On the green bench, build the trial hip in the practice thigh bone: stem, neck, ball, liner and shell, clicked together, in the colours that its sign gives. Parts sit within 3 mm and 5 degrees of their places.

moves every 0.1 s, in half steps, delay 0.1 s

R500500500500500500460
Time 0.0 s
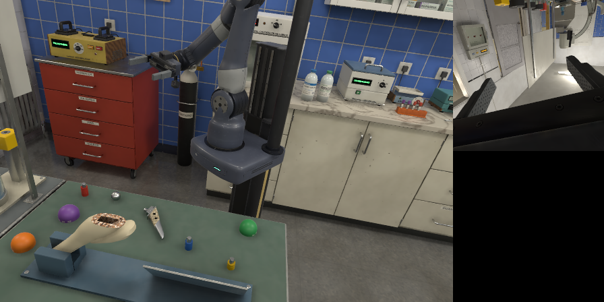C530 R435568492439507421579519442110e515500506

R503508487510492506460
R509522467524480515460
R514534452536470523466
R516540445539462528500
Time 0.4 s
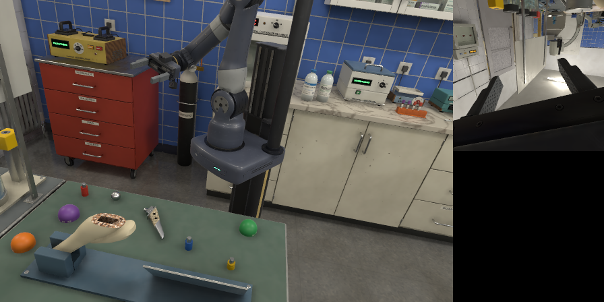C530 R436571487447513416582531453082e515500507

R518542445540458530500
R519542447538456532500
R519538449532454534500
R520538451530452534500
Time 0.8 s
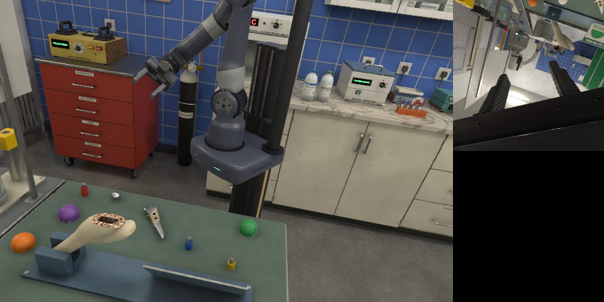C530 R441580475470528409580560492062e510500509

R520538451528450535500
R518536453524450536500
R516536453520450536500
R517536455518450537500
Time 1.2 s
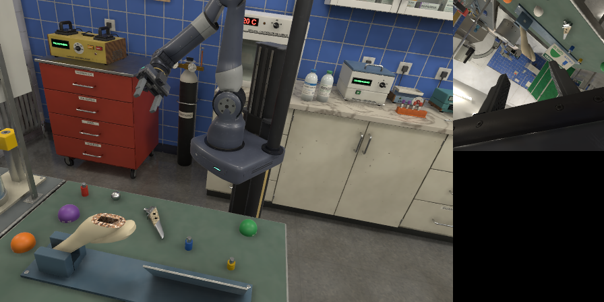C530 R445588464496542409556576533062e503501510

R517534457517448537500
R518534459515446538500
R516534462510448537500
R516532460508446537500
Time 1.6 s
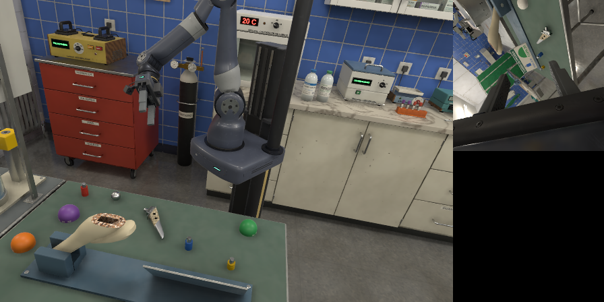C530 R449596455517554417514582556062e496502508

R516532460506446538500
R516532462506446536500
R514534462504444536500
R512532462502444534500
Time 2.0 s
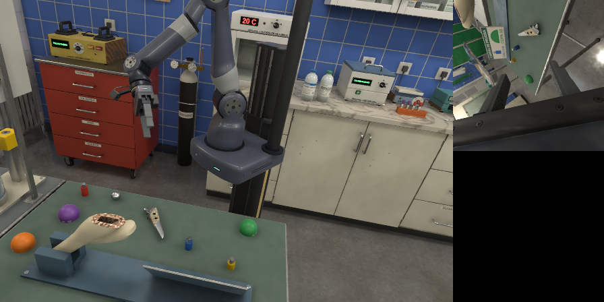C530 R452603446533564431467576556062e489503503

R512532462500444535500
R512530462497444533500
R512532462495444534500
R510532461495442534500
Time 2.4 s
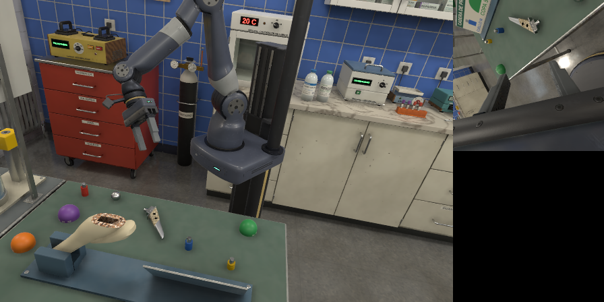C530 R455610438542574447429563532062e483506495

R510530463495442532500
R510530463494442530500
R510532463492442528500
R510532461492442528500
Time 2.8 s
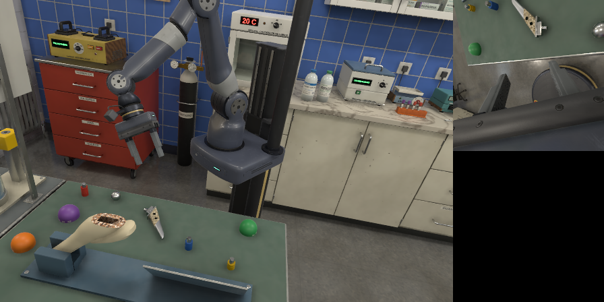C530 R458617429544582462411544492062e480509487

R510532461492442528500
R508530461492440526500
R507532459490438527500
R508532461489440525500
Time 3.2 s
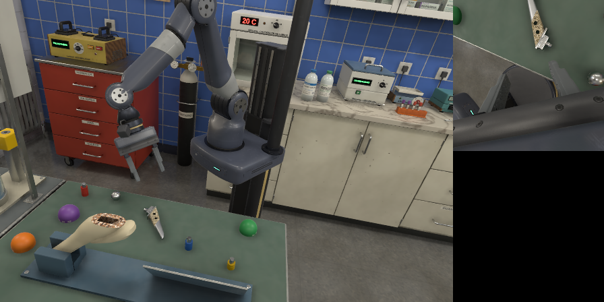C530 R459624421540589476417524449062e478513477

R508532461491440525500
R507530459491438525500
R507528459491442523500
R507526466492448518500
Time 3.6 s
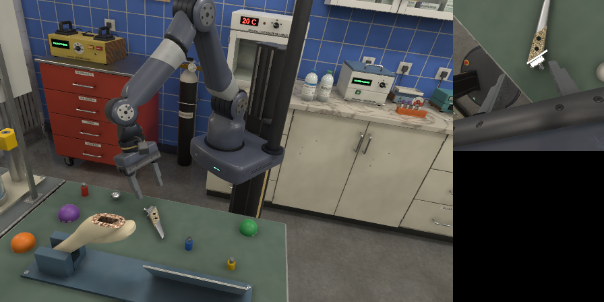C530 R461632412532594486446506416062e479517468

R505518476494464512500
R502506491499486504500
hold
hold
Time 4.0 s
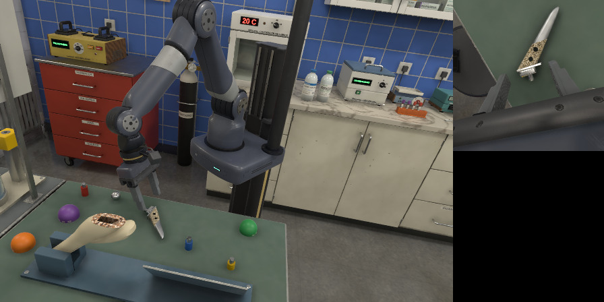C530 R462635407528596490466501406062e480520462

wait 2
R499498504
R499496504
R501496504
hold
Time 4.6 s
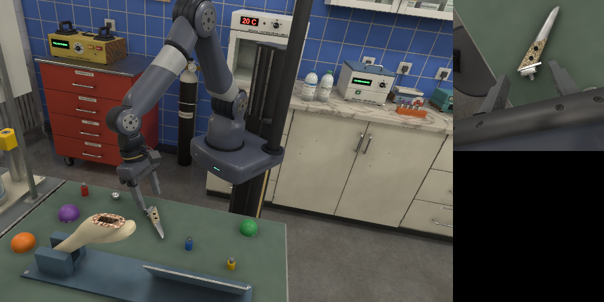C530 R462634408528596490465501406062e480520462

hold
R500502502
R500518502498496500500
R500532502498490500500
R500536500
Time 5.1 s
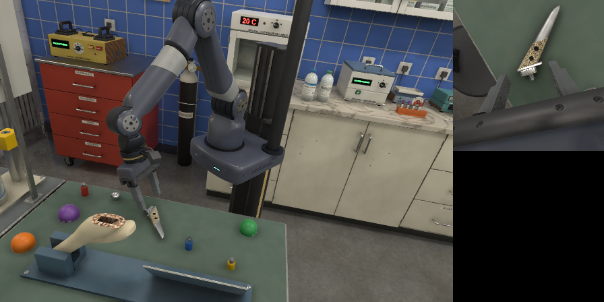C530 R462636408528596490466500406062e479520462

R502532500
R504530501
R506528501500498500460
R504516501500498500460
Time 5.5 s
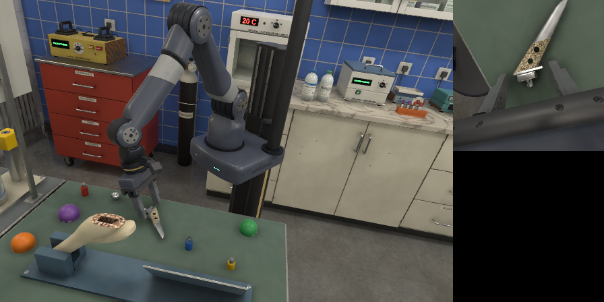C530 R462644407528596491469500405062e477524458

R500506500498500502460
R500500502498500502460
R500500502500500500490
R500500502500500500490
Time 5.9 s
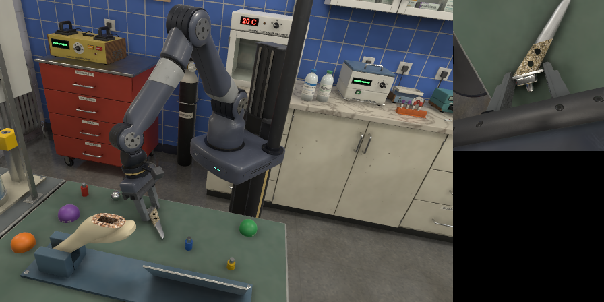C530 R463646407527596491470499405046e477525457

R500500502500500500490
hold
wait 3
R501476504500508500500
R504456507500520500500
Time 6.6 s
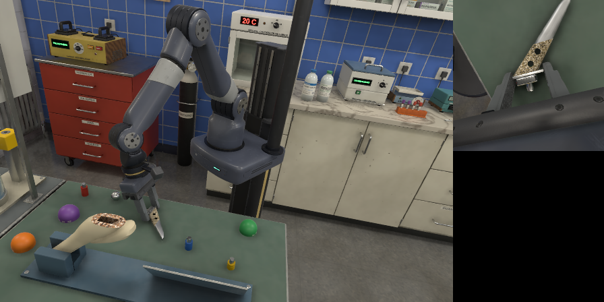C530 R463646407528596491470500405045e477525457

R506462509500538500500
R508484510500556500500
R511494512500564500500
R511496512500562500500
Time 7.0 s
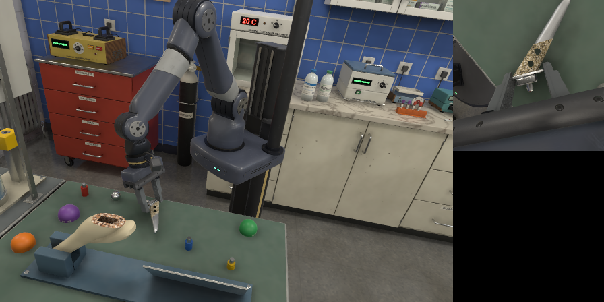C530 R464640409524596484445500416045e480519462

R508498510500552500500
R506498509500544500500
R504498509500542500500
R505498511500544500500
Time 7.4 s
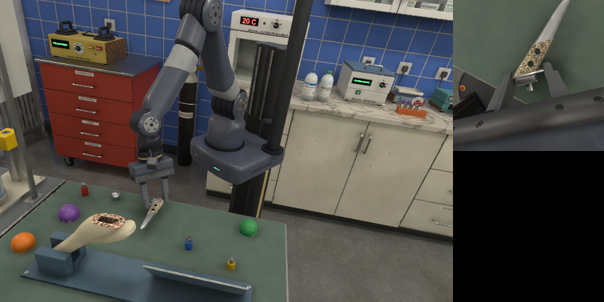C530 R466640411515596476416500446045e484516466

R507498513500552502500
R509498512500558502500
R507498513498560500500
R507500513498556500500
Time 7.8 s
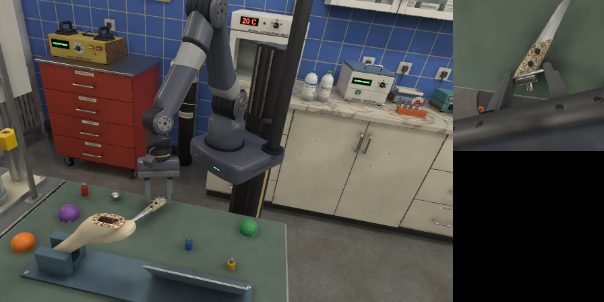C530 R467640413505596473402499481045e488513468

R507512511498542500500
R504524507498526498500
R501528506498514498500
R499522504
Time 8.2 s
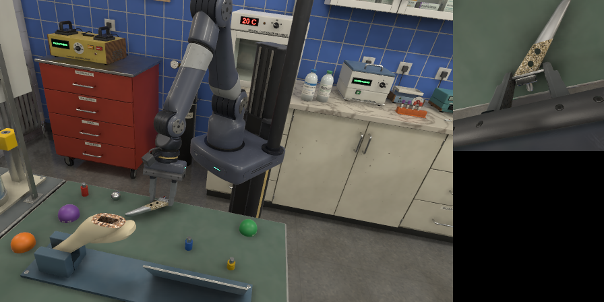C530 R468643415496596471401500513045e490513468

R500510502
hold
R500500502
hold
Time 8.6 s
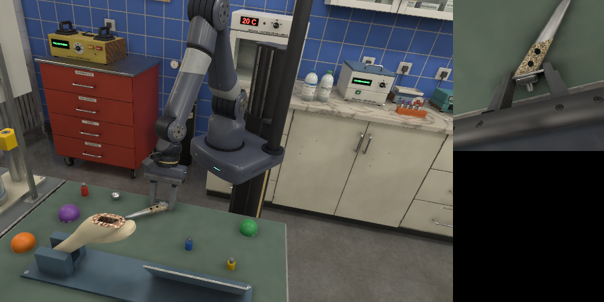C530 R468646415495596471401500516045e489514465

R500500500500500500517
hold
hold
hold
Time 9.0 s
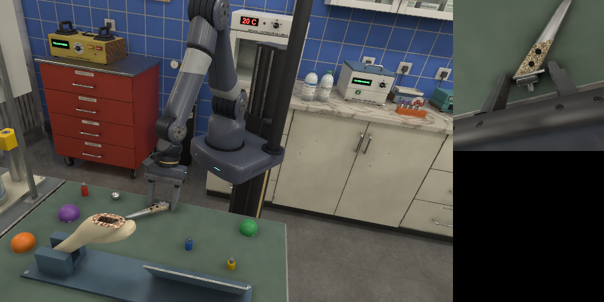C530 R468646415495596471401500516062e489515465

R498498502498500502500
R500484510491494516500
R502470516482488531500
R502468516474484539500
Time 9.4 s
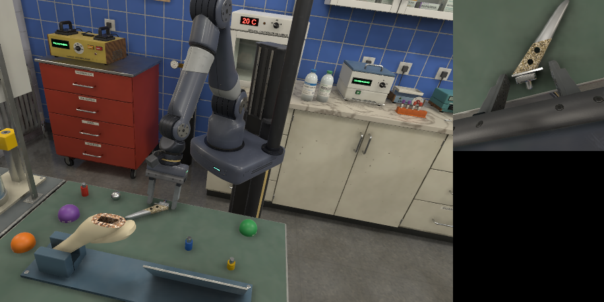C530 R468644416488593466401492513062e490513467

R501474512468480540500
R501486506465480535500
R502494500462482525500
R502500500462484515500
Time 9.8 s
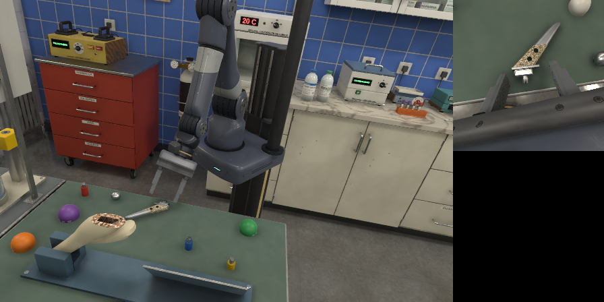C530 R469639418472577442405468504062e493511469

R502500500462488506500
R500502500466492502500
R500504500464494496488
R502508500458496487500
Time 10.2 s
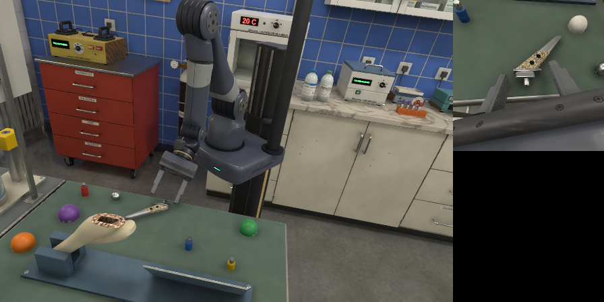C530 R469640418475557422406466505062e482520460

R502512500452498480500
R500514500448498477500
R500514502443500474500
R500510502450500478500
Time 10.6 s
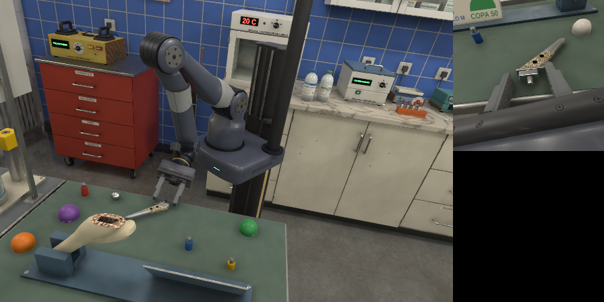C530 R470642418483530406402486513050e461543451

R500508500462500484490
R498506490477500491500
R496504482
hold
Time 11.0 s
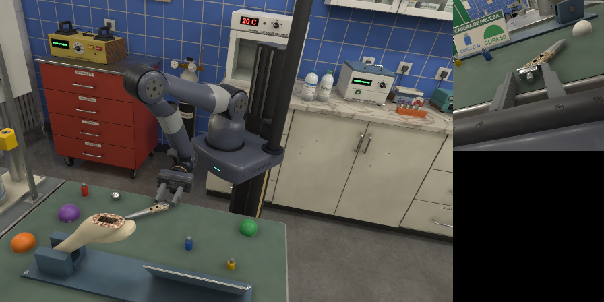C530 R470643417485508401401501515040e449565448

R498504490502500502460
hold
R501504496502498500500
hold
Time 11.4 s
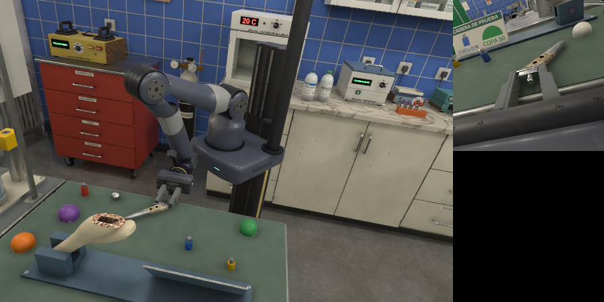C530 R469643416485508401401500515031e451565446

hold
hold
R501472494506498501500
R503440487511496504500
R510430473523492511500
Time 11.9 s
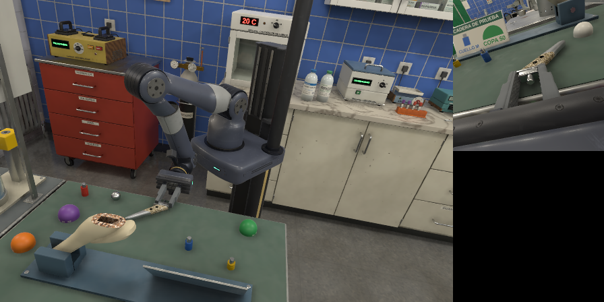C530 R469641416486509401401500514030e452561447

R516442460535488519500
R519448455538488524500
R517452455536490523500
R517452455533494519500
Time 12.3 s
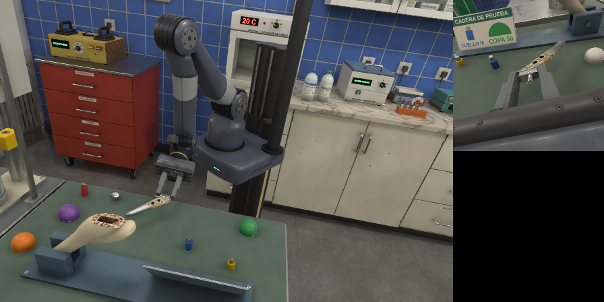C530 R473629408491530405401485505030e473528457

R515454458533498517500
R517452455532500513500
R515452456533504509500
R514454460532508507500
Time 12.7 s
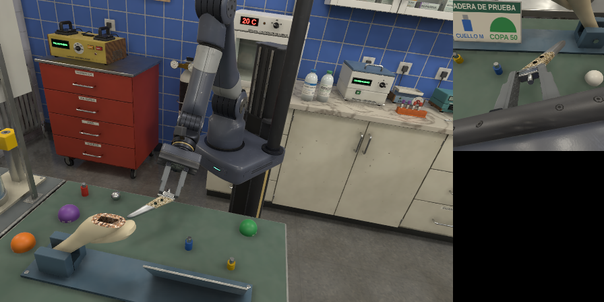C530 R477619398488552415404473497030e495509472

R516452460531510503500
R516454460533512499500
R516454460534514495500
R514454462535516492500
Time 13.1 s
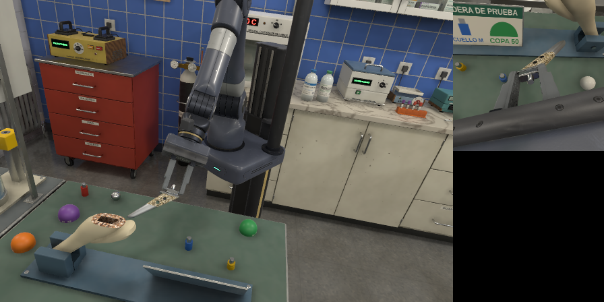C530 R480610388481571432404471496030e505505482

R516454464536516488500
R517456465538518485500
R518454463538518485500
R518454463537518483500
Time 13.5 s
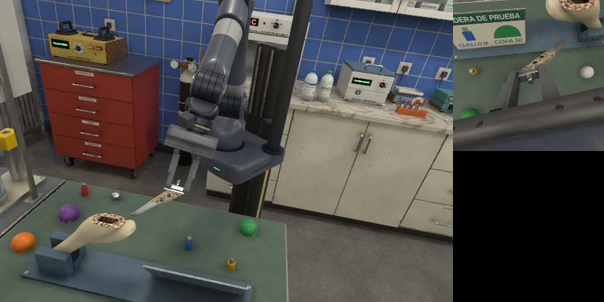C530 R484600379481588457402480502030e507506476

R518452463539518481500
R521450465539516481500
R523450464539512481500
R521452467535510482500
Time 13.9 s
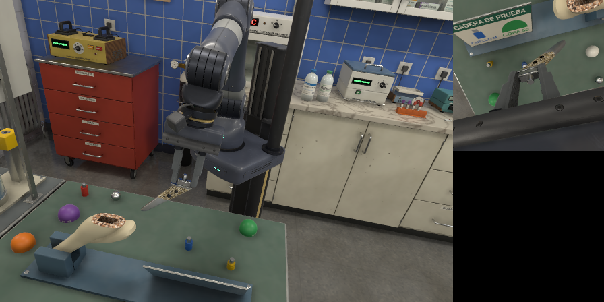C530 R489590371490599488401491510030e506515460

R516458472527506484500
R509472486516502490500
R503488497
hold
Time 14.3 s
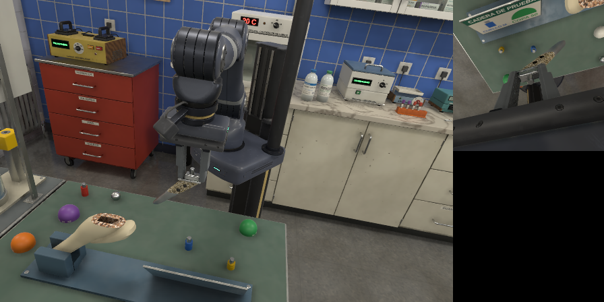C530 R493582364501600509401500514030e503529442

hold
hold
B509500500
B524501500
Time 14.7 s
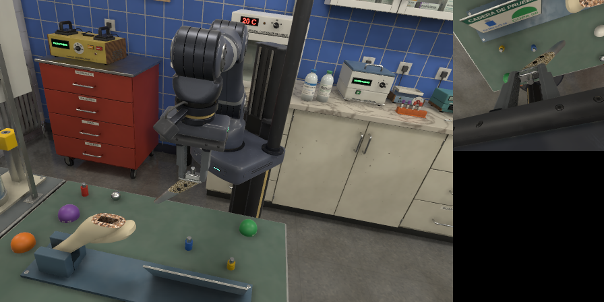C530 R493581364501600510401500514030e503530442

B538502500
B545502500
B543502500
B531501500
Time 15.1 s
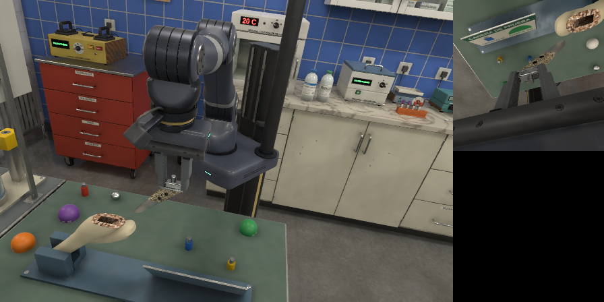C530 R483582354501600510401500514030e494530431

R503494505 B515501500
hold
hold
R498498502500502500500
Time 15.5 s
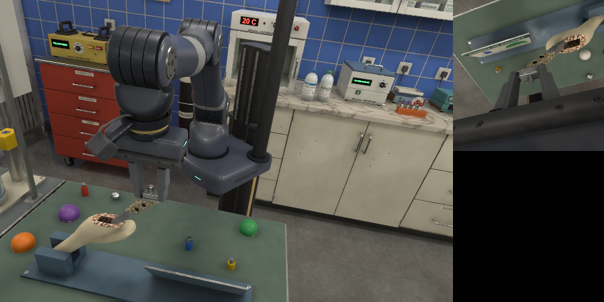C530 R478581347501600510401500514030e488529425

hold
hold
hold
hold
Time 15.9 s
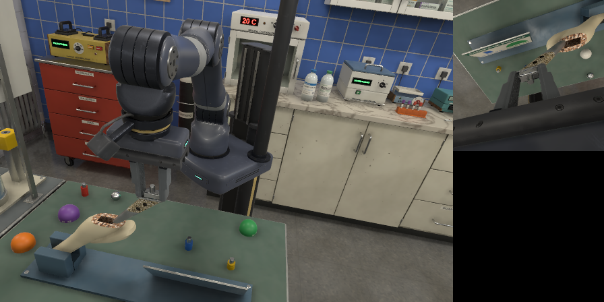C530 R478581347501600510401500515030e488530425

R489502515498500500500
R479510527496498501500
R469522527496498501500
R461532519
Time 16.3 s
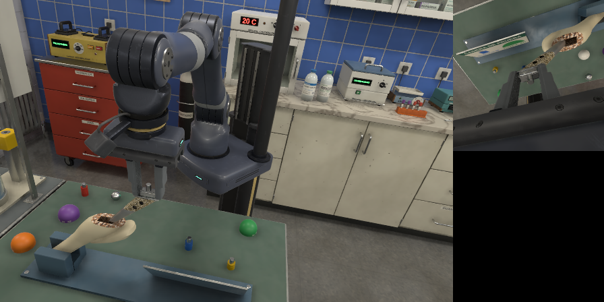C530 R475583351501600508401500514030e487526429

R456540512498500500500
R455542510
R457540510
R457540510
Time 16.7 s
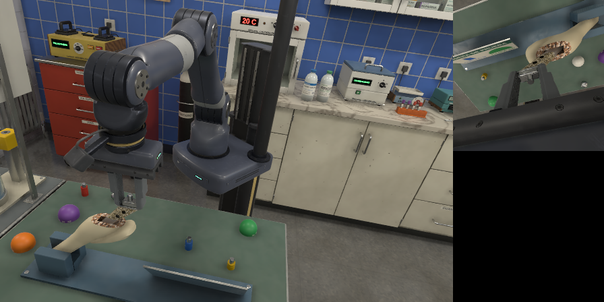C530 R465593353501600507401500514030e483525431

R465532510
R473524508
R480516504
R481516506
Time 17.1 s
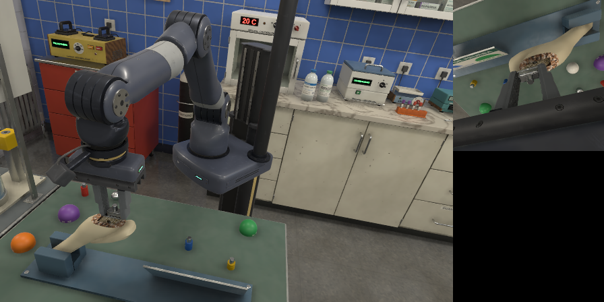C530 R458600354501600507401500514030e480527430

R481516506
R483514506
hold
hold
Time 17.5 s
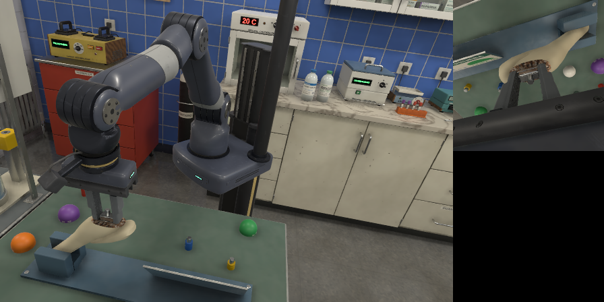C530 R455603354501600507401500514030e478528429

hold
R500500502
R502498502500500500514
hold
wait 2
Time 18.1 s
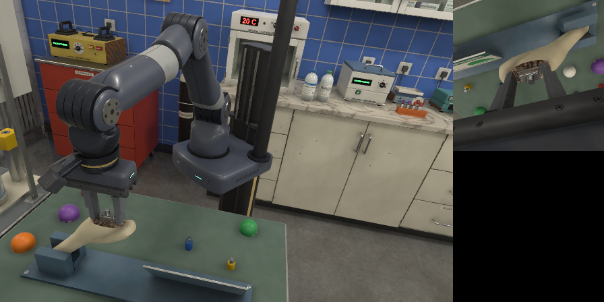C530 R455603354501600507401500514044e478528429

R501494506500500500508
R506472519
R514456536498500500490
R532476552494498501500
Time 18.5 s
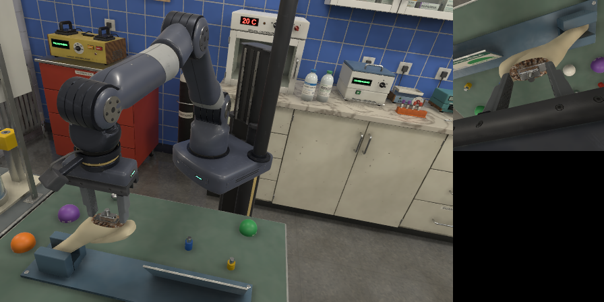C530 R455601355501600507401500514052e478526431

R546512561490498502500
R555536562488498503500
R554546560484498503500
R558552557482496504500
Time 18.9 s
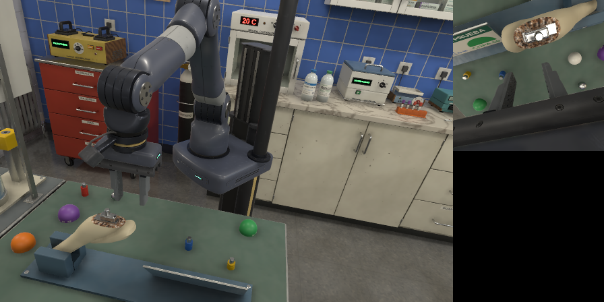C530 R464602367499600500401499513042e484515444

R559554554480496502500
R561560544478494503500
R561564534474494502500
R562568521471492500500
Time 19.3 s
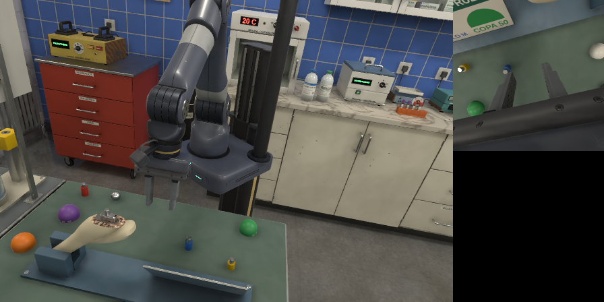C530 R477614379497599485400498510042e490508455

R562566511471492500500
R557560508473494500500
R546548504479494499500
R525526503487496499500
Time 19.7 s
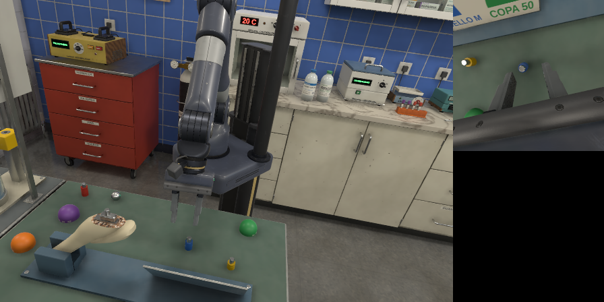C530 R490629382497594465400499505042e494508455

R509508502
hold
hold
R498498500
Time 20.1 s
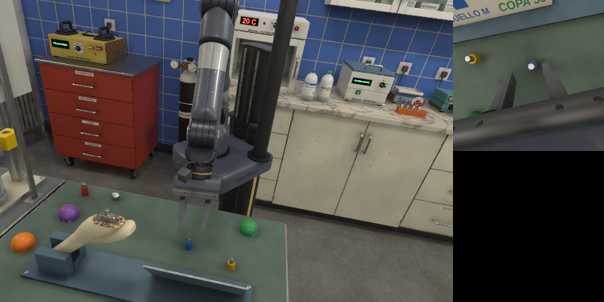C530 R494632382499592460400500503042e496509453

hold
R498498500
R498500498
hold
hold
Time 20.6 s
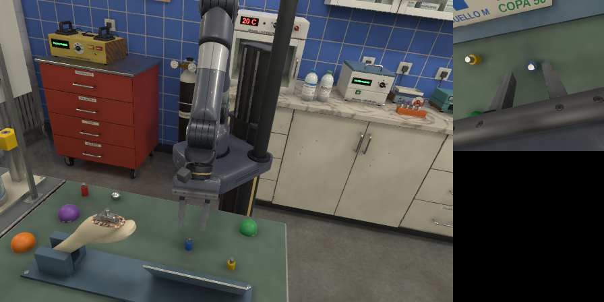C530 R493632382499592460400500503042e495509453

R498498502
hold
R497508503
R496524501
R496536499502502500500
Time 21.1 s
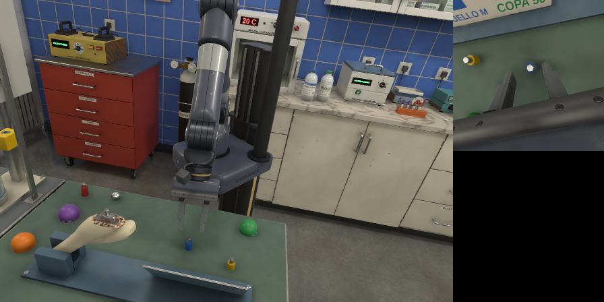C530 R493634382499592460400500503042e495509452

R495536497
R497532495500500500500
R499532494
R500524498500500500460
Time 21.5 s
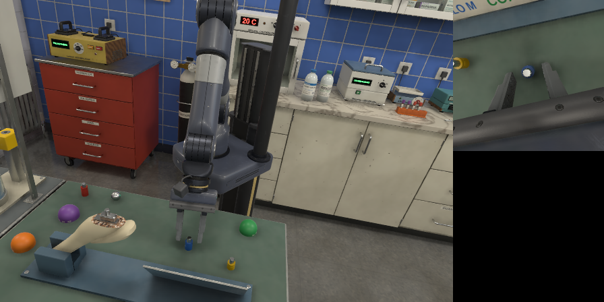C530 R492642381498592461400500504042e495513445

R500510500500500500460
R500500500498500500460
hold
R498498502500500500500
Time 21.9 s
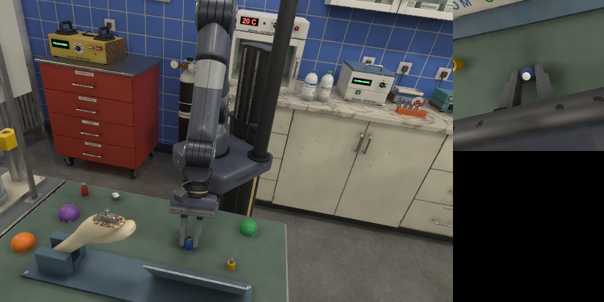C530 R492644380498592460400500504019e495515442

hold
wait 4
R501500504
hold
hold
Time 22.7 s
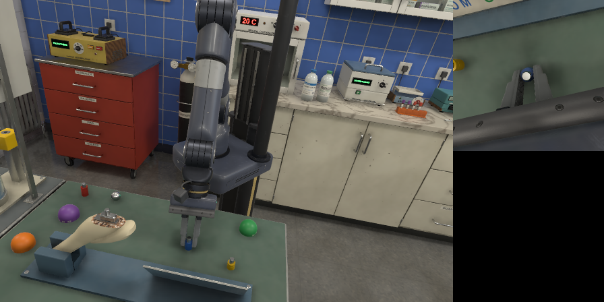C530 R492644380498592461400500504018e495515442

hold
R496466501
R491430498500502500500
R473412488500506500500
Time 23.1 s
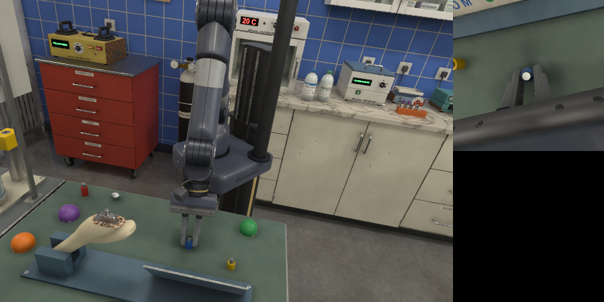C530 R492641380498592461400500504018e495514444

R454410477500512500500
R442410472500514500500
R440410470498516500500
R442412470498516500500
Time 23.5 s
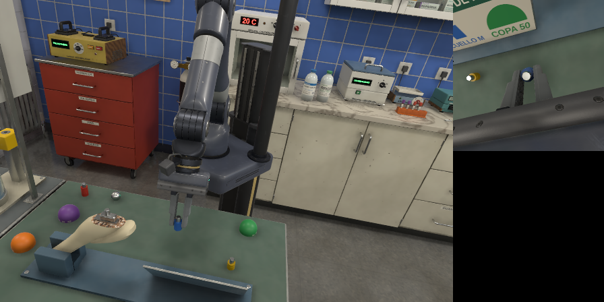C530 R484622376496592461401500511018e493508456

R442412470500514500500
R440410470500514500500
R440414470500512500500
R439420466500512500500
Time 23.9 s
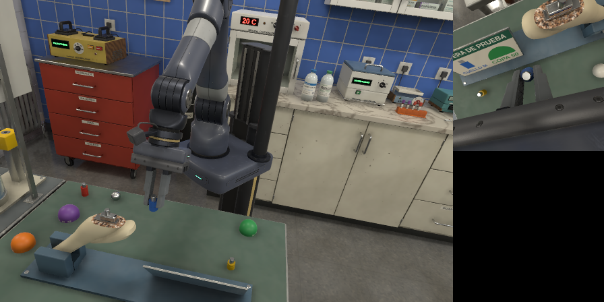C530 R472603368492592461403500522018e491506461

R438432461500510502500
R441460454500506502500
R450490452
R466508467
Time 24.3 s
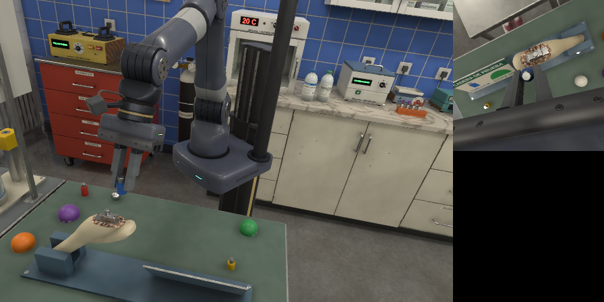C530 R459589359489592463404500529018e487508457

R487514487
R498508500
hold
hold
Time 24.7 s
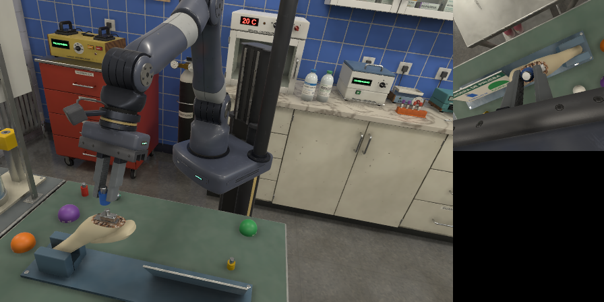C530 R454591354488592462404500529018e485510452

R500500502
hold
hold
R499512504500502498500
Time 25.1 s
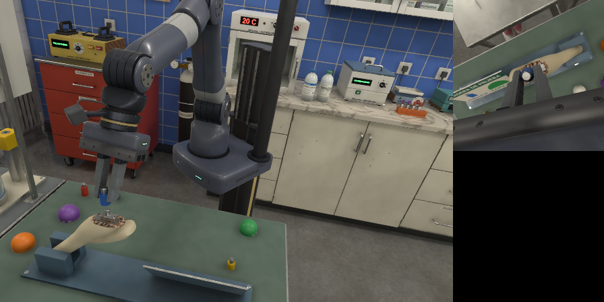C530 R455592354488592462404500529018e485510452

R499528506
R499534504
R499532504498500500500
R501532504
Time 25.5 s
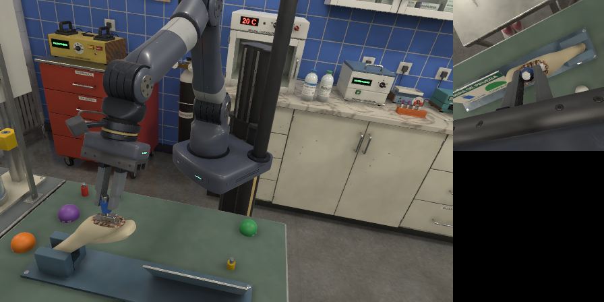C530 R454597355489592462405501530018e484511451

R500530502
R500528502502500500500
hold
hold
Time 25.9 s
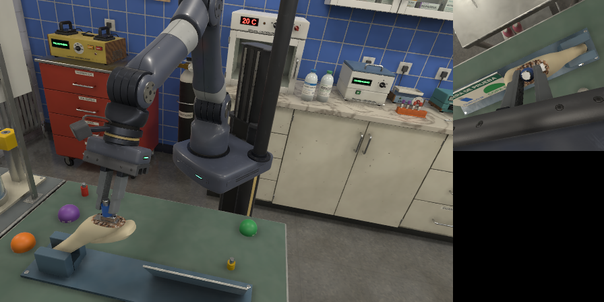C530 R454599355488591460405500530018e484511451

R498516502
R499504504
R501498504
R501494504
hold
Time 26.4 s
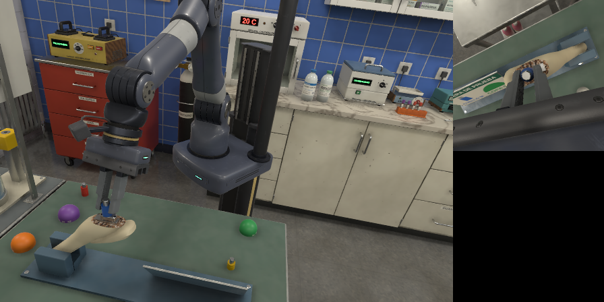C530 R454599355488591461405500530018e484511451

R498494502
R498494502
hold
hold
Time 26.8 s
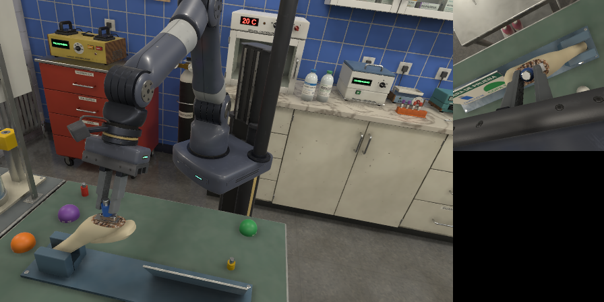C530 R455599355489592462405501530018e484511451

R499498504
R499500504500500502514
hold
R498500502
hold
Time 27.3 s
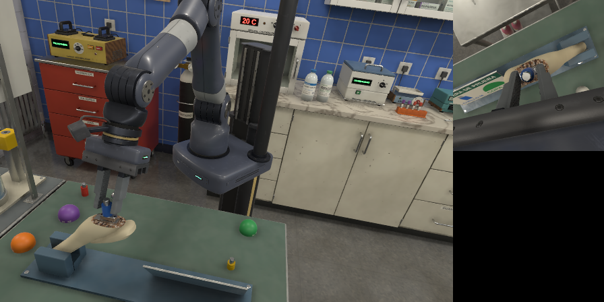C530 R454599355488592462405500530031e484511451

R502500508500500500508
R507490529
R510486555500502500511
R498506574500506500500
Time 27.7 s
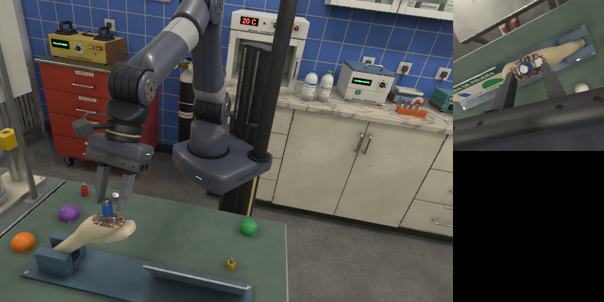C530 R455598359488592462405500530044e485510453

R483532582500510498500
R474546584500512498500
R472548584500514500500
R471548582500514500500
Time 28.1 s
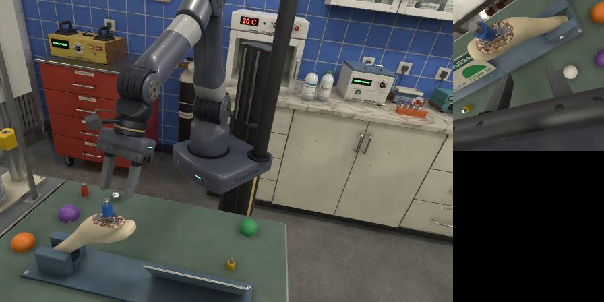C530 R451605376486592463407501537051e486506463

R473548580502514500500
R473548582502516500500
R471550582502516500500
R470550585502518500500
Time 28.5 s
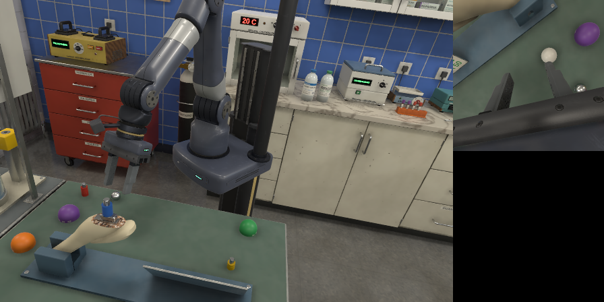C530 R445616394482592465412501548051e484504468

R471550582502518500500
R472550584502520500500
R471548582502520500500
R475544573502520500500
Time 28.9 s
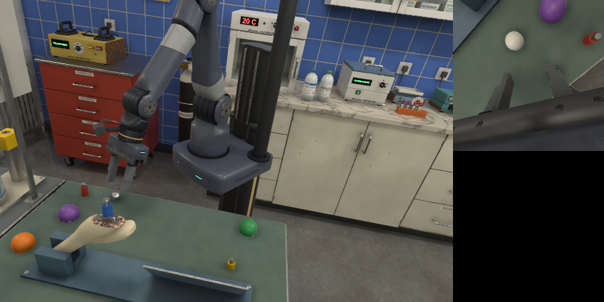C530 R438627412478593469420501560051e481504469

R479536560502516500500
R487520534502508500500
hold
R500500502
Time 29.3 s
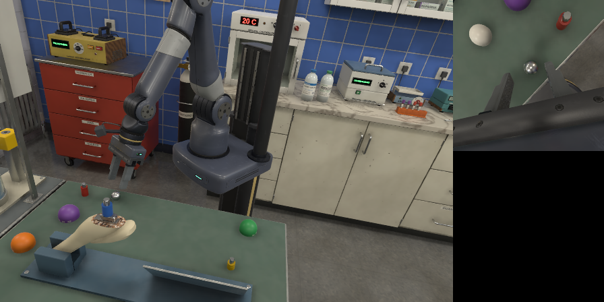C530 R435633422476593472426501567051e476506469

hold
R500502502
R498516500
R496534499
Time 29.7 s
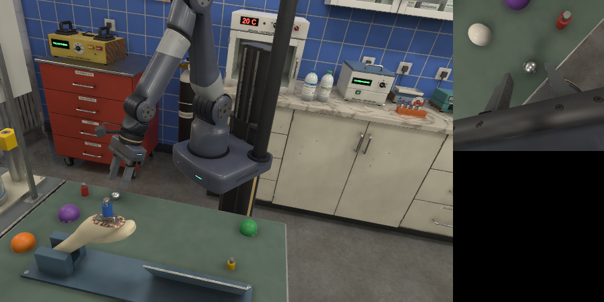C530 R435634422476593472425500567051e476506469

R493538497
R495534497500500502500
R495532497
R497530497500500500460
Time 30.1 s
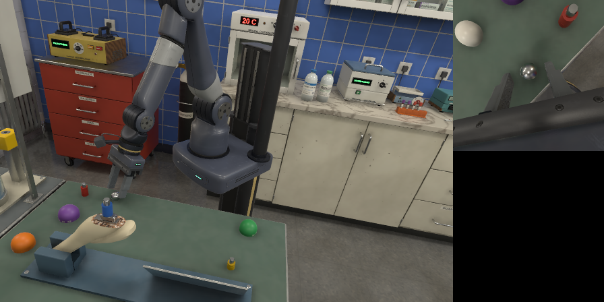C530 R434642421475593473425500567051e470509462

R498518498500500500460
R498506500500500500460
R500500502500500500460
R500498502
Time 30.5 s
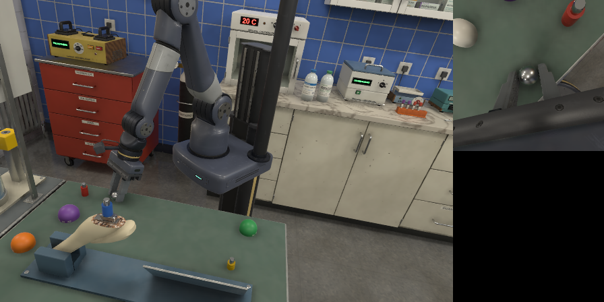C530 R433645420475593473425500567028e467512458

hold
hold
hold
R502466498
R502434491498498500500
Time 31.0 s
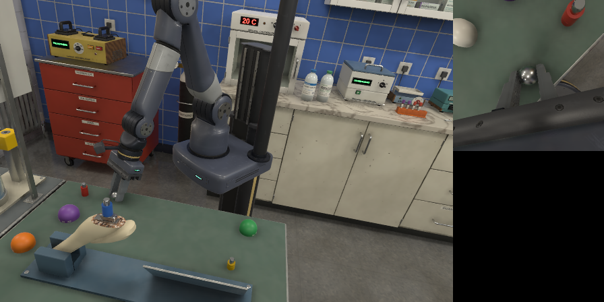C530 R433645420475593473425500567027e467512458

R511420469498490500500
R520424444498484502500
R526424431498482502500
R527428428498482500500
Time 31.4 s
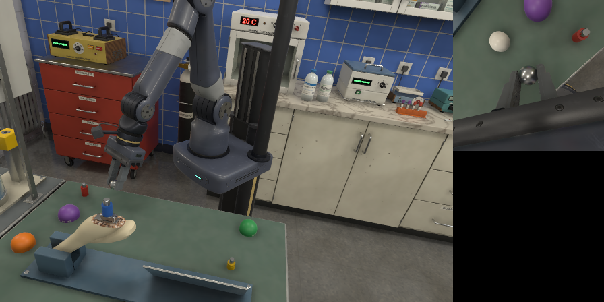C530 R436628412476592470420499560027e478506467

R527428426500480500500
R527430426500482500500
R525430427498484498500
R525430427500484498500
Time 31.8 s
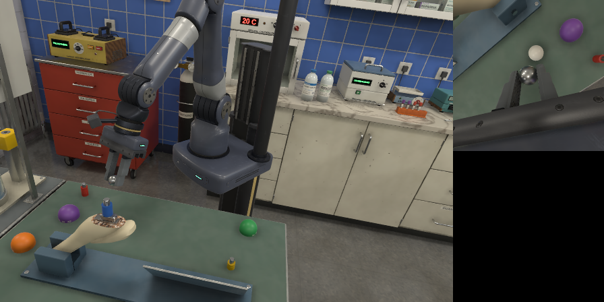C530 R442613396480592467413499549027e484504470

R527428426500484500500
R527430428500484500500
R525430429500484498500
R523432429500486498500
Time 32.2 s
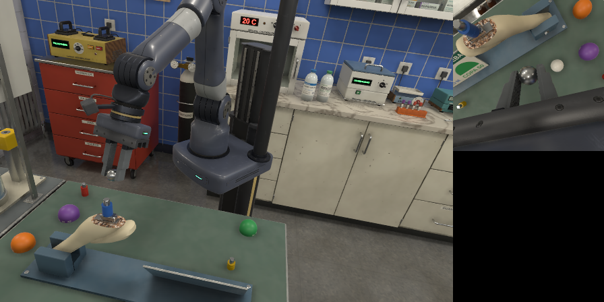C530 R449597379485593465407499538027e486504469

R522440425500488498500
R521450421500490500500
R514472425
R506494435
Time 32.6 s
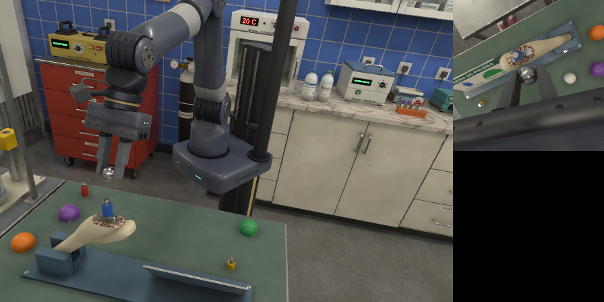C530 R454585362489593465405500530027e486506461

R501510459
R501514485
R500506500
hold
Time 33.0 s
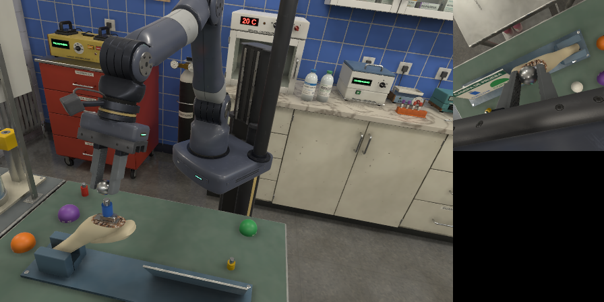C530 R454587355489593465405500530027e485510453

hold
R499514504500498498500
R499528504
R498534502
R500530502
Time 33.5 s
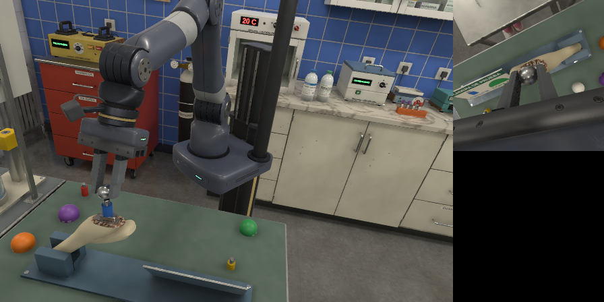C530 R454591355490593465404501529027e484510452

R501532504
R500536502
R500536502
hold
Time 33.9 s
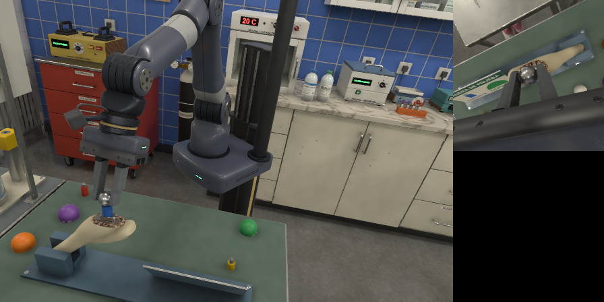C530 R454594355489592463404500529027e484511451

hold
R499514504
R499504504
R499498504
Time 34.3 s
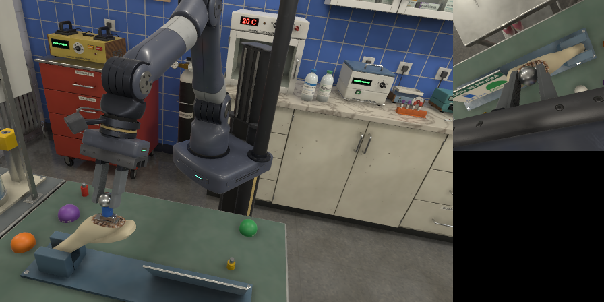C530 R454595355489592463404501529026e484511451

R499494504
hold
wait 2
R499496504
R499500504500500500514
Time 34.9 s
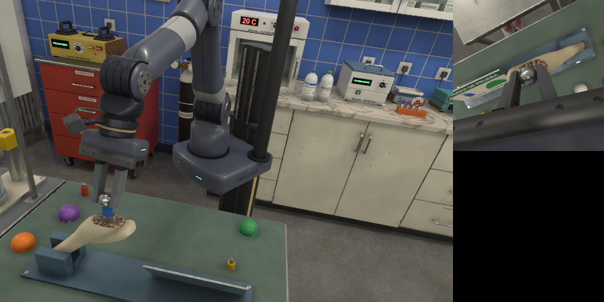C530 R454595355490593465404501529026e484511451

hold
hold
R500500502
R501498506500500500508
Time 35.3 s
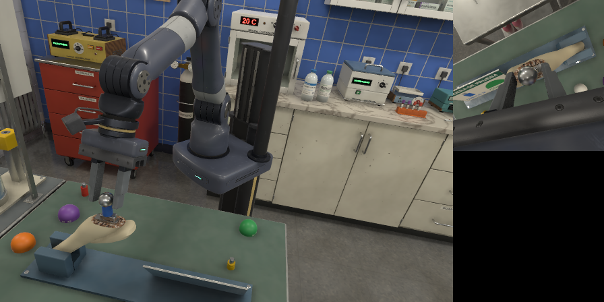C530 R454595355490593465404501529040e484511451

R508492527
R512488553500500500512
R505506570500504500500
R494532575500508500500
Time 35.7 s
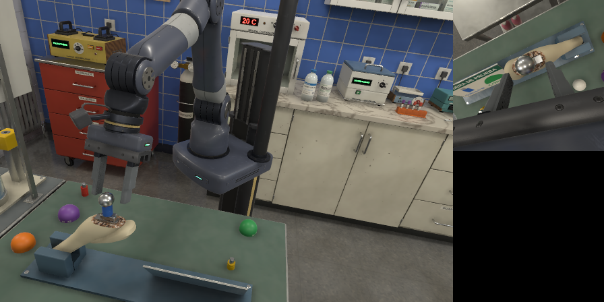C530 R456594360490593465404501529057e485508456

R486550577500508500500
R482558574500510500500
R477562571500510500500
R473564563500512500500
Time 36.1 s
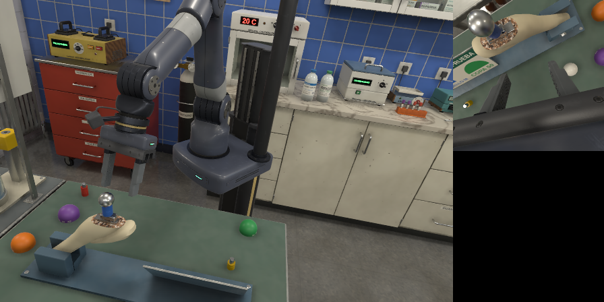C530 R453604376488593465406501535060e486505464

R465568555500514502500
R459572548498514502500
R453574537496514501500
R449570528496514501500
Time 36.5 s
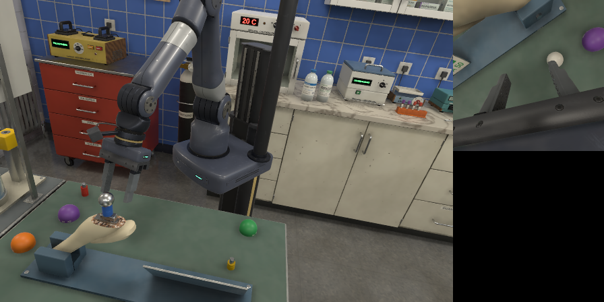C530 R446619388484593466410501544060e482506463

R454562523497512503500
R465548518497510503500
R480526511498506502500
hold
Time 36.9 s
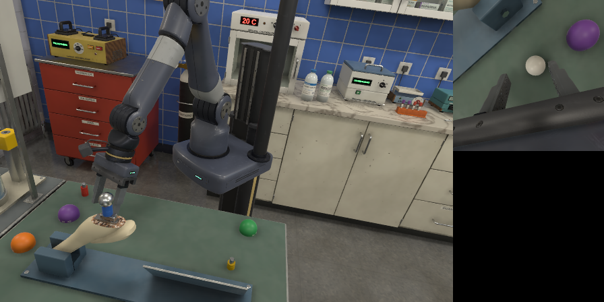C530 R436632393480591465415501552060e474511456

hold
hold
hold
R496518501
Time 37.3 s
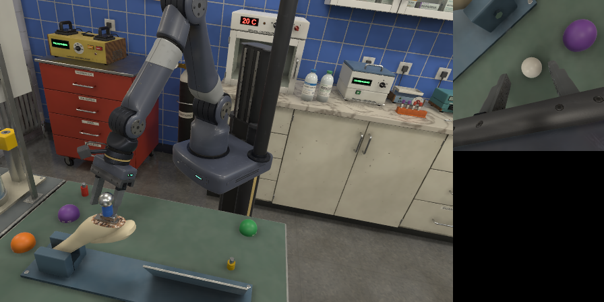C530 R435633393479591465415501553060e473511455

R494536499
R493540497500502500500
R495534497
R497532497
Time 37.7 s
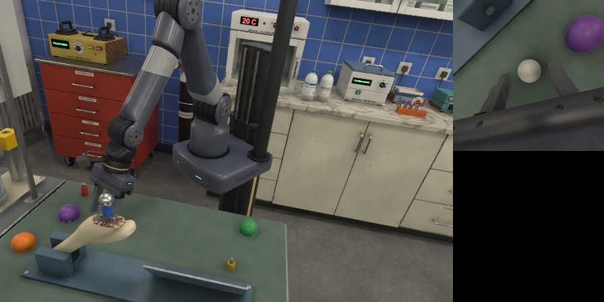C530 R434640393478591465416500554060e470515451

R497530497500500500460
R500518498500500500460
R500506502500500500460
R500500502500500500460
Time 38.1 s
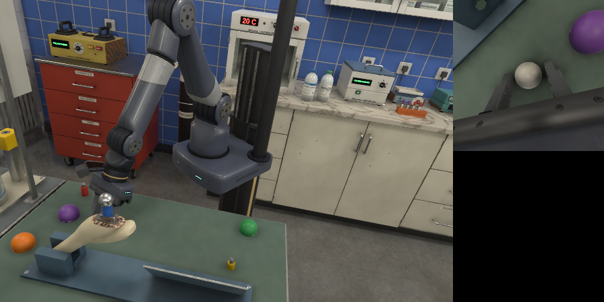C530 R433645392478591465416500554046e467518446

R500500502500500500460
R502500500
hold
hold
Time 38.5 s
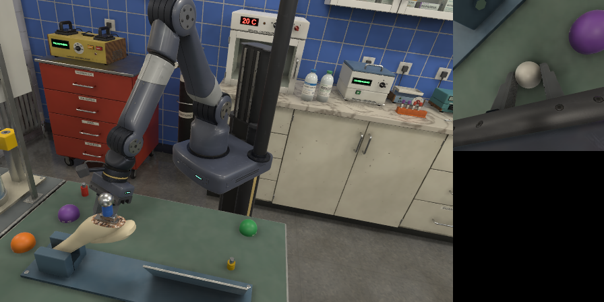C530 R433645392478591466416500554037e468518446

R500500502
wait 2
R502468500
R503436497500498500500
R511418485500494500500
R522410470500490500500
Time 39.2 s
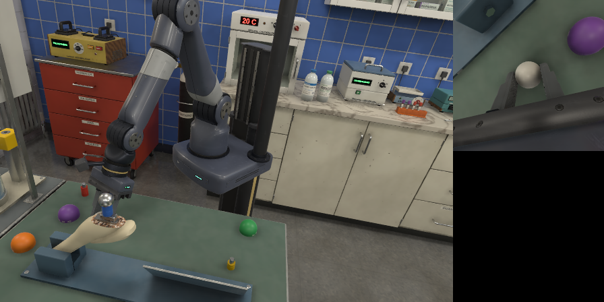C530 R434639391478591465415500553037e470515450

R526410461500488500500
R530408459500488500500
R530410459500488500500
R530410459498486500500
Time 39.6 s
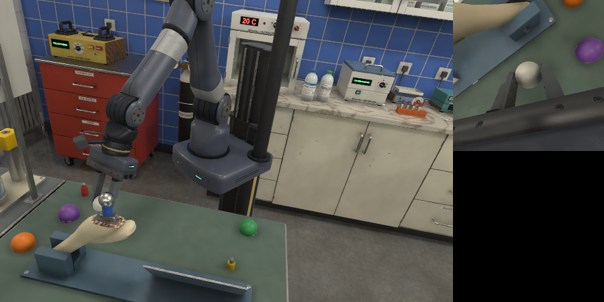C530 R439620384481591464411500546037e479508459

R530414460500488500500
R530412459500488500500
R530410459500488500500
R528414459500488500500
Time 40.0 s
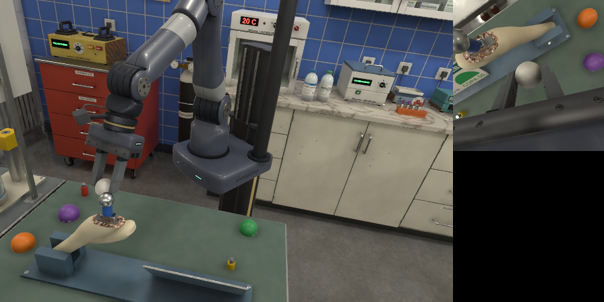C530 R446600374484591462407499538037e484506464

R528424451500490500500
R528438442500490498500
R521468440
R514494442
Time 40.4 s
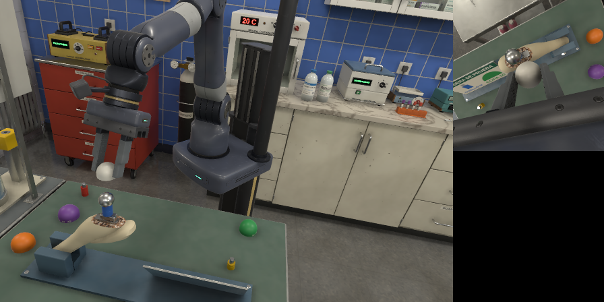C530 R453584364488592462405500530037e486506462

R506510462
R503514485498500500500
R500508500
hold
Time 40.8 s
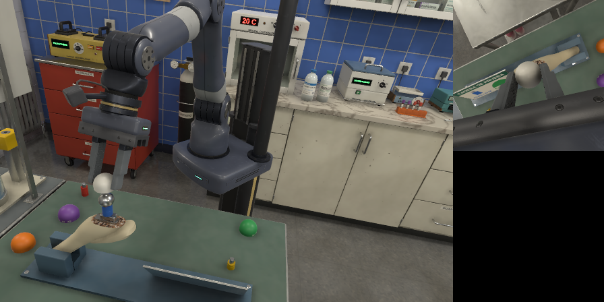C530 R455585355488591461404500529037e485509455

hold
hold
R499512504
R497524507500502500500
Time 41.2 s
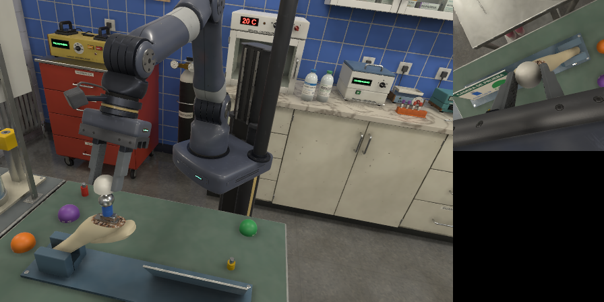C530 R455585355488591461404500529037e485509455

R497528505
R498526502
R500526502
R500526502
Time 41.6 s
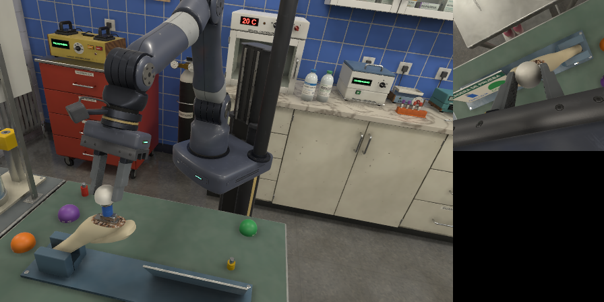C530 R454592355488591461405500530037e485509454

R498526502
R499528504
R499530504
R501530504
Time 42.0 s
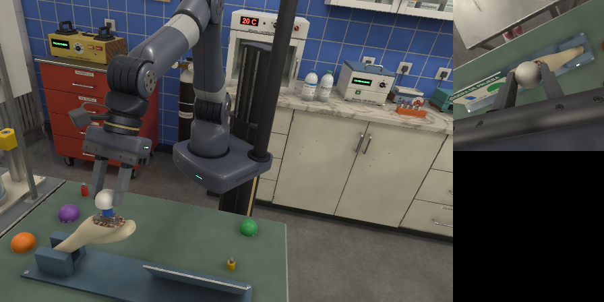C530 R454594355487590459405500530037e485510453

hold
hold
R499516504
R499504504
R499498504
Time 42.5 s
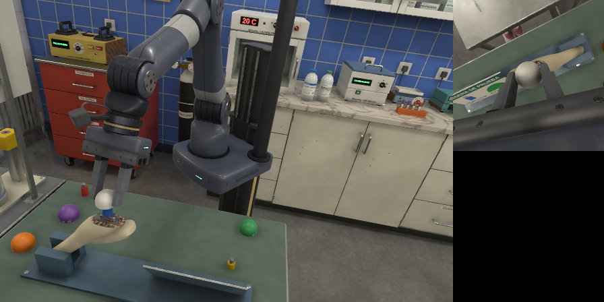C530 R454594355487591459405500530036e485510453

R499494504
R501492504
hold
hold
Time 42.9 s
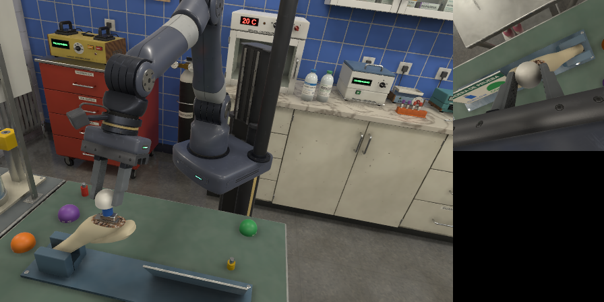C530 R454594355488591461405500530036e485510453

hold
R499498504
R499502504500500500514
hold
hold
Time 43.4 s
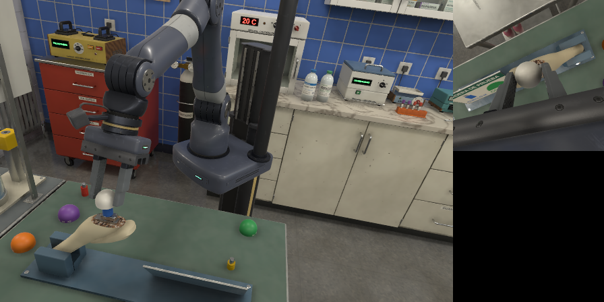C530 R454594355488591461405500530045e485510453

hold
R501498506500500500508
R510490528
R522486552500498500514
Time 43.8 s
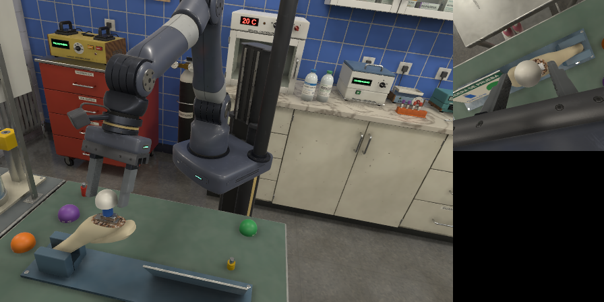C530 R455594356488591461405500530058e485510453

R545500562500494500500
R566522557500490500500
R576536547502486500500
R579542542502484500500
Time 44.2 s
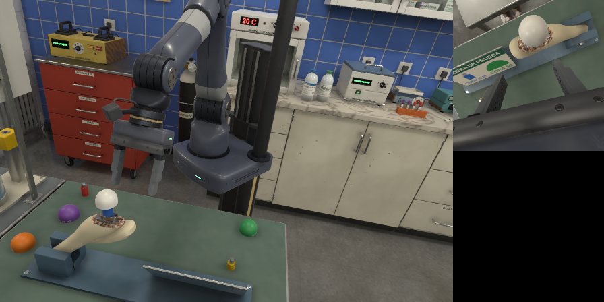C530 R466596368490591461403500525072e489505463

R581544539502484500500
R581544541502482500500
R581544541502480500500
R581544539500480500500
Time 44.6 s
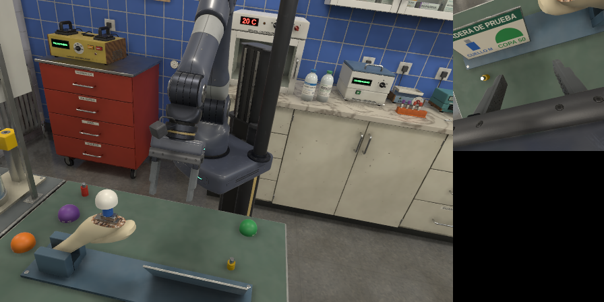C530 R483606377495592461401499512072e494503468

R581544539500480500500
R581544539502480498500
R581544539502478498500
R581546539502478500500
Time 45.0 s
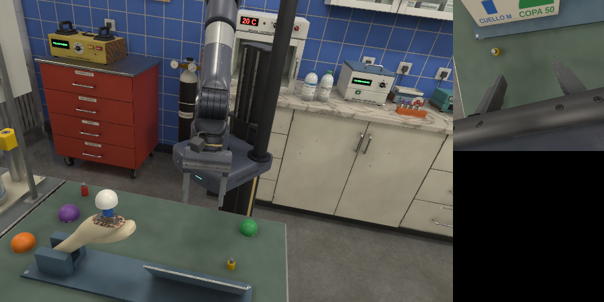C530 R501615386501592461400499496072e497503469

R581544539502476500500
R583544541502474500500
R579544540502476498500
R579544540502476498500
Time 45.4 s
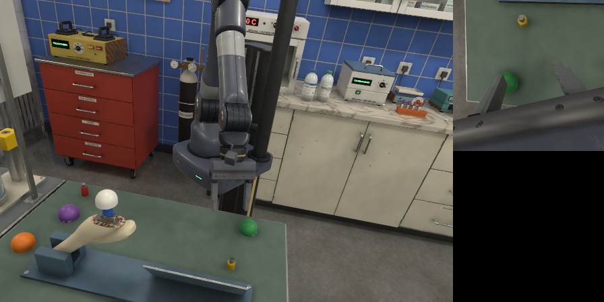C530 R518625395507593463402499478072e502504467

R571538535502476500500
R558532530502480500500
R531516518500490498500
R510504506500496498500
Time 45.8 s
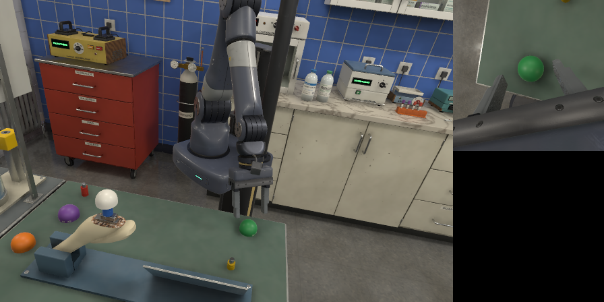C530 R532633402513593465407499464072e508506462

hold
hold
hold
hold
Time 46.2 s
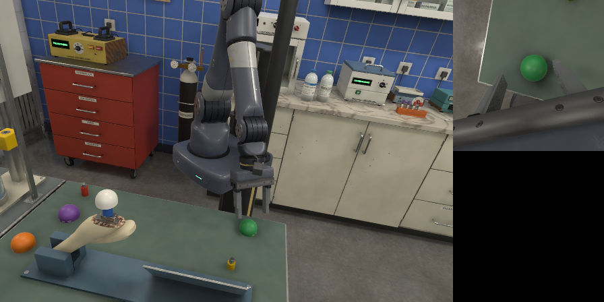C530 R533634402514593465407500463072e509506461

R494516499500502500500
R489534498500504500500
R491538498
R495534497
R499532496
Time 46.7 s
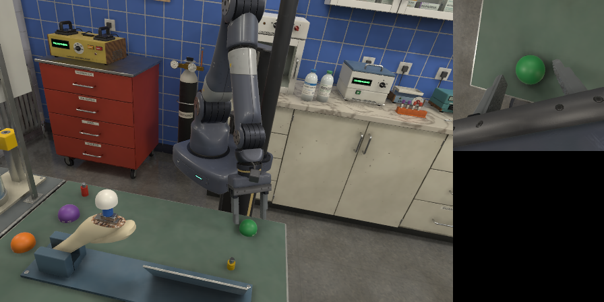C530 R531639401513593465407500464072e511509456

R501530496500500500460
R500518498500500500460
R498506500500500500460
R498500502500500500460
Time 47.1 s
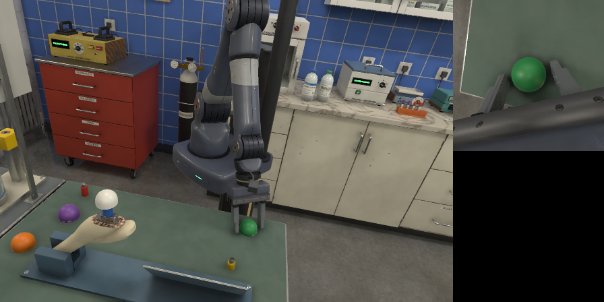C530 R532645400513593466407500464061e513512449

R498500502500500500460
R500498500500500500490
R500498500500500500490
R498498502500500500490
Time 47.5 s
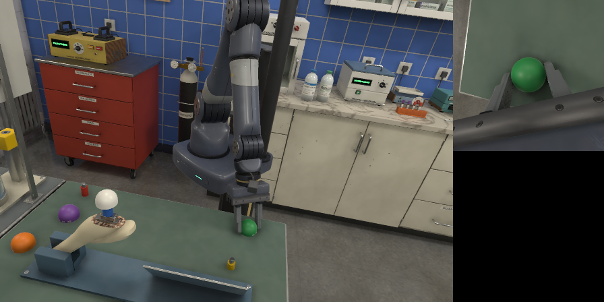C530 R532645400513593466407500464049e513512449

R498500502
hold
hold
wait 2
R496468501498502500500
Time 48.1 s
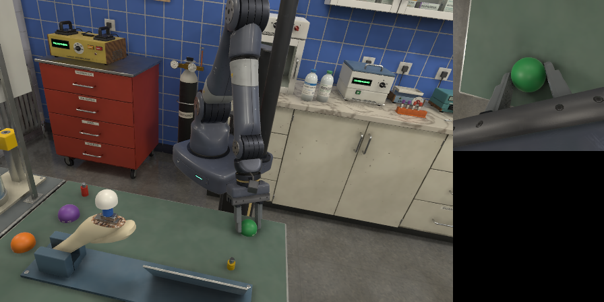C530 R532645400513593466407500464049e513512449

R489438496498504500500
R466428485500510498500
R442432472500518498500
R429436465500524500500
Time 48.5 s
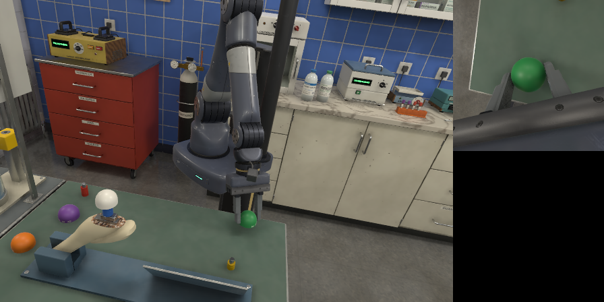C530 R528635399512593465405500468049e508507458

R424440464500524500500
R422438462498524500500
R422438464498524502500
R422440464498522502500
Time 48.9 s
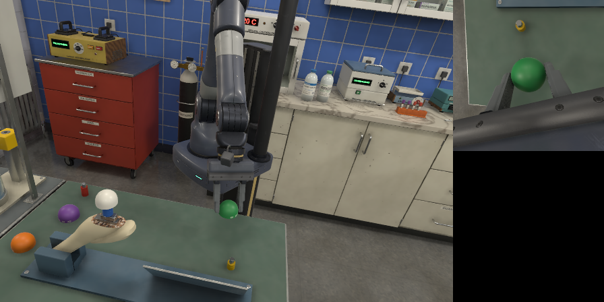C530 R513622390506593463401501485049e501504467

R424442464500522500500
R424440464500522500500
R424440464500520500500
R424442464500520500500
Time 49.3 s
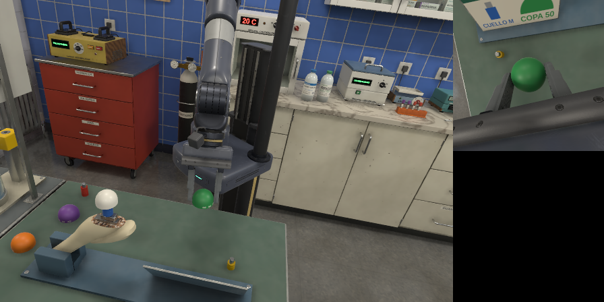C530 R497609382500593462400501502049e497503470

R424440464500520500500
R427442465500518502500
R425442466500516502500
R425442466500516500500
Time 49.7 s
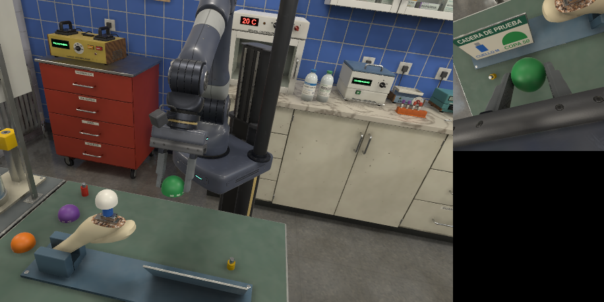C530 R480596373494593463401501516049e494503469

R425442466498516500500
R428450461498514500500
R431462456500510500500
R439482454500506500500
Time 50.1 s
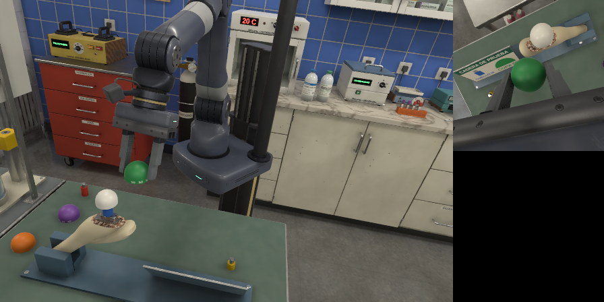C530 R464584364490593464404501528049e490505464

R450500458
R472510476
R490512492
R498506500
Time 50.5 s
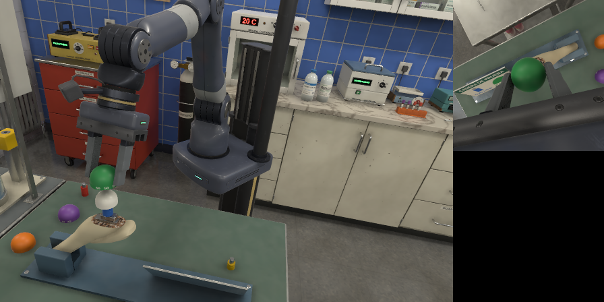C530 R454583355490593464405501530049e485509454

R500502502
hold
hold
R503512503500500502500
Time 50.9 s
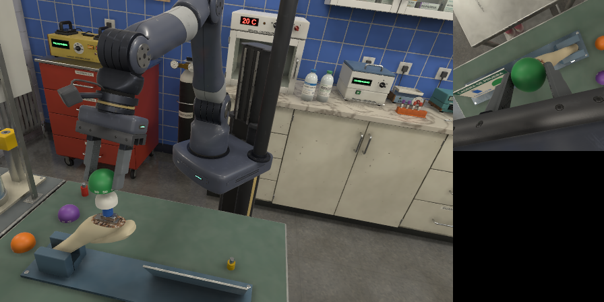C530 R454584355490593464405501530049e485509454

R505526503500498502500
R504532501
R500530502
R498530502
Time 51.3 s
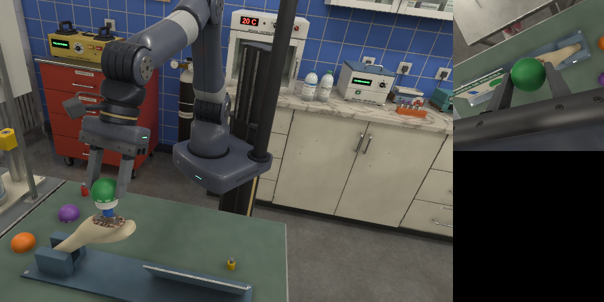C530 R455590355489593464404500529049e485510453

R498530502
R500530502
R501528504
R501532504
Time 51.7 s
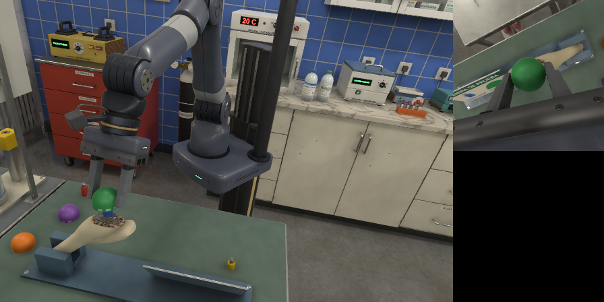C530 R454594355488592463404500529049e484510451

hold
hold
R501516504
R501506504
R501498504
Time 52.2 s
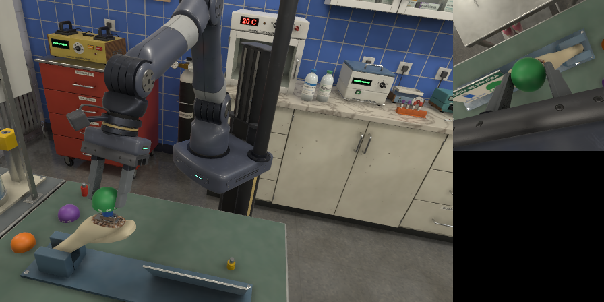C530 R454594355488592462404500529049e484510452

R501494504
R501492504
hold
R499494504
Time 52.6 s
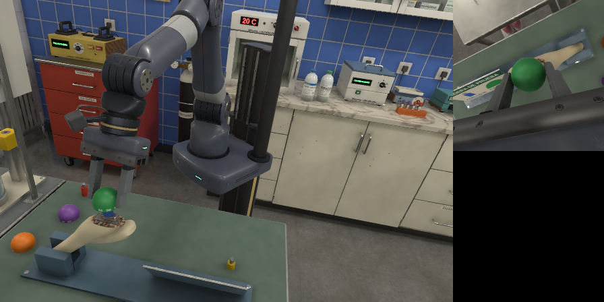C530 R455594355489593464404500529049e484511452

hold
hold
R499500504
R499502504500500500514
hold
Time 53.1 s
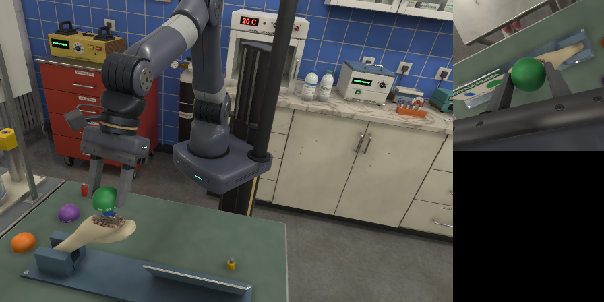C530 R455594355489593464404500529049e484511452

hold
hold
R501496506500500500517
R508478527
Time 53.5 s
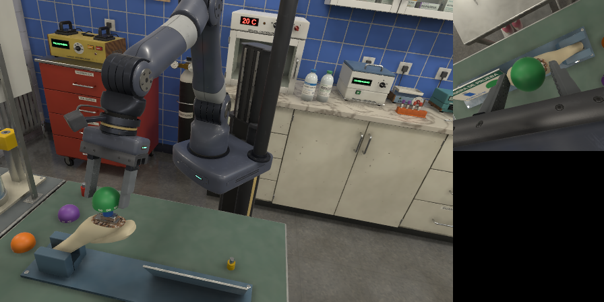C530 R454594355489593464404500529063e484511452

R518454551
R524438569498500502500
R525434574497500503500
R522440571496500501500
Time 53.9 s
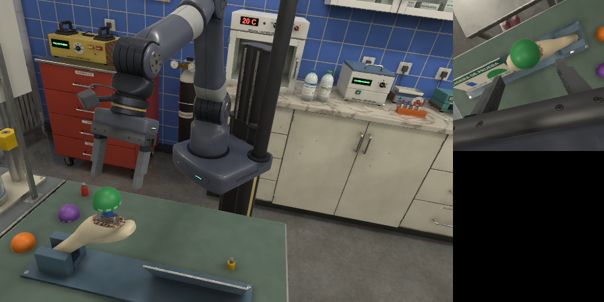C530 R458586364489592464404500529080e488506462

R517452558496500501500
R509472533
hold
hold
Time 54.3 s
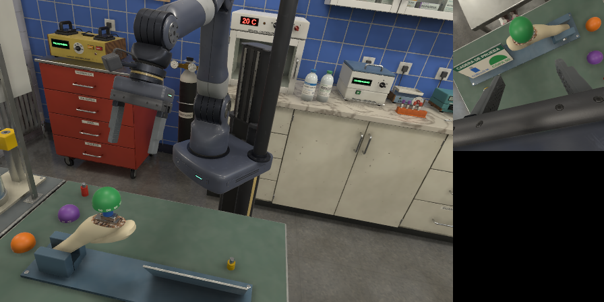C530 R461576376488591461404500529080e492502477

hold
hold
hold
hold
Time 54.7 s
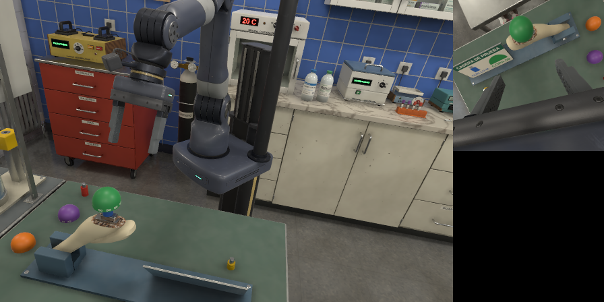C530 R461576376488591461404500529080e492502477

hold
hold
R500498502
hold
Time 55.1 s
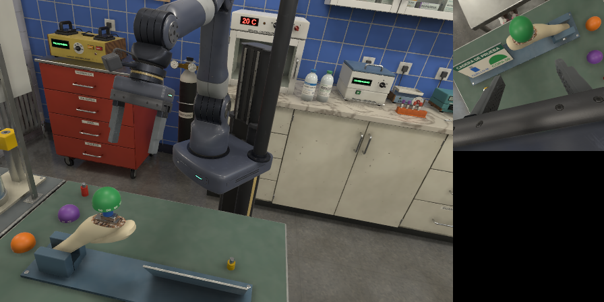C530 R461576376488591461404500529080e492502477

hold
hold
hold
hold
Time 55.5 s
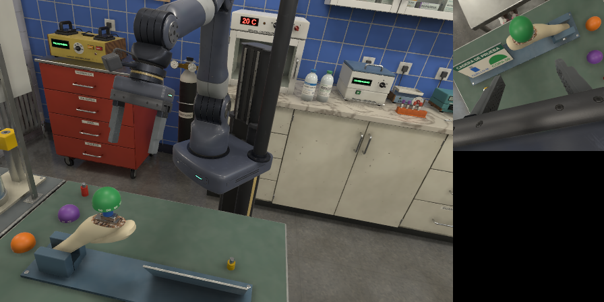C530 R461576376488591461404500529080e492502477

done
